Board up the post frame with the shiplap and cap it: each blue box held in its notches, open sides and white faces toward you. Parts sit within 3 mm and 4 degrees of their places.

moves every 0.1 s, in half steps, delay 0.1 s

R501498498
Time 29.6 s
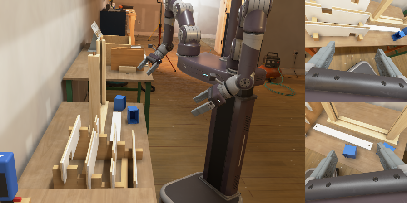C521 R489632712436567462443492582094e530524724 L547619540427563527519481596094e591513529

L501500498 B501498496
B503492485
B505484469
B508477455
R495504507 B510471444
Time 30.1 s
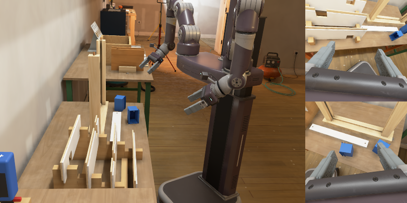C521 R492631720434567466448492585094e532524728 L539619545429563532526481595094e584513531

B510466435
B511464430
B511464429
B511465432
B510467436
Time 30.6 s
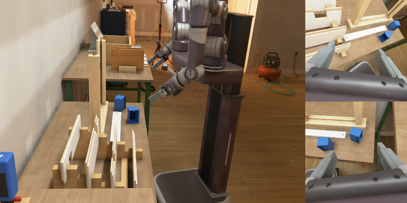C521 R505632759427567485473492596094e547524757 L502619578440563550550481584094e540513553

B509472447
B507478458
B505486472
B502494487
B505493493
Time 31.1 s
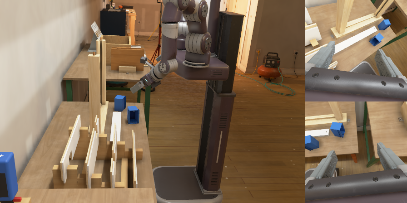C521 R515632777426567495486493599094e557524768 L488619598448563557561482577094e523513567

B513484488
B522472478
B529462471
B533456467
B533456466
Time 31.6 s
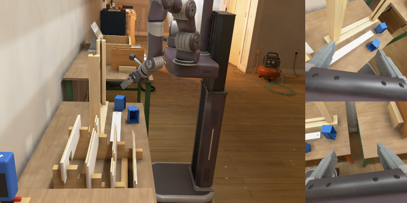C521 R512632795426567501495492600094e553524784 L470619619453563562568481571094e501513587

B528462470
B521472477
B513484487
hold
hold
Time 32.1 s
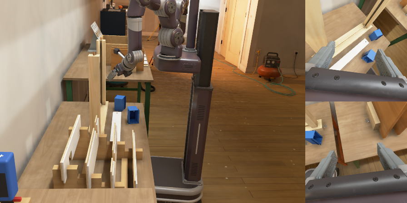C521 R511632811426567507502493600094e551524796 L456619639457563565573481566094e485514603

hold
hold
hold
hold
hold
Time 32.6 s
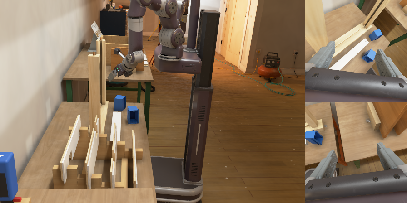C521 R511632811426567507502492600094e551524796 L457619638457563565573481566094e486513603

hold
hold
R501508498e500508500 L501508498e500508500
R500522500e500522500 L500522500e500522500
R498530499e500530500 L500530500e500530500
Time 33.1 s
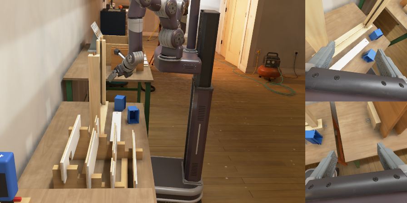C521 R511634811426567507502492600094e551527796 L457621638457563565573481566094e485516603

R498524499e498526499 L498526499e501526503
hold
R501500498 L501502498
hold
hold
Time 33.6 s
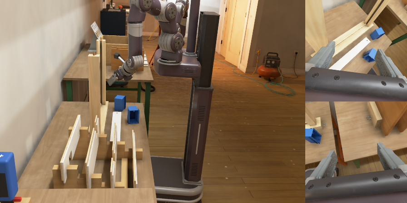C521 R511637810426567507502492600094e551530796 L457625638457563565573481566094e486519603

R500500500
R500498500
R501484498503500497500 L500506491495500498500
R504466495506500492500 L501514483489500495500
R508440492512500483500 L501526468481498489500
R510418491519498478500 L503534453473498486500
R510410491523498477500 L503532444467500486500
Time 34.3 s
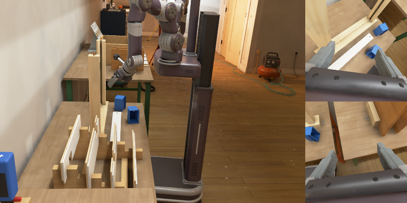C521 R512630810431571510502487599094e549521790 L457628634459570559572484568094e485519603

R508412492526498476500 L500528441464500487500
R501416492526496476500 L498522440464500488500
R491420490527492479500 L498516440464502488500
R481426488529488480500 L496512439463502490500
R471430485528484482500 L494510439463502490500
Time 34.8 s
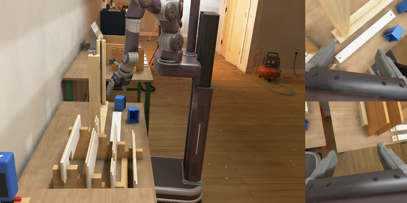C521 R513605808448580529492462592094e536495758 L457636617470590531571499570094e486515608

R462438483524480484500 L492510438463504490500
R456444481523476486500 L490506437463506490491
R450450480525474489500 L490504437463506490500
R445454480523472493500 L489504434462508492482
R441458481520470494500 L489502434463508490500
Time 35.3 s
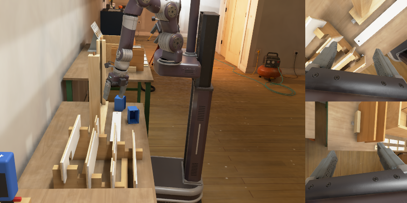C521 R501590803452579538468444576094e531490736 L455638600479598500575516564075e485515612

R437462479518470495500 L488500432465510489490
R436466476517468496500 L487502431468512484500
R432468475517466496500 L486504426473512477487
R428468475516466498500 L484504421474514475500
R424470473513466499500 L482506416473518477492
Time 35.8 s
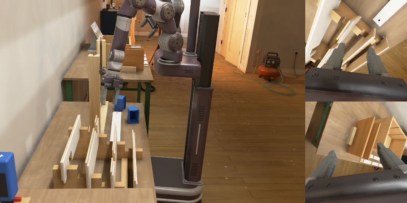C521 R484580797446575537446435553094e533489727 L452639581492596474584520550052e475518607

R424472473512464499500 L480506415474520480500
R424472473512464499500 L479506412476522481500
R422474473511464500500 L477508409478526481500
R417474470510464502500 L477514409482528481500
R411474470508464501500 L478524410486528481500
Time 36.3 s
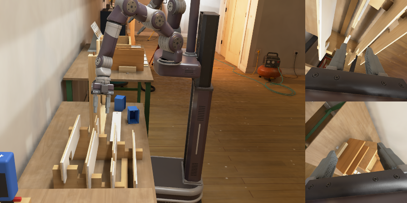C521 R465574790438573528433432528094e533489729 L447641559502590457595512530044e470526601

R409476469508464501500 L480532417488528482500
R409478469508464501500 L486530437491522485500
R413478469507466503500 L493522462495514491500
R433484477505474502500 L499512482497508497500
R458488486503484503500
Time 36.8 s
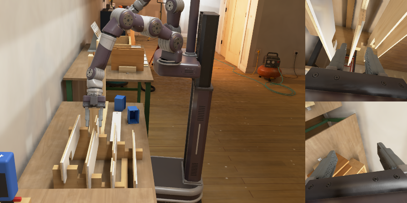C521 R441568781431571512428430500094e526489736 L443649541506586449600499510044e467539592

R481494494501492503500
hold
hold
hold
hold
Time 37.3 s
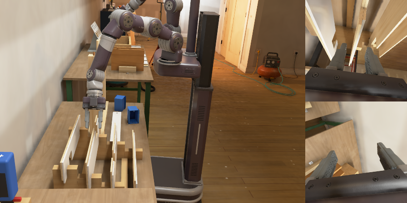C521 R435566779429570508429430493094e523489738 L443650540505585448600499508044e467540592

hold
R505498504 L502496501
L504494502
hold
hold
hold
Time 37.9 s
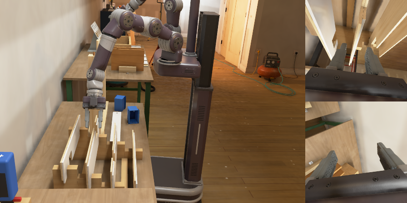C521 R435566779429570508429430493094e523489738 L443649540505585448600499508044e467539592

L502510495
L505526485
L507544470
L508556462
L506558461500500500500
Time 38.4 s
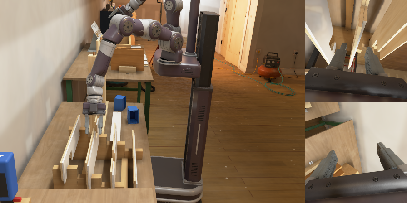C521 R435566779429570508429430493094e523489738 L444659534505586449600499508044e467548587

L504552465
L505540474
L504526482
L504512491
hold
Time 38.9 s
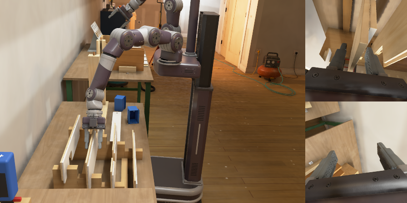C521 R435566779429570508429430493094e523489738 L445669528506586449600498508044e468560583

hold
L500498500500500500460
L502498501500500500460
L502498501500500500463
hold
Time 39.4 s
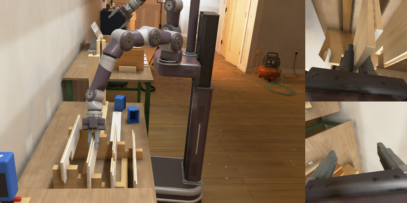C521 R435566779429570508429430493094e523489738 L445669528506586449600498508016e468560583

L501494503
L501484503
L502470501
L503448503
L501428507
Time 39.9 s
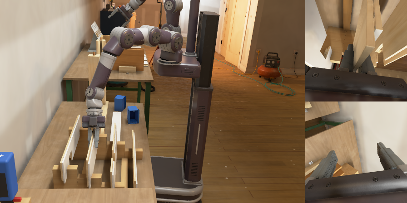C521 R435566779429570508429430493094e523489738 L444663528505586449600498508016e468554584

L501420512
L500422515
L501440513
L502460510
L502478505
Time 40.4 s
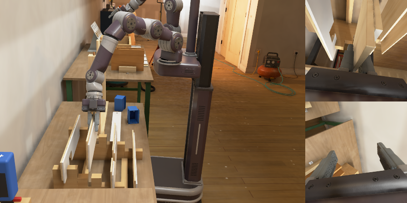C521 R435566779429570508429430493094e523489738 L444648531506586449600498508016e470541587

hold
L502496501
hold
L503494503
L506486516
L508474532
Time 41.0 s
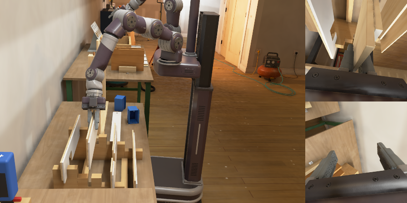C521 R435566779429570508429430493094e523489738 L444646531506586449600498508016e470538588

L515456557
L521440577
L523430587
L522428588
L521430588
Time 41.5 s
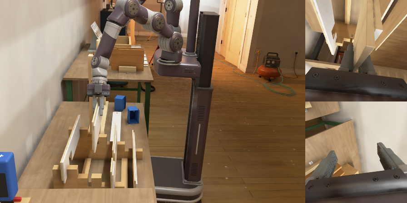C521 R435566779429570508429430493094e523489738 L448632549505585448600499508016e474520601

L519430587
L516428588
L514428589
R504498502 L511428590
L509430589
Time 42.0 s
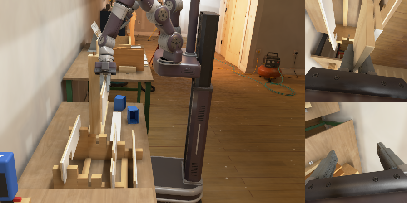C521 R435566779429570508429430493094e523489738 L451613572505585448600499508016e483503620

L506432590
L503432593
L501434592
L499434593
L495436592
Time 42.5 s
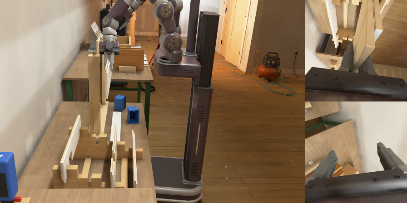C521 R435566779429570508429430493094e523489738 L452597594505585448600499508016e493495632

L491436594
L489438596
L485440594
L482442595
L481446594
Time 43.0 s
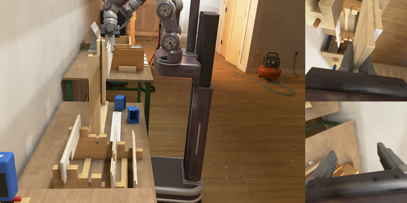C521 R435566780429570508429430493094e523489738 L449580619506585447600499508016e502491641

L475448596
L473448597
L468454597
L464458598502500501500
L459464600
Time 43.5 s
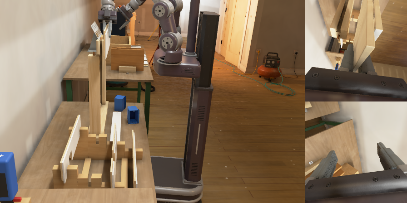C521 R435566780429570508429430493094e523489738 L440565647506585447600498509016e496494652

L453474597
L446496588
L443514575
L453522553
L469522530
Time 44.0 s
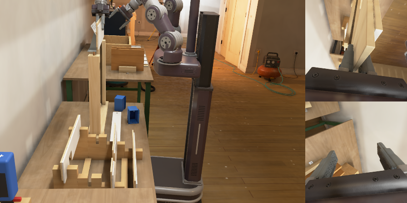C521 R435567780429570508429430493094e523489738 L426563670506585447600499509016e480507666

L489514510
L499504502
hold
hold
hold
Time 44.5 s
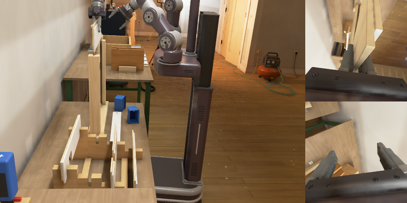C521 R435566780429570508429430493094e523489738 L423566673505585448600499509016e478509667

hold
L502498495
hold
hold
hold
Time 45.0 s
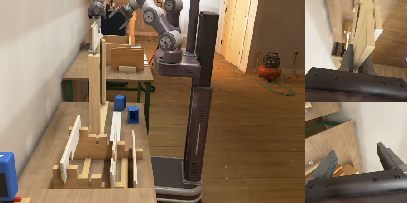C521 R435566780429570508429430493094e523489738 L423566672505585448600499508016e479509667

L504498500
L506500501
L508500501501500498500
L507500503
L505504502
L503508499
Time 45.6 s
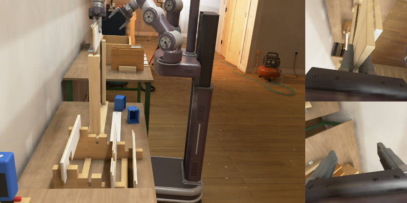C521 R435566780429570508429430493094e523489738 L424567673506585448600498509016e479509667

L502510496
L502512496
L503518499
L503524499
L503532497
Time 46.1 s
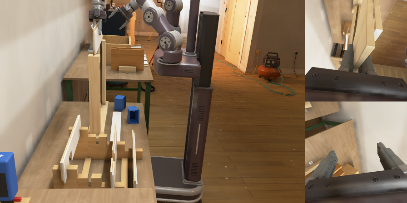C521 R435566780429570508429430493094e523489738 L424571673506585448600498509016e478509668

L503536497
L503544499
L501556498
L501574498
L503586499
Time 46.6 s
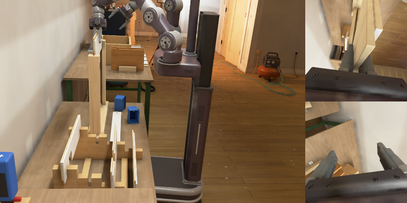C521 R435566780429570508429430493094e523489738 L424585673506585448600498508016e475513669

L503596497
L503600499
L503600499
L503600499
L503602499
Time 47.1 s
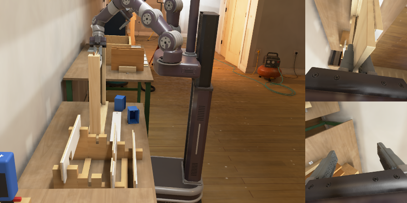C521 R435566780429570508429430493094e523489738 L424613673506585448600498509016e468525674

L501602498
L501602498
L503602499
L503602499
L501604498
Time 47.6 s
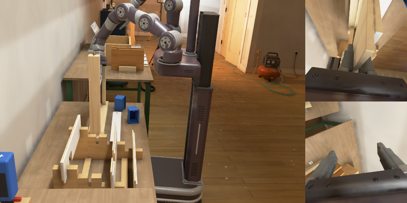C521 R435566780429570508429430493094e523489738 L425641673506585447600498508016e461544679

L501604498
L503600499
L502598501
L500592500
L501578498
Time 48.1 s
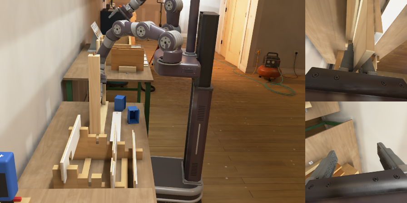C521 R435567780429570508429430493094e523489738 L425667673506585447600498508016e458563681

L501560498
L502540501
L502524501
hold
L501504498
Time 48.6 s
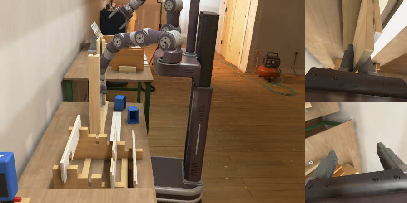C521 R435566780429570508429430493094e523489738 L425682673506585447600498508016e458579680

hold
hold
L502506496502500501524
hold
hold
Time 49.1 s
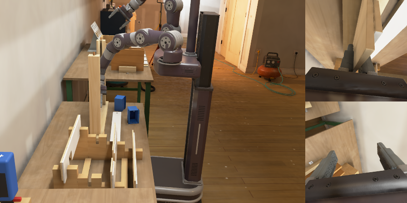C521 R435567780429570508429430493094e523489738 L425682673506585447600498508038e458579680

hold
R503498497 L503492499
R503508497503500497500 L503478499
R501524498510500491500 L502462496
R496544498518500484500 L501438492
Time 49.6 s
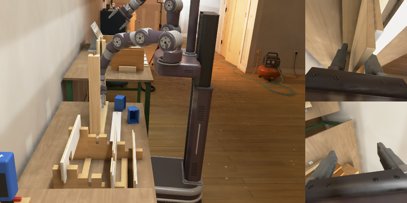C521 R435568780431571509428431492094e522489739 L425680673506585448600498508040e458574680

R495560498524498480500 L506418485498500499500
R495566498529496480500 L522412470
R496566498530492481500 L538422453
R497564497532490481500 L556450433
R497562497533488484500 L568476419
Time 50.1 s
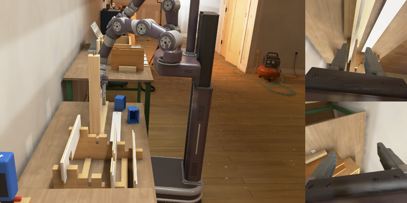C521 R433583780442578523419447476094e513491742 L429662667505585448600499508040e458554678

R495560496532484488500 L571492409e495454467
R495560496530480491500 L568498403
R493562497529476493500 L567500403
R492562494528474497500 L562498403500498500500
R493566490525472498500 L561498400
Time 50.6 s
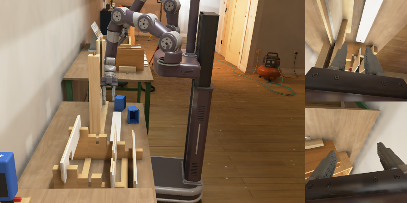C521 R431602779445575537421469447094e500504744 L448659641505585448600499508040e457540664

R494568489520468498500 L557500399
R495570487516466498500 L555500395
R496570485513464501500 L552498396498500499503
R497572481507462503500 L550498395
R500572480501462503500 L549498393
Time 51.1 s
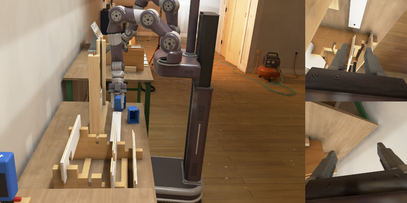C521 R428622776435570530442480421094e490518749 L462659614506586449600498508043e457539642

R503570479498462504500 L547500392
R504568476496462505500 L545500393
R507566475494462504500 L544502390
R509562474494464504500 L541504391
R512558473494462504500 L540508389
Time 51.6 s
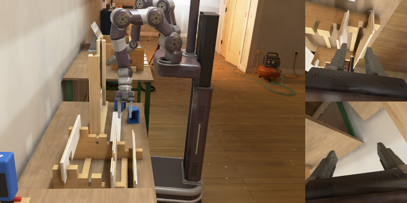C521 R429640769426567503474475407094e483535762 L474659586506586449600498508043e466540610

R514554473494462504500 L537510390
R515550471496462505500 L537514392497500501500
R517548470496462505500 L537518392
R519544471498462505500 L536526393
R519538471500464504500 L531528400
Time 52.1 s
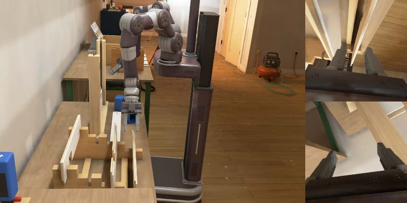C521 R432655761428564473509470405094e481550772 L484664558505586449600499508043e482545585

R522536470502464505500 L525524424
R523534468502462505500 L515516450
R521530472505462504500 L509508475
R523526473505464504500
R523524473507464505500
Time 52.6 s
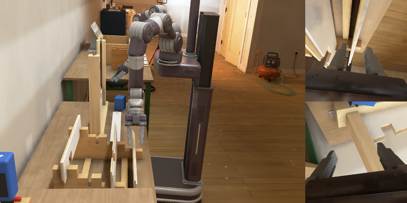C521 R437664752438562451543474414094e480560776 L488669543505586449600499508043e488550578

R524524471507464505500
R524522471508464506500
R523520473508464506500
R522518475509464504500
R522518475509464504500
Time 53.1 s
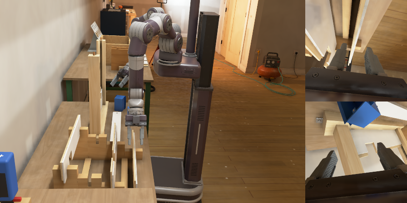C521 R443670744455562436571482432094e477566775 L488669543505586449600499508043e488550578

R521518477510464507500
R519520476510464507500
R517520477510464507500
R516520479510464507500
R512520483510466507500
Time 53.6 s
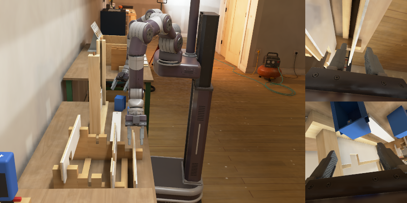C521 R448676737474567430591493459094e473569771 L488669543505586449600499508043e488550578

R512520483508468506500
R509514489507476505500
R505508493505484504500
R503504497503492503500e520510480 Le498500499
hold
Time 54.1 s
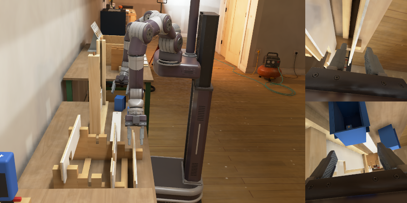C521 R450680734487570430598499480094e472572767 L488669543505586449600499508043e488550578

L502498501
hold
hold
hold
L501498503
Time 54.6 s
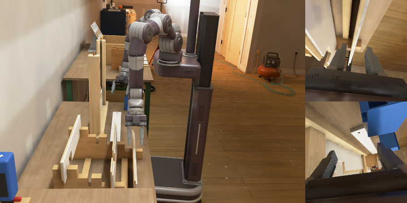C521 R450680734487570430598500481094e473572766 L488669543505586449600499508043e488550578

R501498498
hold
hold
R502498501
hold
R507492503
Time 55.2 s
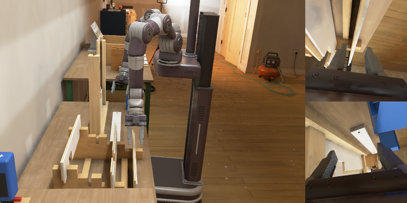C521 R450680734486570430598500481094e473572766 L488669543505586449600499508043e488550578

R515480505
R538480512500496500500
R572494525500494500500
R585514526500494500500
R573534517 L503496503
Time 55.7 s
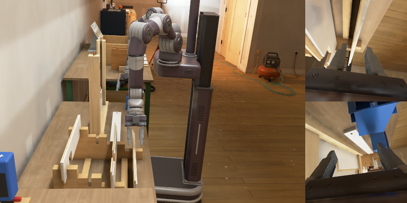C521 R463679738488570430599500483094e479569772 L488669543505586449600499508043e488550578

R548546501
R520550485501498498500
R503548477
R497544477
R497536481
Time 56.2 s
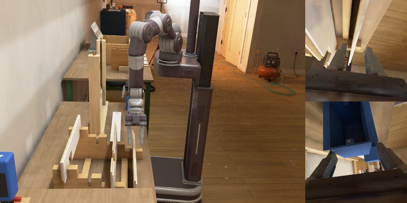C521 R469690735490570429599499485094e481579773 L488669544505586449600499508043e488550578

R498530484
R500520489
hold
hold
hold
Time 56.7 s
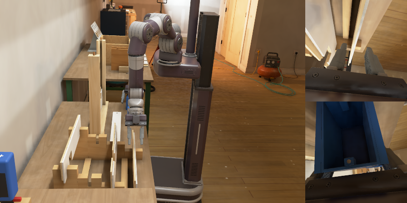C521 R468696732490570430599499485094e480586770 L488669544505586449600499508043e488550578

R502500501500500500460
R502500501500500500460
R502498501500500500460
R502498501500500500490
R500492500500500500490
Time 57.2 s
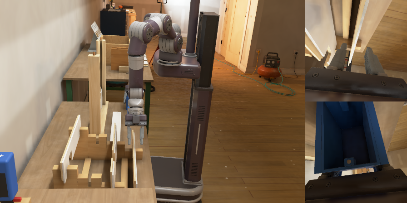C521 R468696732490570430599499485061e480586770 L488669544505586449600499508043e488550578

R500478500500500500490
R496458500
R487438501
R485438500
R486452498
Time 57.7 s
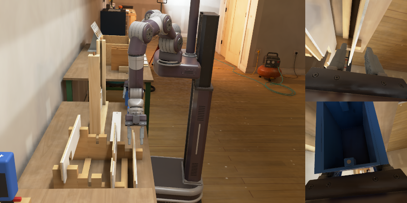C521 R466685732490571430599499485061e478574769 L488669544505586449600499508043e488550578

R490472498
R496488500
hold
hold
R502498501
R498494495500502500500
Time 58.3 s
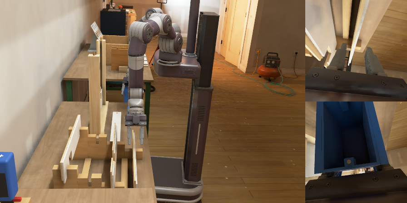C521 R464681732490570430599499485061e477571769 L488669544505586449600499508043e488550578

R492488488501506498500
R485476474500514496500
R476464461500524491500e500462456
R469456451502530490500
R463452451505534493500
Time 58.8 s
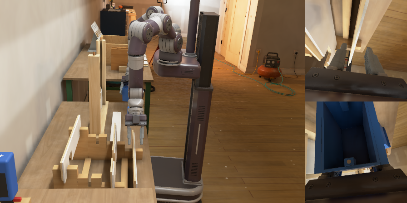C521 R460675725484572432596494472061e476563759 L488669544505586449600499508043e488550578

R458452456506536496500
R455450458505536498500
R453450462506534501500
R451450468507534505500
R447452470508534508500
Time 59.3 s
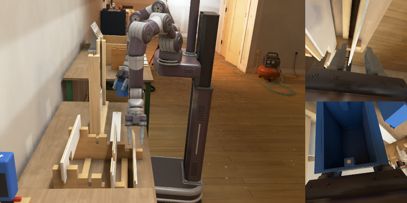C521 R447663713466577446581495442061e478548742 L488669544505586449600499508043e488550578

R444452473507532510500 L502498501
R444454478506532511500
R442456483505534513500
R440456487503534512500
R438456488500534511500
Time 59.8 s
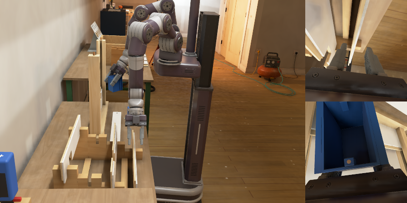C521 R431651707444575465559506420061e485540728 L488669543505586449600499508043e488550578

R435460489498536510500
R435466493496536509500
R434470495495534507500
R431478498491534505500
R436498501490534502500
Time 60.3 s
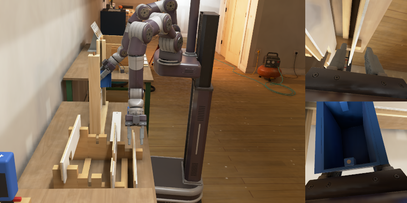C521 R415643704432571482533508406061e486540722 L488669543505586449600499508043e488550578

R446524505489532500500
R463538505491524496500
R484538506495514498500
R498526505498506499500
R503512503
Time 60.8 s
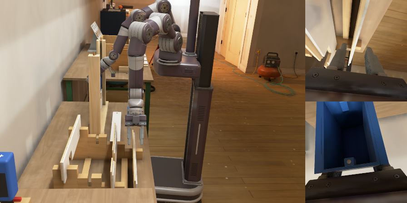C521 R403649704429571493509500400061e478548718 L488669543505586449600499508043e488550578

hold
hold
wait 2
R502502505
R501504507501500498500
R502506505
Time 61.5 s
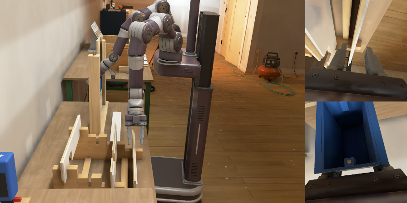C521 R403651705430571494508500400061e477550718 L488669543505586449600499508043e488550578

R501508503
R502512501
R502514501
R504520502
R503524503
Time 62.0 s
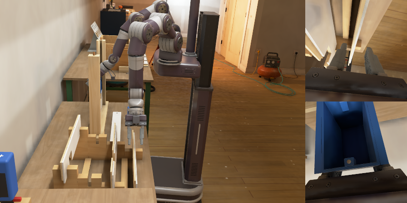C521 R403655705430571494508500400061e476553718 L488669543505586449600499508043e488550578

R503532503
R502538501
R503540499
R503538499
R504528502
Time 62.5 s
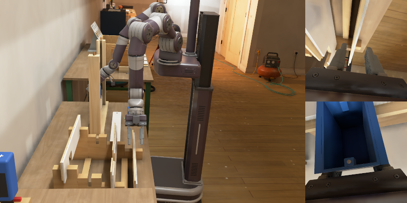C521 R403665705430571494508500400061e474562717 L488669543505586449600499508043e488550578

R504518502
hold
R502502501
hold
hold
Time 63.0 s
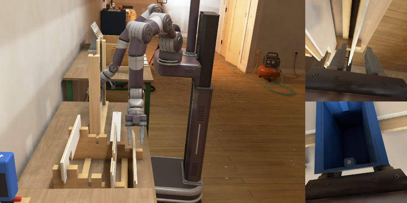C521 R403668705430571494508500400061e473565717 L488669543505586449600499508043e488550578

R501500503500500500523
hold
hold
R502498501
R508490501 L503504499
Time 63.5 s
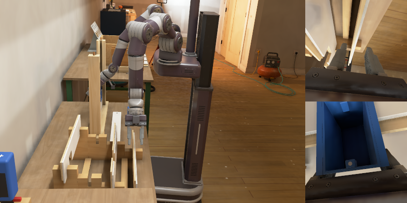C521 R403669705430572494509500400084e473565717 L488669543505586449600499508043e488550578

R514478502 L502516490
R525458502 L504534480
R539438502 L505550469
R551426503 L504556465
R562422503 L505556469
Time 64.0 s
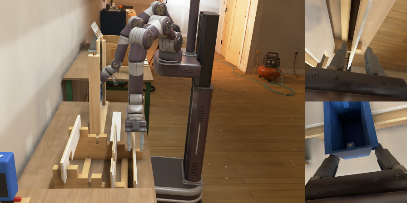C521 R408660705430571494508500400084e477556717 L488677539505586449600499508043e489558575

R574430511495506496500 L505546474
R585446524489514491500 L503534479
R588460543483522488500 L500518489499502502460
R581466564484524486500 L502506496499502502460
R574468580485526485500 L502498501500500500474
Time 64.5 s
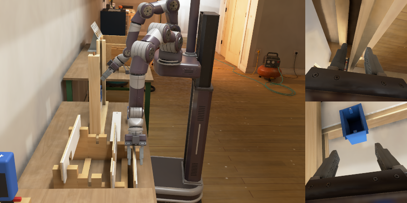C521 R430643712434575495497491400084e494533723 L489688532504586449600499508016e491570572

R566468588486528483500
R559464589489528484500
R555462594492526488500
R552462595494526489500
R549462593496524489500
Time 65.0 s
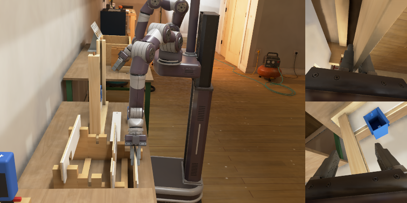C521 R445634732443582500475482405084e504522733 L489688532505586449600499508016e491570572

R541468581500520491500 L501492503
R529478559501514494500 L501480503
R517486536 L501458503
R509494519501504498500 L500436504
L500424509
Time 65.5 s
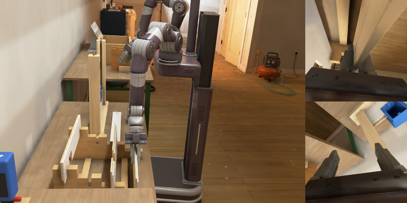C521 R454627749449586506460482410084e508512739 L489683532505586449600499508016e491562572

L501420513
L501432513
L500452511
L499470506
hold
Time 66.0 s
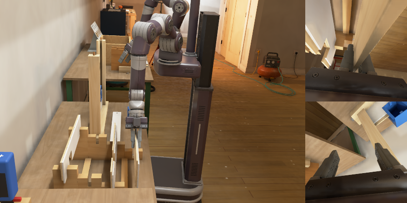C521 R454627750449586507459482411084e508512739 L489667535505586449600499508016e492548575

hold
hold
hold
hold
R500500504
hold
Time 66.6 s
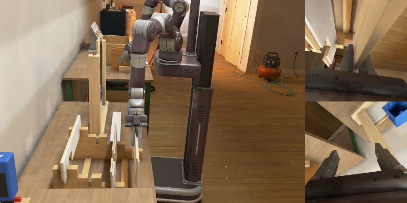C521 R454627750449586507459482411084e508512739 L489666535505586449600499508016e491547575

hold
hold
L491484511
L481470524
L466450542
L457436558
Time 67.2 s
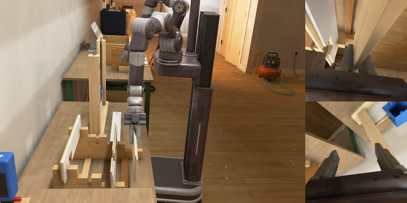C521 R454627750449586507459482411084e508512739 L486662538505586449600499508016e488542580

L456426570
L460424576
L463424580
L466426579
L469428580
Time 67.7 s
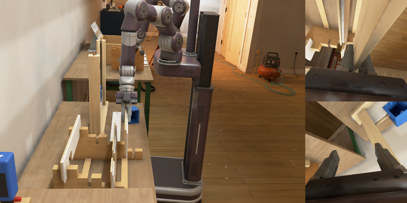C521 R454627750449586507459482411084e508512739 L475644555505585448600499508016e481526594

L471428581
L470426583
L469426585
L471428586
L472430584
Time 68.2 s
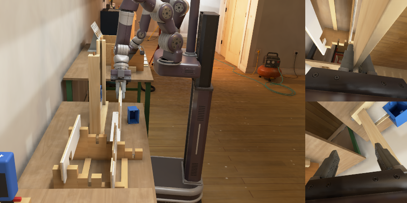C521 R454627750449586507459482411084e508512739 L466623579505585448600499508016e482505620

L473428582
L472428584
L474430585
L472432584
L471432586
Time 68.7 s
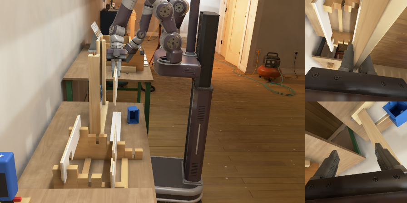C521 R454627750449586507459482411084e508512739 L458604602506585448600498508016e493495636

L472432588
L473432586
L471432586
L470434587
L470436587
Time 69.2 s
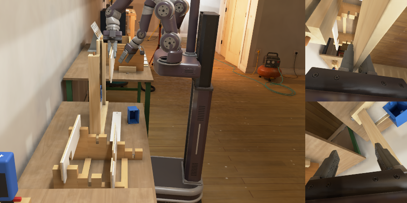C521 R454627751449586507459482411084e508512739 L451588623506585448600498508016e499492643

L469436587
L468436589
L465440590
L463444589
L460450592
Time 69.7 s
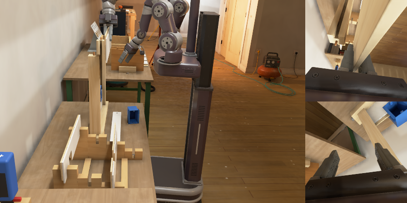C521 R454627751449586507459482411084e508512739 L442571647506585448600498508016e497494651

L455458592
L447478586
L443500575
L453516553
L467520529
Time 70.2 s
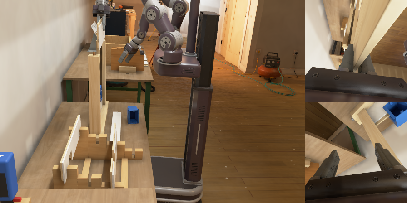C521 R454627751449586507459482411084e508512739 L429563670506585448600498509016e483504664

L485510509502500501500
hold
L502498496
hold
hold
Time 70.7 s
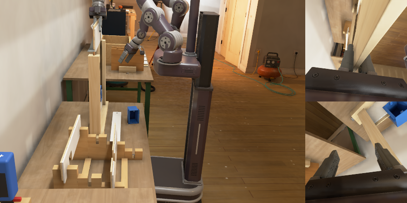C521 R454627751449586506459482411084e508512739 L424566674506585448600498508016e479509668

hold
hold
L502498496
hold
L503496497
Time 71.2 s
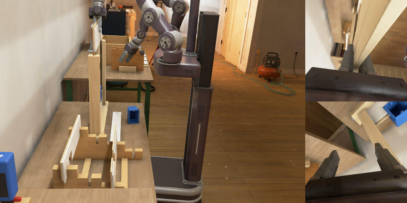C521 R454627751449586506459482411084e508512739 L424567674506585448600498509016e479509668

hold
hold
L503500499
L502504496
L502508496
L503512497
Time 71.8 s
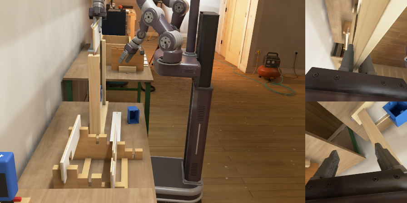C521 R454627751449586506459482411084e508512739 L424568674506585448600498508016e479509667

L503518499
L503524499
L503528499
L503532499
L503540499
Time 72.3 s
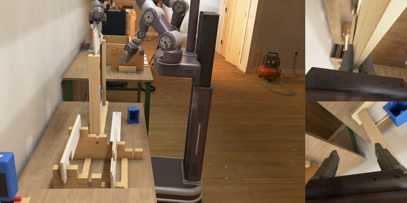C521 R454627751449586506459482411084e508512739 L424575674506585448600498508016e478510668

L503548499
L503564499
L503582499
L503594497
L503600499
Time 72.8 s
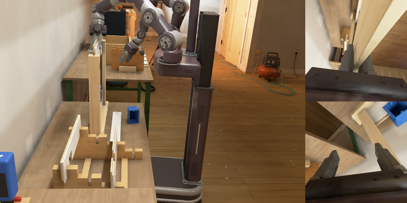C521 R454627751449586506459482411084e508512739 L424596674506585448600498509016e474516671

L503604499
L503604499
L503602499
L501598498
L500586500
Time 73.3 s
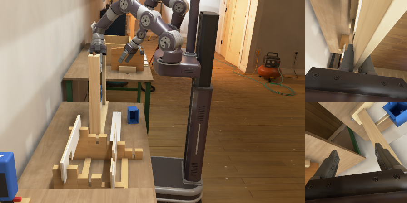C521 R454627751449586506459482411084e508512739 L425622673506585448600498508016e467526675

L503568499
L503544499
L503526499
hold
hold
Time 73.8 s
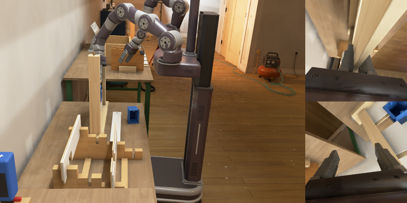C521 R454627751449586506459482411084e508512739 L425636673506585448600498508016e463537678

hold
L501498498
hold
hold
L502500501498500499500
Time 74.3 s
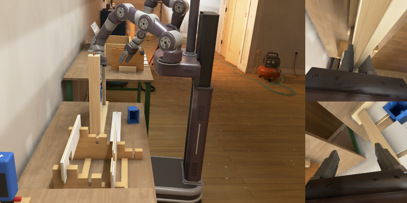C521 R454627751449586506459482411084e508512739 L425636673506585448600498508016e463537678

L502504501
L501508498
L501512498
L503514497
L503520499
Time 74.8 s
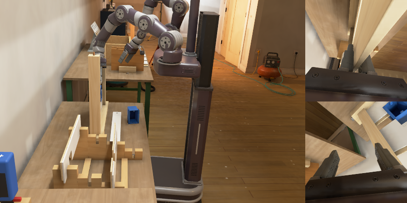C521 R454627751449586506459482411084e508512739 L425639673506585447600498508016e462540678

L503524499
L502530501
L503534499
L501534498
L501532498
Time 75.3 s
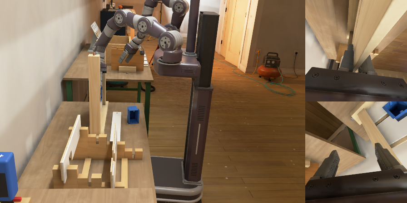C521 R454627751449586506459482411084e508512739 L425648673506585447600498508016e460547679

L503524499
L503516499
L503506499
L503506499
hold
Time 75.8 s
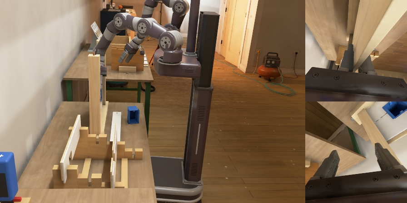C521 R454627751449586506459482411084e508512739 L425652673506585447600498508016e460550680

hold
L503506499500500500524
hold
hold
hold
L503494497
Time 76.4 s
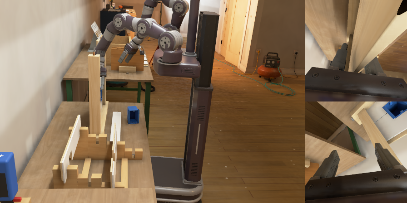C521 R453627751449586506459482411084e508512739 L424653673506584447600498508040e460551680

L502482496
L502464495
L502438490
L506418485
L520414474
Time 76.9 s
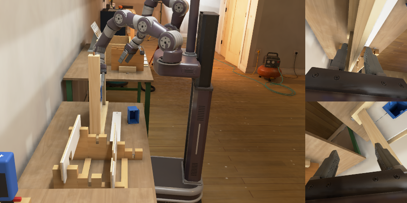C521 R454627751449586506459482411084e508512739 L425643672506585447600498508040e462540678

L536424457
L554456436
L567490422
L571508413
L568516410
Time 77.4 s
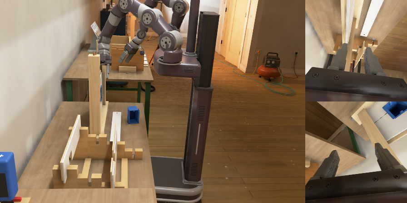C521 R454627751449586506459482411084e508512739 L437631657505585447600499508040e468523669

L564522408
L561524406
L556526402
L551526402
L548526401
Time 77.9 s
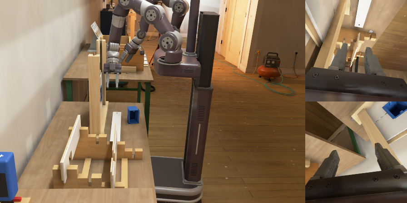C521 R454627751449586506459482411084e508512739 L453638632506585447600498508040e466521656

L541524400500500500503
L539524397
L536524393
L529522393
L523522392
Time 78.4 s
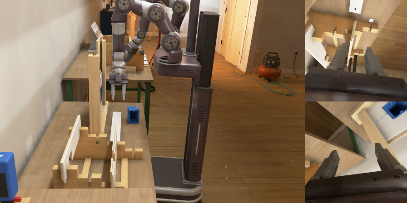C521 R454627750449586506459482411084e508512739 L463645605506585448600498508043e465526633

L519520391
L515520391
L510518388
L505518389
L501518387
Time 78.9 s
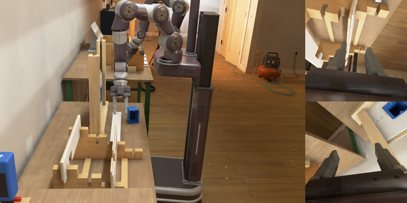C521 R454627750449586506459482411084e508512739 L467651576506586449600498508043e471532607

L498518390
L493522392499500502500
L489524399
L492520424
L493514451
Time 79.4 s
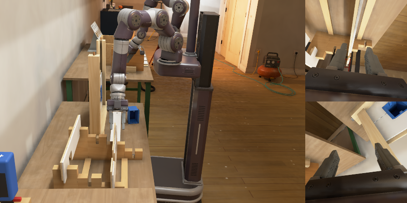C521 R454627750449586506459482411084e508512739 L467657551506586449600498508043e475539592

L496506479
L499500493
hold
hold
hold
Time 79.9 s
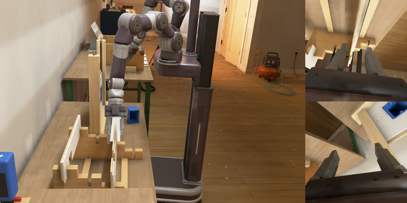C521 R454627750449586507459482411084e508512739 L466659544506586449600498508043e476543588

hold
L501498503
L500496504
hold
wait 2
L502510495
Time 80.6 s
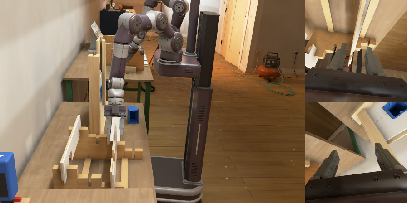C521 R454627750449586507459482411084e508512739 L465659544506586449600498508043e476542588

L502526486
L503544473
L504556465
L504558465
L505554469499502502500
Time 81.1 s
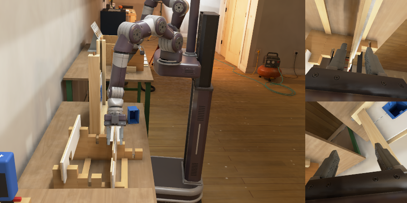C521 R454627750449586506459482411084e508512739 L466672537506586449600498508043e476555582

L504540476
L503528484
L503512493
hold
hold
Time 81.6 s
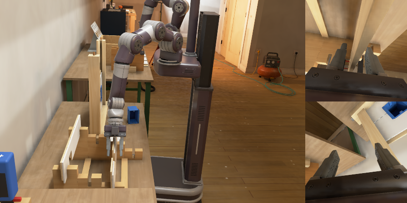C521 R454627750449586507459482411084e508512739 L467679533505586449600499508043e477562580

L499498502500500500460
L499498502500500500460
L501498503500500500460
L502496501500500500484
L502494501
L502484501
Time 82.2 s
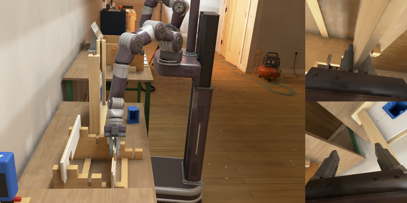C521 R454627750449586507459482411084e508512739 L466679533505586449600499508016e477562580

L501470503
L502450505
L499428506
L500420511
L501422513
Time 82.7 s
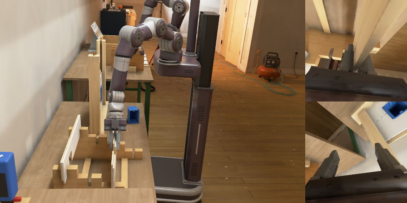C521 R454627750449586507459482411084e508512739 L466667534505586449600499507016e478549582

L501440513
L502462510
L502480505
hold
hold
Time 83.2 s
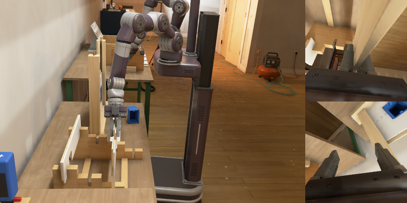C521 R454627750449586507459482411084e508512739 L466656536505586449600499508016e479541584

hold
L500486515
L497476531
L495460557
L496446575
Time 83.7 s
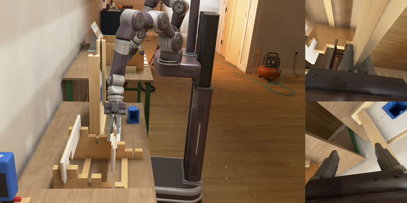C521 R454627750449586507459482411084e508512739 L465652542505586449600499507016e478536589

L495434581
L494430583
L493426582
L493426582
L492426579
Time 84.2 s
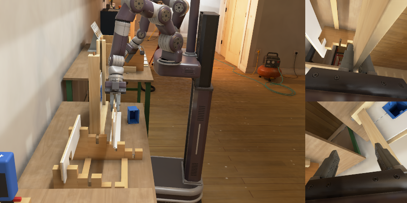C521 R454627750449586507459482411084e508512739 L463633564505586448600499508016e478517606

L491426581
L489428580
L486428581
L486428581
L485428583
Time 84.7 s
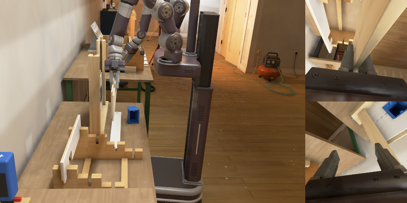C521 R454627750449586507459482411084e508512739 L459614585505585448600498508016e485502625

L485430583
L484432582
L481434583
L481434583
L480434585
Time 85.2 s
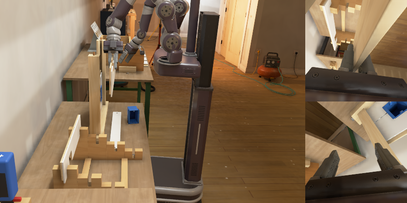C521 R454627750449586507459482411084e508512739 L454595607505585448600498508016e496493638

L478438584
L478438586
L477440588
L474440589
L472442588
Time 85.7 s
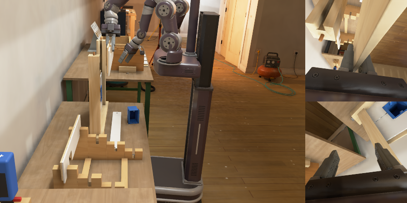C521 R454627750449586507459482411084e508512739 L447579631506585448600498508016e500492645

L472446588
L470448589
L467450590
L464456591
L463462591
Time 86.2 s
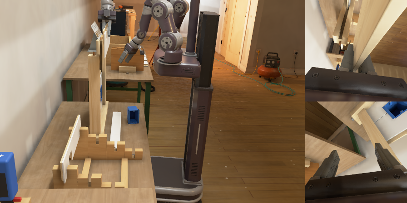C521 R454627751449586507459482411084e508512739 L438566655506585448600498508016e494496655

L458470591502500501500
L450490585
L446510574
L456520551
L473520527
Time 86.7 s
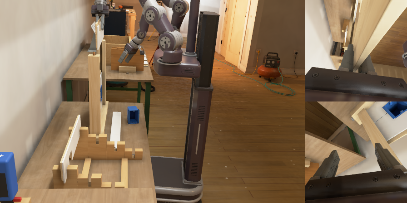C521 R453627751449586506459482411084e508512739 L426565676506585448600498508016e480509668

L489510510
hold
L503498499
hold
hold
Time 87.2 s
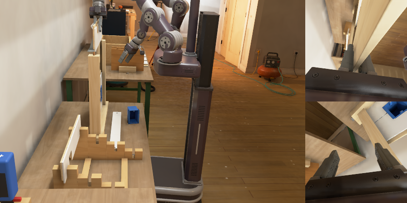C521 R454627751449586506459482411084e508512739 L424566677505585448600498508016e478511669

L501498498
L502498496
L502498495
hold
hold
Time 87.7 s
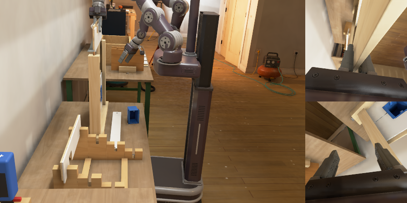C521 R454627751449586506459482411084e508512739 L424567677506585448600498508016e478511669

hold
L503504499
L503510497
L503514497
L503516499
L503522499
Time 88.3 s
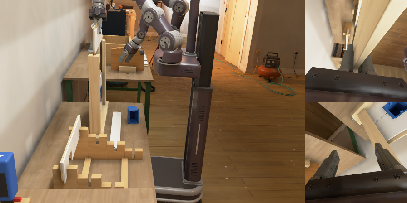C521 R454627751449586506459482411084e508512739 L424570677506585448600498508016e478511669

L501526498
L501528498
L503534499
L503544497
L503554499
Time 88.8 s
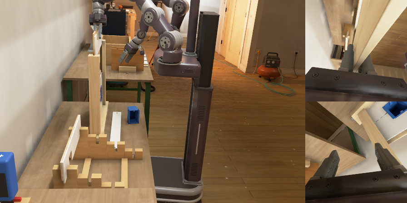C521 R454627751449586506459482411084e508512739 L424579677506585448600498508016e477512670

L503570499
L503582499
L503590499
L503594499
L503592499
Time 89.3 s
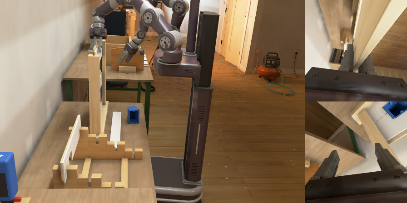C521 R454627751449586506459482411084e508512739 L424601676506585448600498508016e471520674

L503588499
L503574499
L503556499
L501536498
L503520499
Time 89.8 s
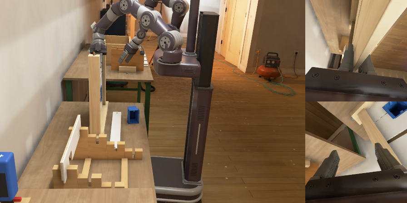C521 R454627751449586506459482411084e508512739 L424620676506585448600498508016e467528676

L503508499
L503506499
hold
hold
L501508498501500498524
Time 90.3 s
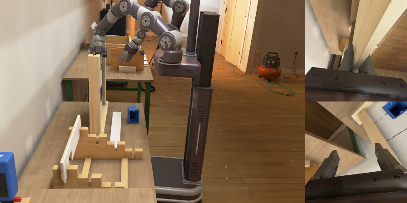C521 R454627751449586506459482411084e508513739 L424622676505585448600499508016e467530677

hold
hold
hold
L505492498
L504480495
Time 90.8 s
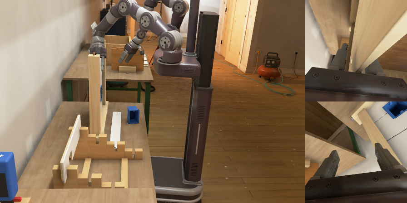C521 R454627751449586506459482411084e508512739 L424623676506585448600498508040e466530677

L502462495
L500438491
L498420484499500502500
L488414468
L475424452
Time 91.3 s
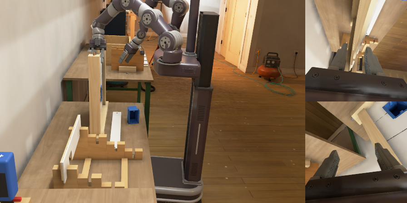C521 R454627751449586506459482411084e508512739 L423607673505585448600499508040e470521672

L456452431
R502500496 L444482412
R504512486497504497500e483502499 L444502403
R507526475494510493500 L448512403
R511546459491518490500 L452520400
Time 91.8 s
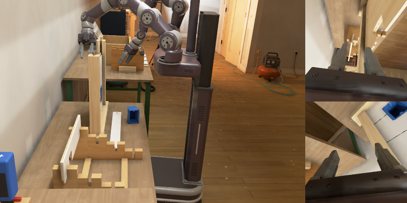C521 R454629749451587506457482412084e506513739 L411601653506585448600498508040e466519663

R514560447489526486500 L459524399
R517568442489530484500 L464528397
R518568444493532482503 L469534397
R520568445495532481500 L475538397
R520566445500532480500 L481540398499500502500
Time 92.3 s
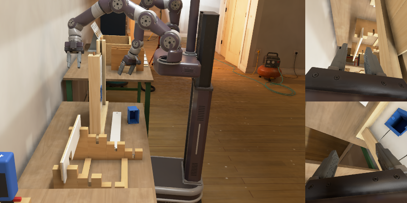C521 R458646736466594511433484428087e493523731 L400609626506586449600498508040e458525649

R522564444508532482500 L488542397
R524564441512530483506 L492542398499500502503
R528566436516530488500 L499546397
R530566432518532493500 L507546400
R535564426520530500500 L513548401
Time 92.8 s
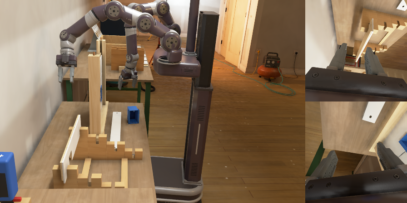C521 R465666718487594531412504453093e474542700 L398622596506586449600498509043e453534631

R537560420517526505500 L519548401
R539552417513522510500 L526548405
R540542419509518510500 L532548407
R534532438505514509500 L536548409
R524522460502508505500 L537546409
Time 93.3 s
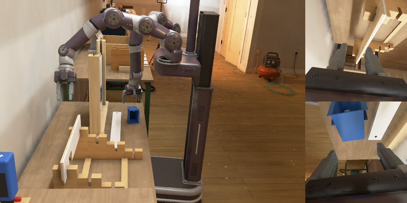C521 R474679699488588545405502470093e482557676 L404634572506586449600498509043e453540619

R512510483 L543546412
L547546412
L550542415
L550536421
L542528440
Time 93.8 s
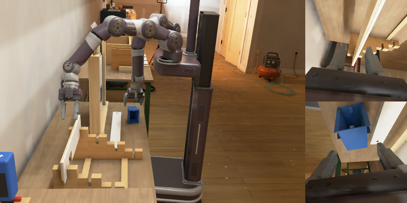C521 R476681695488588546404501472093e486561671 L416646548506586449600498509043e457548603

L528518462
L514508482
hold
hold
hold
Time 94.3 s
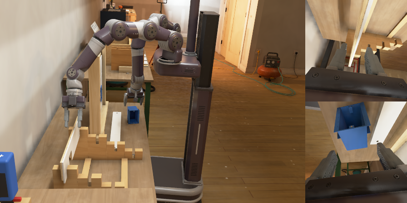C521 R476681695488588546404501472093e486560671 L421650540506586449600499508043e459551597

hold
hold
R500498500 L503496503
R501498498 L504494506
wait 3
R500510504
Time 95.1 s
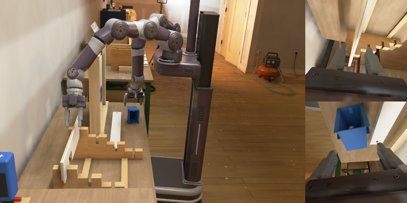C521 R476681695488588546404501472093e486560671 L421650541505586449600499508043e459550597

R500522509
R499532513
R498536514e488538501
R498538514e489540500 Le501504498
R498538514
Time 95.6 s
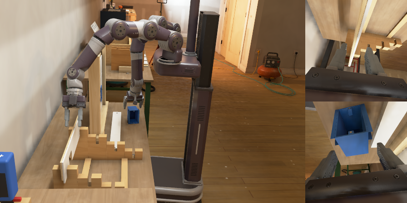C521 R475688697488588546404501472093e484567672 L421650541505586449600499508043e460550597

R497538512
R499536513
R500528511
R500522509
R500512504
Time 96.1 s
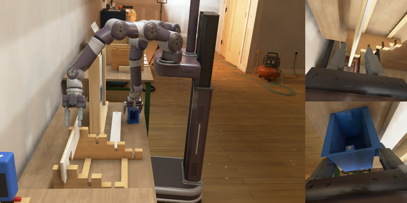C521 R474698700488588546404501472093e482577673 L421650541505586449600499508043e460550597

hold
hold
R502498501500500500460
R502498501500500500460
R501498503499500502460
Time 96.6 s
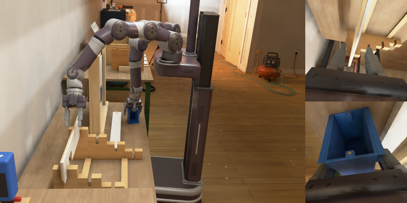C521 R474699700488588546404501472061e482579674 L421650541506586449600499508043e460550597

R501498503499500502460
R502496501500500500490
R500484500500500500490
R497468501500500500490
R488448501
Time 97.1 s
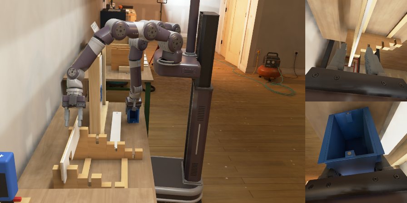C521 R474696700487588546404501472061e482575674 L421650541506586449600499508043e460550597

R478434501
R474444500
R478462501
R488480501
hold
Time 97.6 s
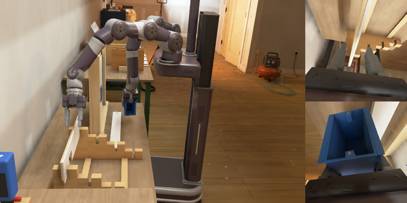C521 R468684700488588546404501473061e478563676 L421650541506586449600499508043e460550597

hold
hold
R499484493500496500500
R494464484500490500500
R490436474503482497500
R485416465504472495500
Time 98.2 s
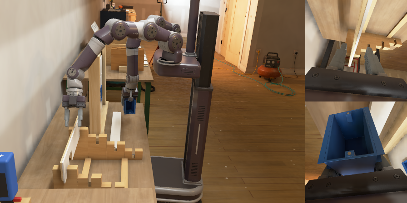C521 R467679697485588546406501467061e480556675 L421650541506586449600499508043e460550597

R481404459505466493500
R478400460506464492500
R476398459505464489500
R472398459502464490500
R467396460500464489500
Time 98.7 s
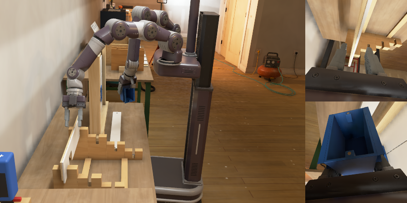C521 R461653685478588543421510439061e487533677 L421650541506586449600499509043e460550597

R465398461498464490500
R461398463495464491500
R459400464494464493500
R454402465491464496500
R450402465490464498500
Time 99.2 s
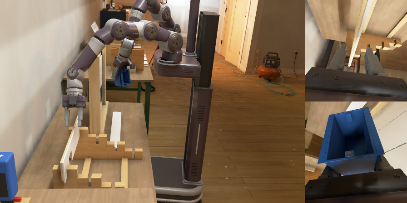C521 R450626675473591530447512416061e492514688 L421650541506586449600499509043e460550597

R445404467491464500500
R442406468491462505500
R437410470490464509500
R431412472491464511500
R422416474492466514500
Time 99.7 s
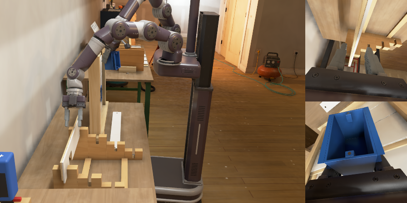C521 R434601665464593511478503402061e495504698 L421650541506586449600499508043e460550597

R416428478495468515500
R412462481501470513500
R417496485502472510500
R446522494504482506500
R478532499503492503500
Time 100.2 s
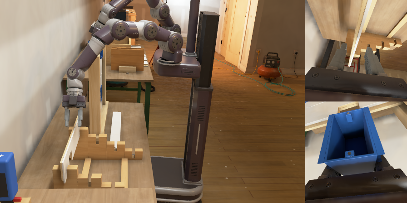C521 R413591660455589498504500400061e489508700 L421650541505586449600499508043e460550597

R499522502502496501500
R505508502
hold
hold
R503502503
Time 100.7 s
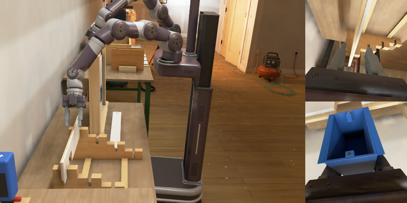C521 R410595659454589497509502400061e486510698 L421650541505586449600499508043e460550597

R505504504
R505504502501500498500
R504506502
R502512501
R502514501
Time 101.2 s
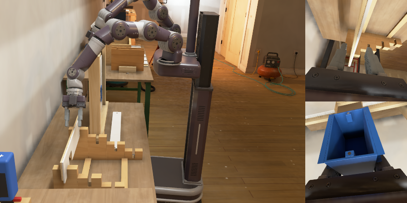C521 R411597659455589498509502400061e486511698 L421650541505586449600499508043e460550597

R503518503
R503524503
R503534503
R504540502
R504540502
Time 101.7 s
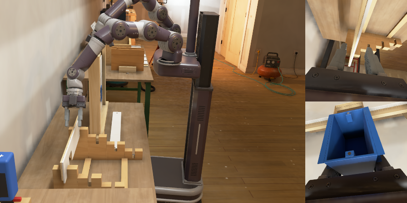C521 R411604660455589498508502400061e484514696 L421650541505586449600499508043e460550597

R503538503
R503530503
R504518502
R504508502
hold
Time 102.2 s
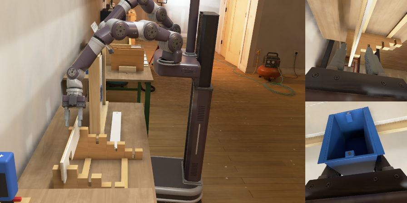C521 R411613660455589498508502400061e481518694 L421650541506586449600499508043e460550597

hold
R501500503500500500523
hold
hold
hold
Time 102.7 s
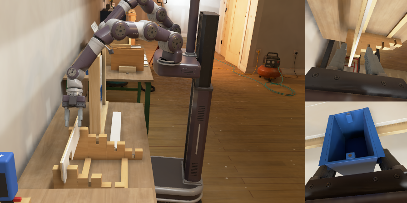C521 R410613660455589498508502400084e481518694 L421650541506586449600499508043e460550597

R505496502 L502500501
R510482502 L502510495
R514464502 L504524486
R523440503 L504540476
R530424507501500503500 L505554467
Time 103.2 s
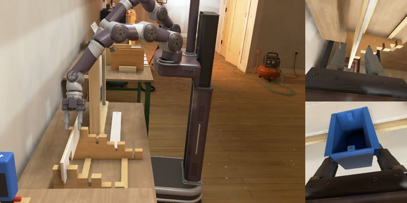C521 R413606660455589498508502400084e485513696 L421655538506586449600498509043e460556595

R540414519503498508500 L506558466
R545418537507496514500 L505552467
R551440564512496516500 L504540476
R553466589519496517500 L503526484499502502460
R549488602521496516500 L501512494499502502460
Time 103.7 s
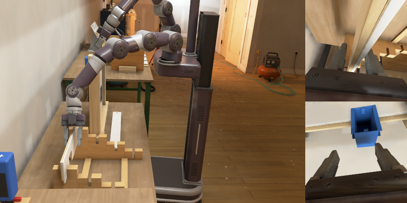C521 R425589672444583503511512401084e500498707 L422669530506586450600498508026e461573591

R543504606520494515500 L500500500498500499474
R538516608519492512500 L502498501498500499500
R533524608518492508500e516488533
R530532607515492505500e506490531
R529538604510492502500
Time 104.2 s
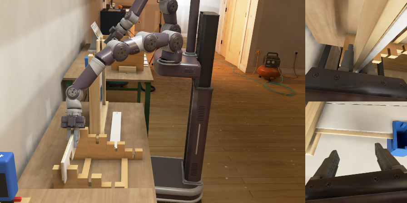C521 R433593701435575510517528406084e507494717 L422669530506586449600498508016e461574591

R524544604
R521546603502498496500
R519550602497500492500 L501486503
R515554600493504490500 L501472503
R512556601491506490500 L503446503
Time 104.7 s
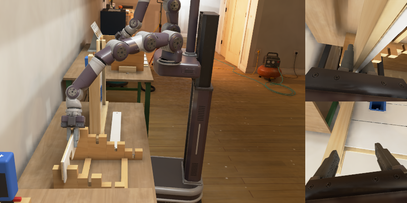C521 R437604724437577508521527406084e505496725 L422668530506586449600498508016e461573591

R511558601490506487500 L501428507
R508560602489504484500 L501418512
R503560602492502483500 L500420515
R502556601496500483500 L501438513
R500550594497498486500 L502460510
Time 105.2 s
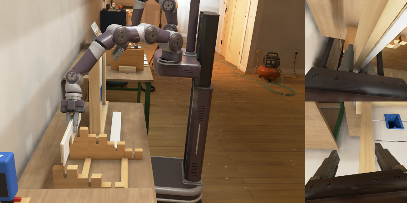C521 R438620750447585502522515404084e494504741 L422650532505586449600499508016e461556592

R499536572500498491500 L502478505
R500522550501498494500
R501510527
L503496499
hold
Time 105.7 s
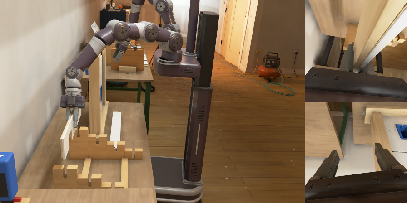C521 R438627763453589499525512404084e486510754 L422646532506586449600498508016e462551593

hold
L495488515
L486476531
L476460555
L470448574
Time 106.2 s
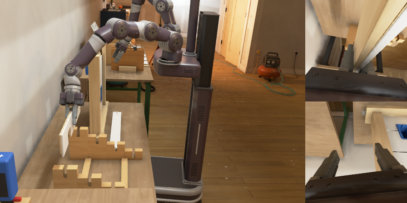C521 R438627763453588500525513404084e486510754 L418642538506586449600498508016e460547597

L465440585
L467438586
L469438587502500501500
L470438589
L473436591
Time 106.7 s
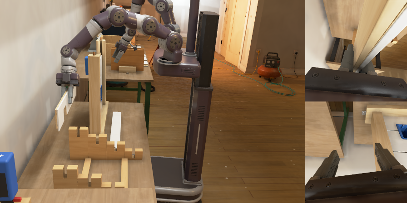C521 R438627763453588500525513404084e486510754 L409626561505586449600499508016e458535612

L478436591
L481436592
L483438593
L487438595
L491438594
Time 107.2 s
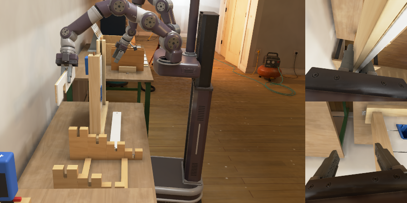C521 R438627763453588500525513404084e486510754 L404612583505585448600499508016e459526623

L494438593
L498438595
L504440596
L508442595
L513442595
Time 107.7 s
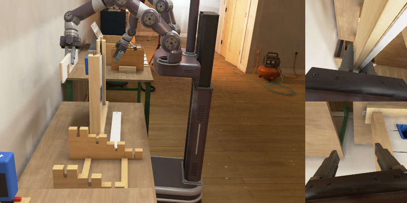C521 R438627763453589500525513404084e486510754 L402596609505585448600499508016e462518637

L517444595
L521444597
L526446596
L530450596
L534452596
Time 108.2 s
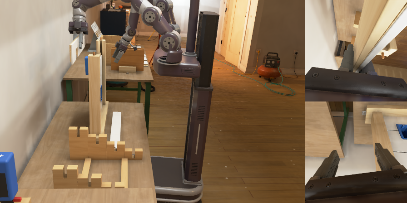C521 R438627764453588500525513404084e486510754 L408580637505585448600499508016e470511652

L539456596
L543460595
L548466595
L549476593
L545496592
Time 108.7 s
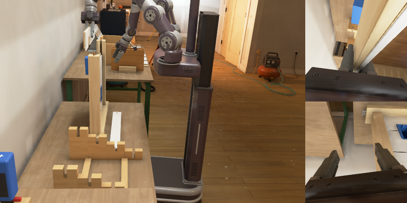C521 R438627764453588500525513404084e486510754 L418571660505585448600500508016e476509660

L539516585502500496500
L526528561
L512528533
L503518512502500501500
L504504502
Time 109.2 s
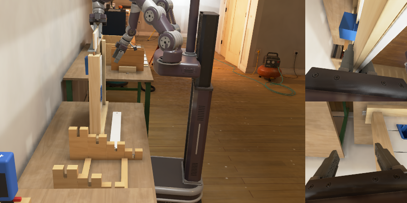C521 R438627764453588500525513404084e486510754 L424576677506585448600498508016e477512670

hold
hold
hold
hold
L502498496
L501498494
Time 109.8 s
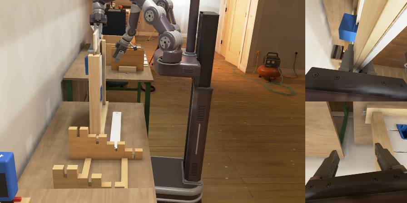C521 R438627764453588500525513404084e486510754 L424576677506585448600498508016e477512670

hold
hold
hold
L503504497
L503510497
L503516497
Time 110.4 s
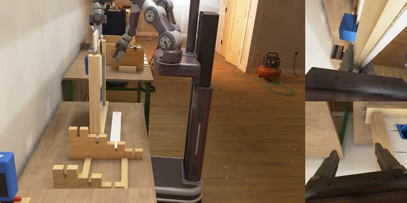C521 R438627764453588500525513404084e486510754 L424577677506585448600498508016e477512670

L503520497
L501522498
L501524498
L503528499
L503530497
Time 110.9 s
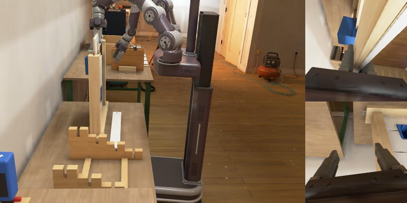C521 R438627764453588500525513404084e486510754 L424583677506585448600498508016e476513670

L503530497
L502528496
L503526499
L503528499
L503532499
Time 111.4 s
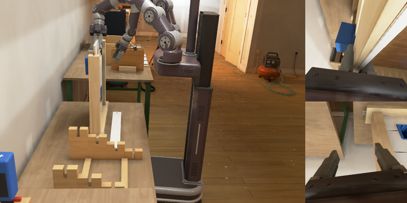C521 R438627764453588500525513404084e486510754 L424592676505585448600498508016e474516672

L503534499
L503534499
L503532499
L503524499
L501516498
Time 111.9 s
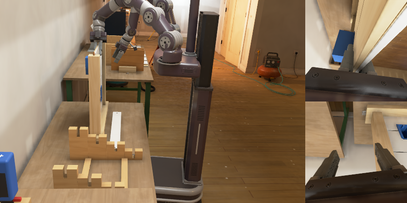C521 R438627764453588500525513404084e486510754 L424602677506585448600498508016e472520673

hold
L503508497
hold
hold
L502508496501500498524
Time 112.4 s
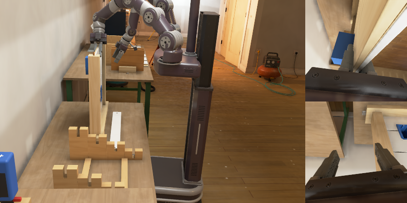C521 R438627764453588500525513404084e486510754 L424603677505585448600499508016e472520673

hold
hold
hold
R505500489500498500500 L505488498
R505508474498492499500 L503474497
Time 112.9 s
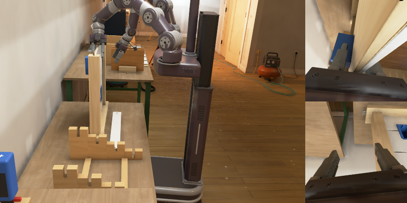C521 R438628764453588500525513404084e486510754 L424604676506585448600498508040e472521673

R506520450495484498500 L503452493
R511536426493474497500 L502430490
R512548407489468495500 L504418480499500502500
R515554402487466494500 L510414467
R515556400486464496500 L520426445
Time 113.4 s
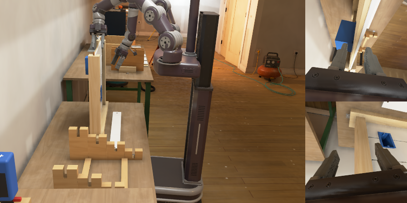C521 R440637746458590484545505411084e480515751 L425588674505585448600499508040e476514670

R516556402486464498500 L530454421
R516556402486464498497 L537474405
R516556402486464498497 L542484398
R516556402485464500496 L546488400
R516556404485466500500 L549490403
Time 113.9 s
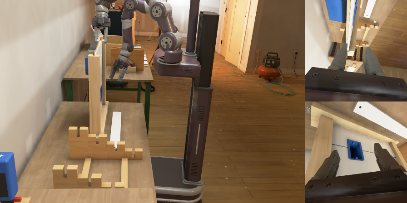C521 R444653720470587461571493430080e467531743 L433578651505585448600499508040e487500657

R515556406487464501500 L549490403
R516554409486464503500 L551490404
R517556407486464503496 L553490403
R516556409487464505500 L552490405
R514556408487464505500 L554488406
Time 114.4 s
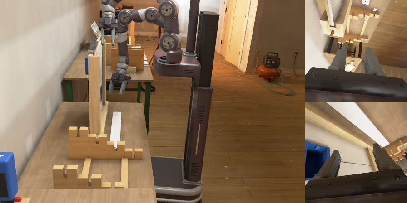C521 R448668695485581443590487458076e458550730 L446575626505586449600499508040e502492644

R515556411488466508500 L555488408
R515560411489466510500 L556486407
R515562411489464510500 L556486407
R513562416491466511500 L555484410
R511566420490470513500 L554484412
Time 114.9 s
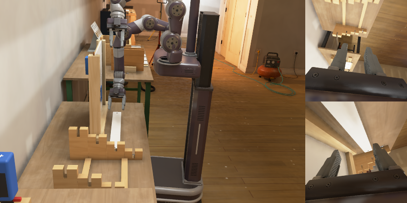C521 R453687669502574432600492494076e458575710 L462572599505586449600499508040e520489637

R509558434490476513500 L547486427
R505542459493484510500 L535488450
R501524478497492507500 L521492472
hold
hold
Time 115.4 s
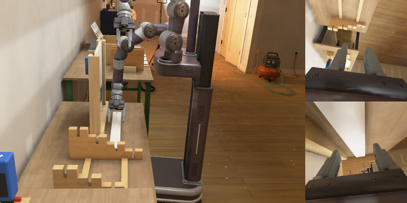C521 R454697658507570429600499508076e462588704 L469570586505586449600499508040e525488638

hold
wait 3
L505498504
L504498506
hold
hold
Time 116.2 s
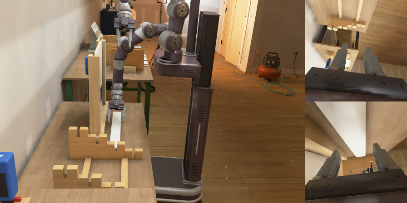C521 R454697658506570429600499508076e462587704 L470570587505586449600498508040e525489638

hold
R502512495
R503524488
R504532482
R504536482
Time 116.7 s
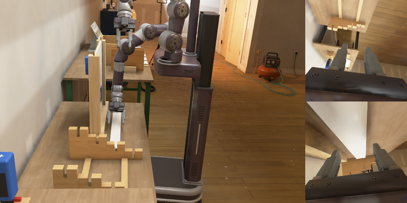C521 R454700656506570429600499508076e463591704 L470570587505586449600498508040e525489638

R503532484
R501524487
R501514492
hold
hold
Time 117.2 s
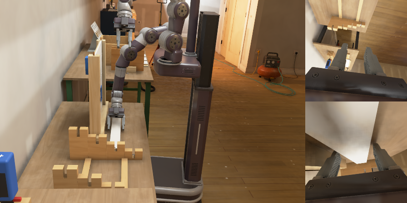C521 R455707652506570429600499508076e467599702 L470570587505586449600498508040e525488638

R501498503499500502460
R501498503500500500460
R502498501500500500460
R502498501500500500490
R502496501500500500490
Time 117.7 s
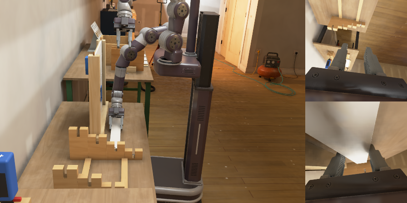C521 R455707653506570429600500508055e467599702 L470570587505586449600498508040e525489638

R502486501500500500490
R502472501
R500450500
R500436500
R502444501
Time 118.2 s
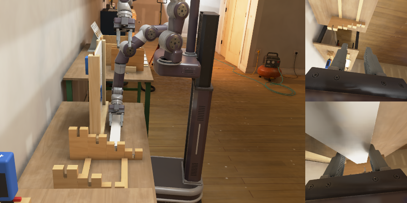C521 R454698653506571430600500508056e464589700 L470570587505586449600498508040e525488638

R504462502
R502480501
hold
hold
hold
R503480508
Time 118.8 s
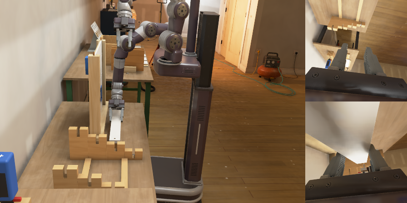C521 R455694652506571429600499508056e463585700 L469570587505586449600498508040e525489638

R507460514
R513432521
R518408530
R517392531
R515390531
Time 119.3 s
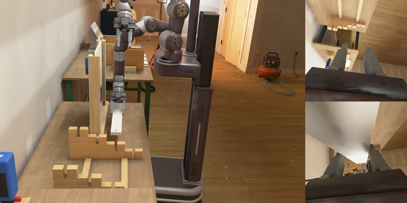C521 R456681657505571430600500507056e462570702 L469570587505586449600498508040e525488638

R513388530
R511388529
R506388527
R501386527
R498388525
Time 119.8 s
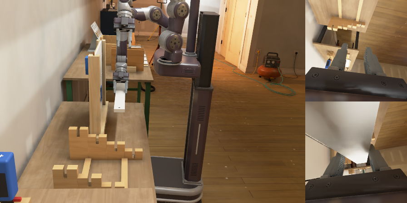C521 R459648665505571430600500508056e466535711 L469570587506586449600498508040e525489638

R493386525
R490388524
R485388524
R480388522
R476388520
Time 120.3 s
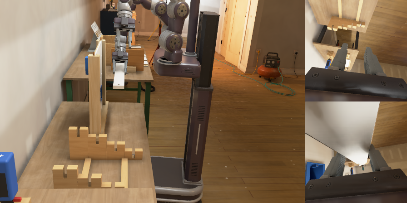C521 R455619672506571430600500508056e479511720 L470570587505586449600498508040e525489638

R470388519
R463392519
R455394518
R450396515
R440402513
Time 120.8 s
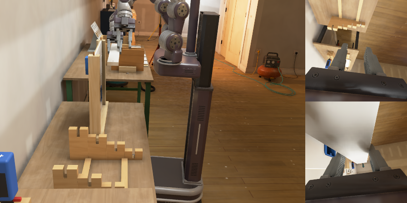C521 R447593676507571430600499508056e489501725 L470570587505586449600498508040e525489638

R432412512
R422442509
R419476506
R442508503
R471526501
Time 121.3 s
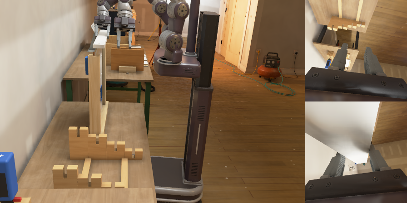C521 R426576679508571430600498509056e482504727 L470570587505586449600499508040e525489638

R494520499
hold
R504498502
L502498501
hold
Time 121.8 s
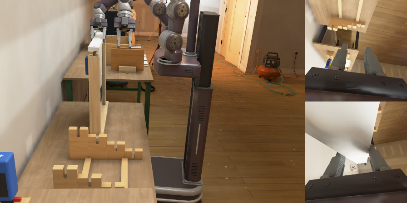C521 R424579679507570429600499509056e481505727 L470570587505586449600499508040e525488638

R502504501
R504510502
R504512502
R504514502
R504516502
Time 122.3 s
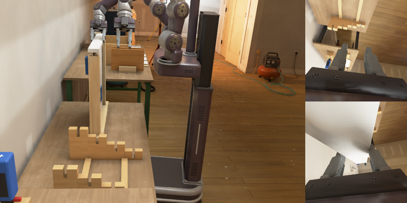C521 R424582679507570429600499509056e480507727 L470570587505586449600498508040e525488638

R502516501
R502514501
R502512501
R504506502
hold
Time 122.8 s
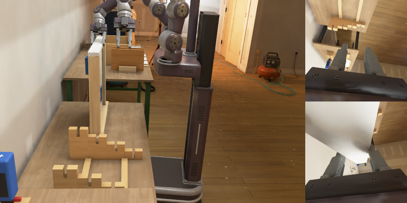C521 R424586679507570429600499509056e478508727 L470570587505586449600498508040e525488638

hold
R504504502500500500524
hold
hold
hold
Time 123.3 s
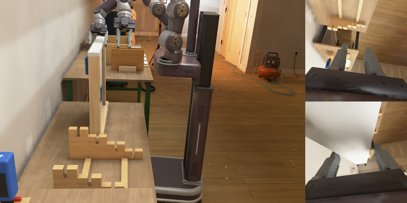C521 R424587679507570429600499509080e478508727 L469570587505586449600498508040e525489638

R502490505
R501476513
R500458524
R499438537
R511430549
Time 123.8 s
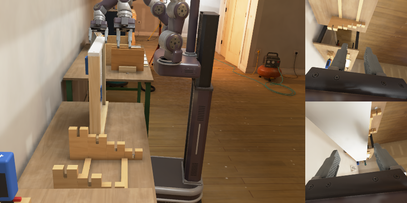C521 R423578684507570429600499508080e481505729 L469570587505586449600498508040e525489638

R532434556
R553444558
R571454557498498499500
R568464549499498497500
R548476534
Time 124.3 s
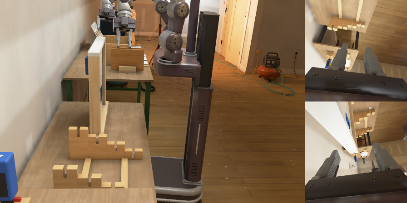C521 R436564698507570429600499508080e496496735 L470570587505586449600498508040e525489638

R528486521
hold
R504498502
hold
hold
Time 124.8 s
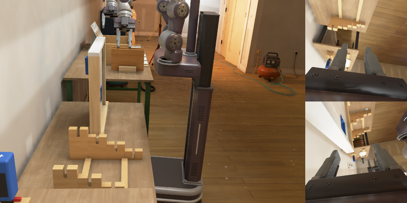C521 R440563701508570429600498509080e499494736 L469570587505586449600498508040e525489638

hold
hold
hold
hold
hold
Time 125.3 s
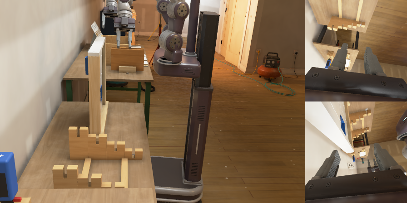C521 R440563701508570429600498509080e499494736 L470570587505586449600498508040e525489638

hold
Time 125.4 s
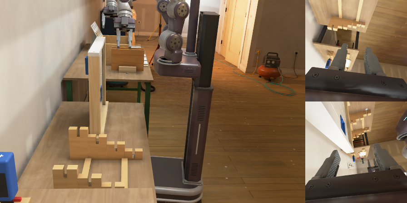C521 R440563701508570429600498509080e499494736 L470570587505586449600498508040e525489638

hold
hold
hold
hold
hold
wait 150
done
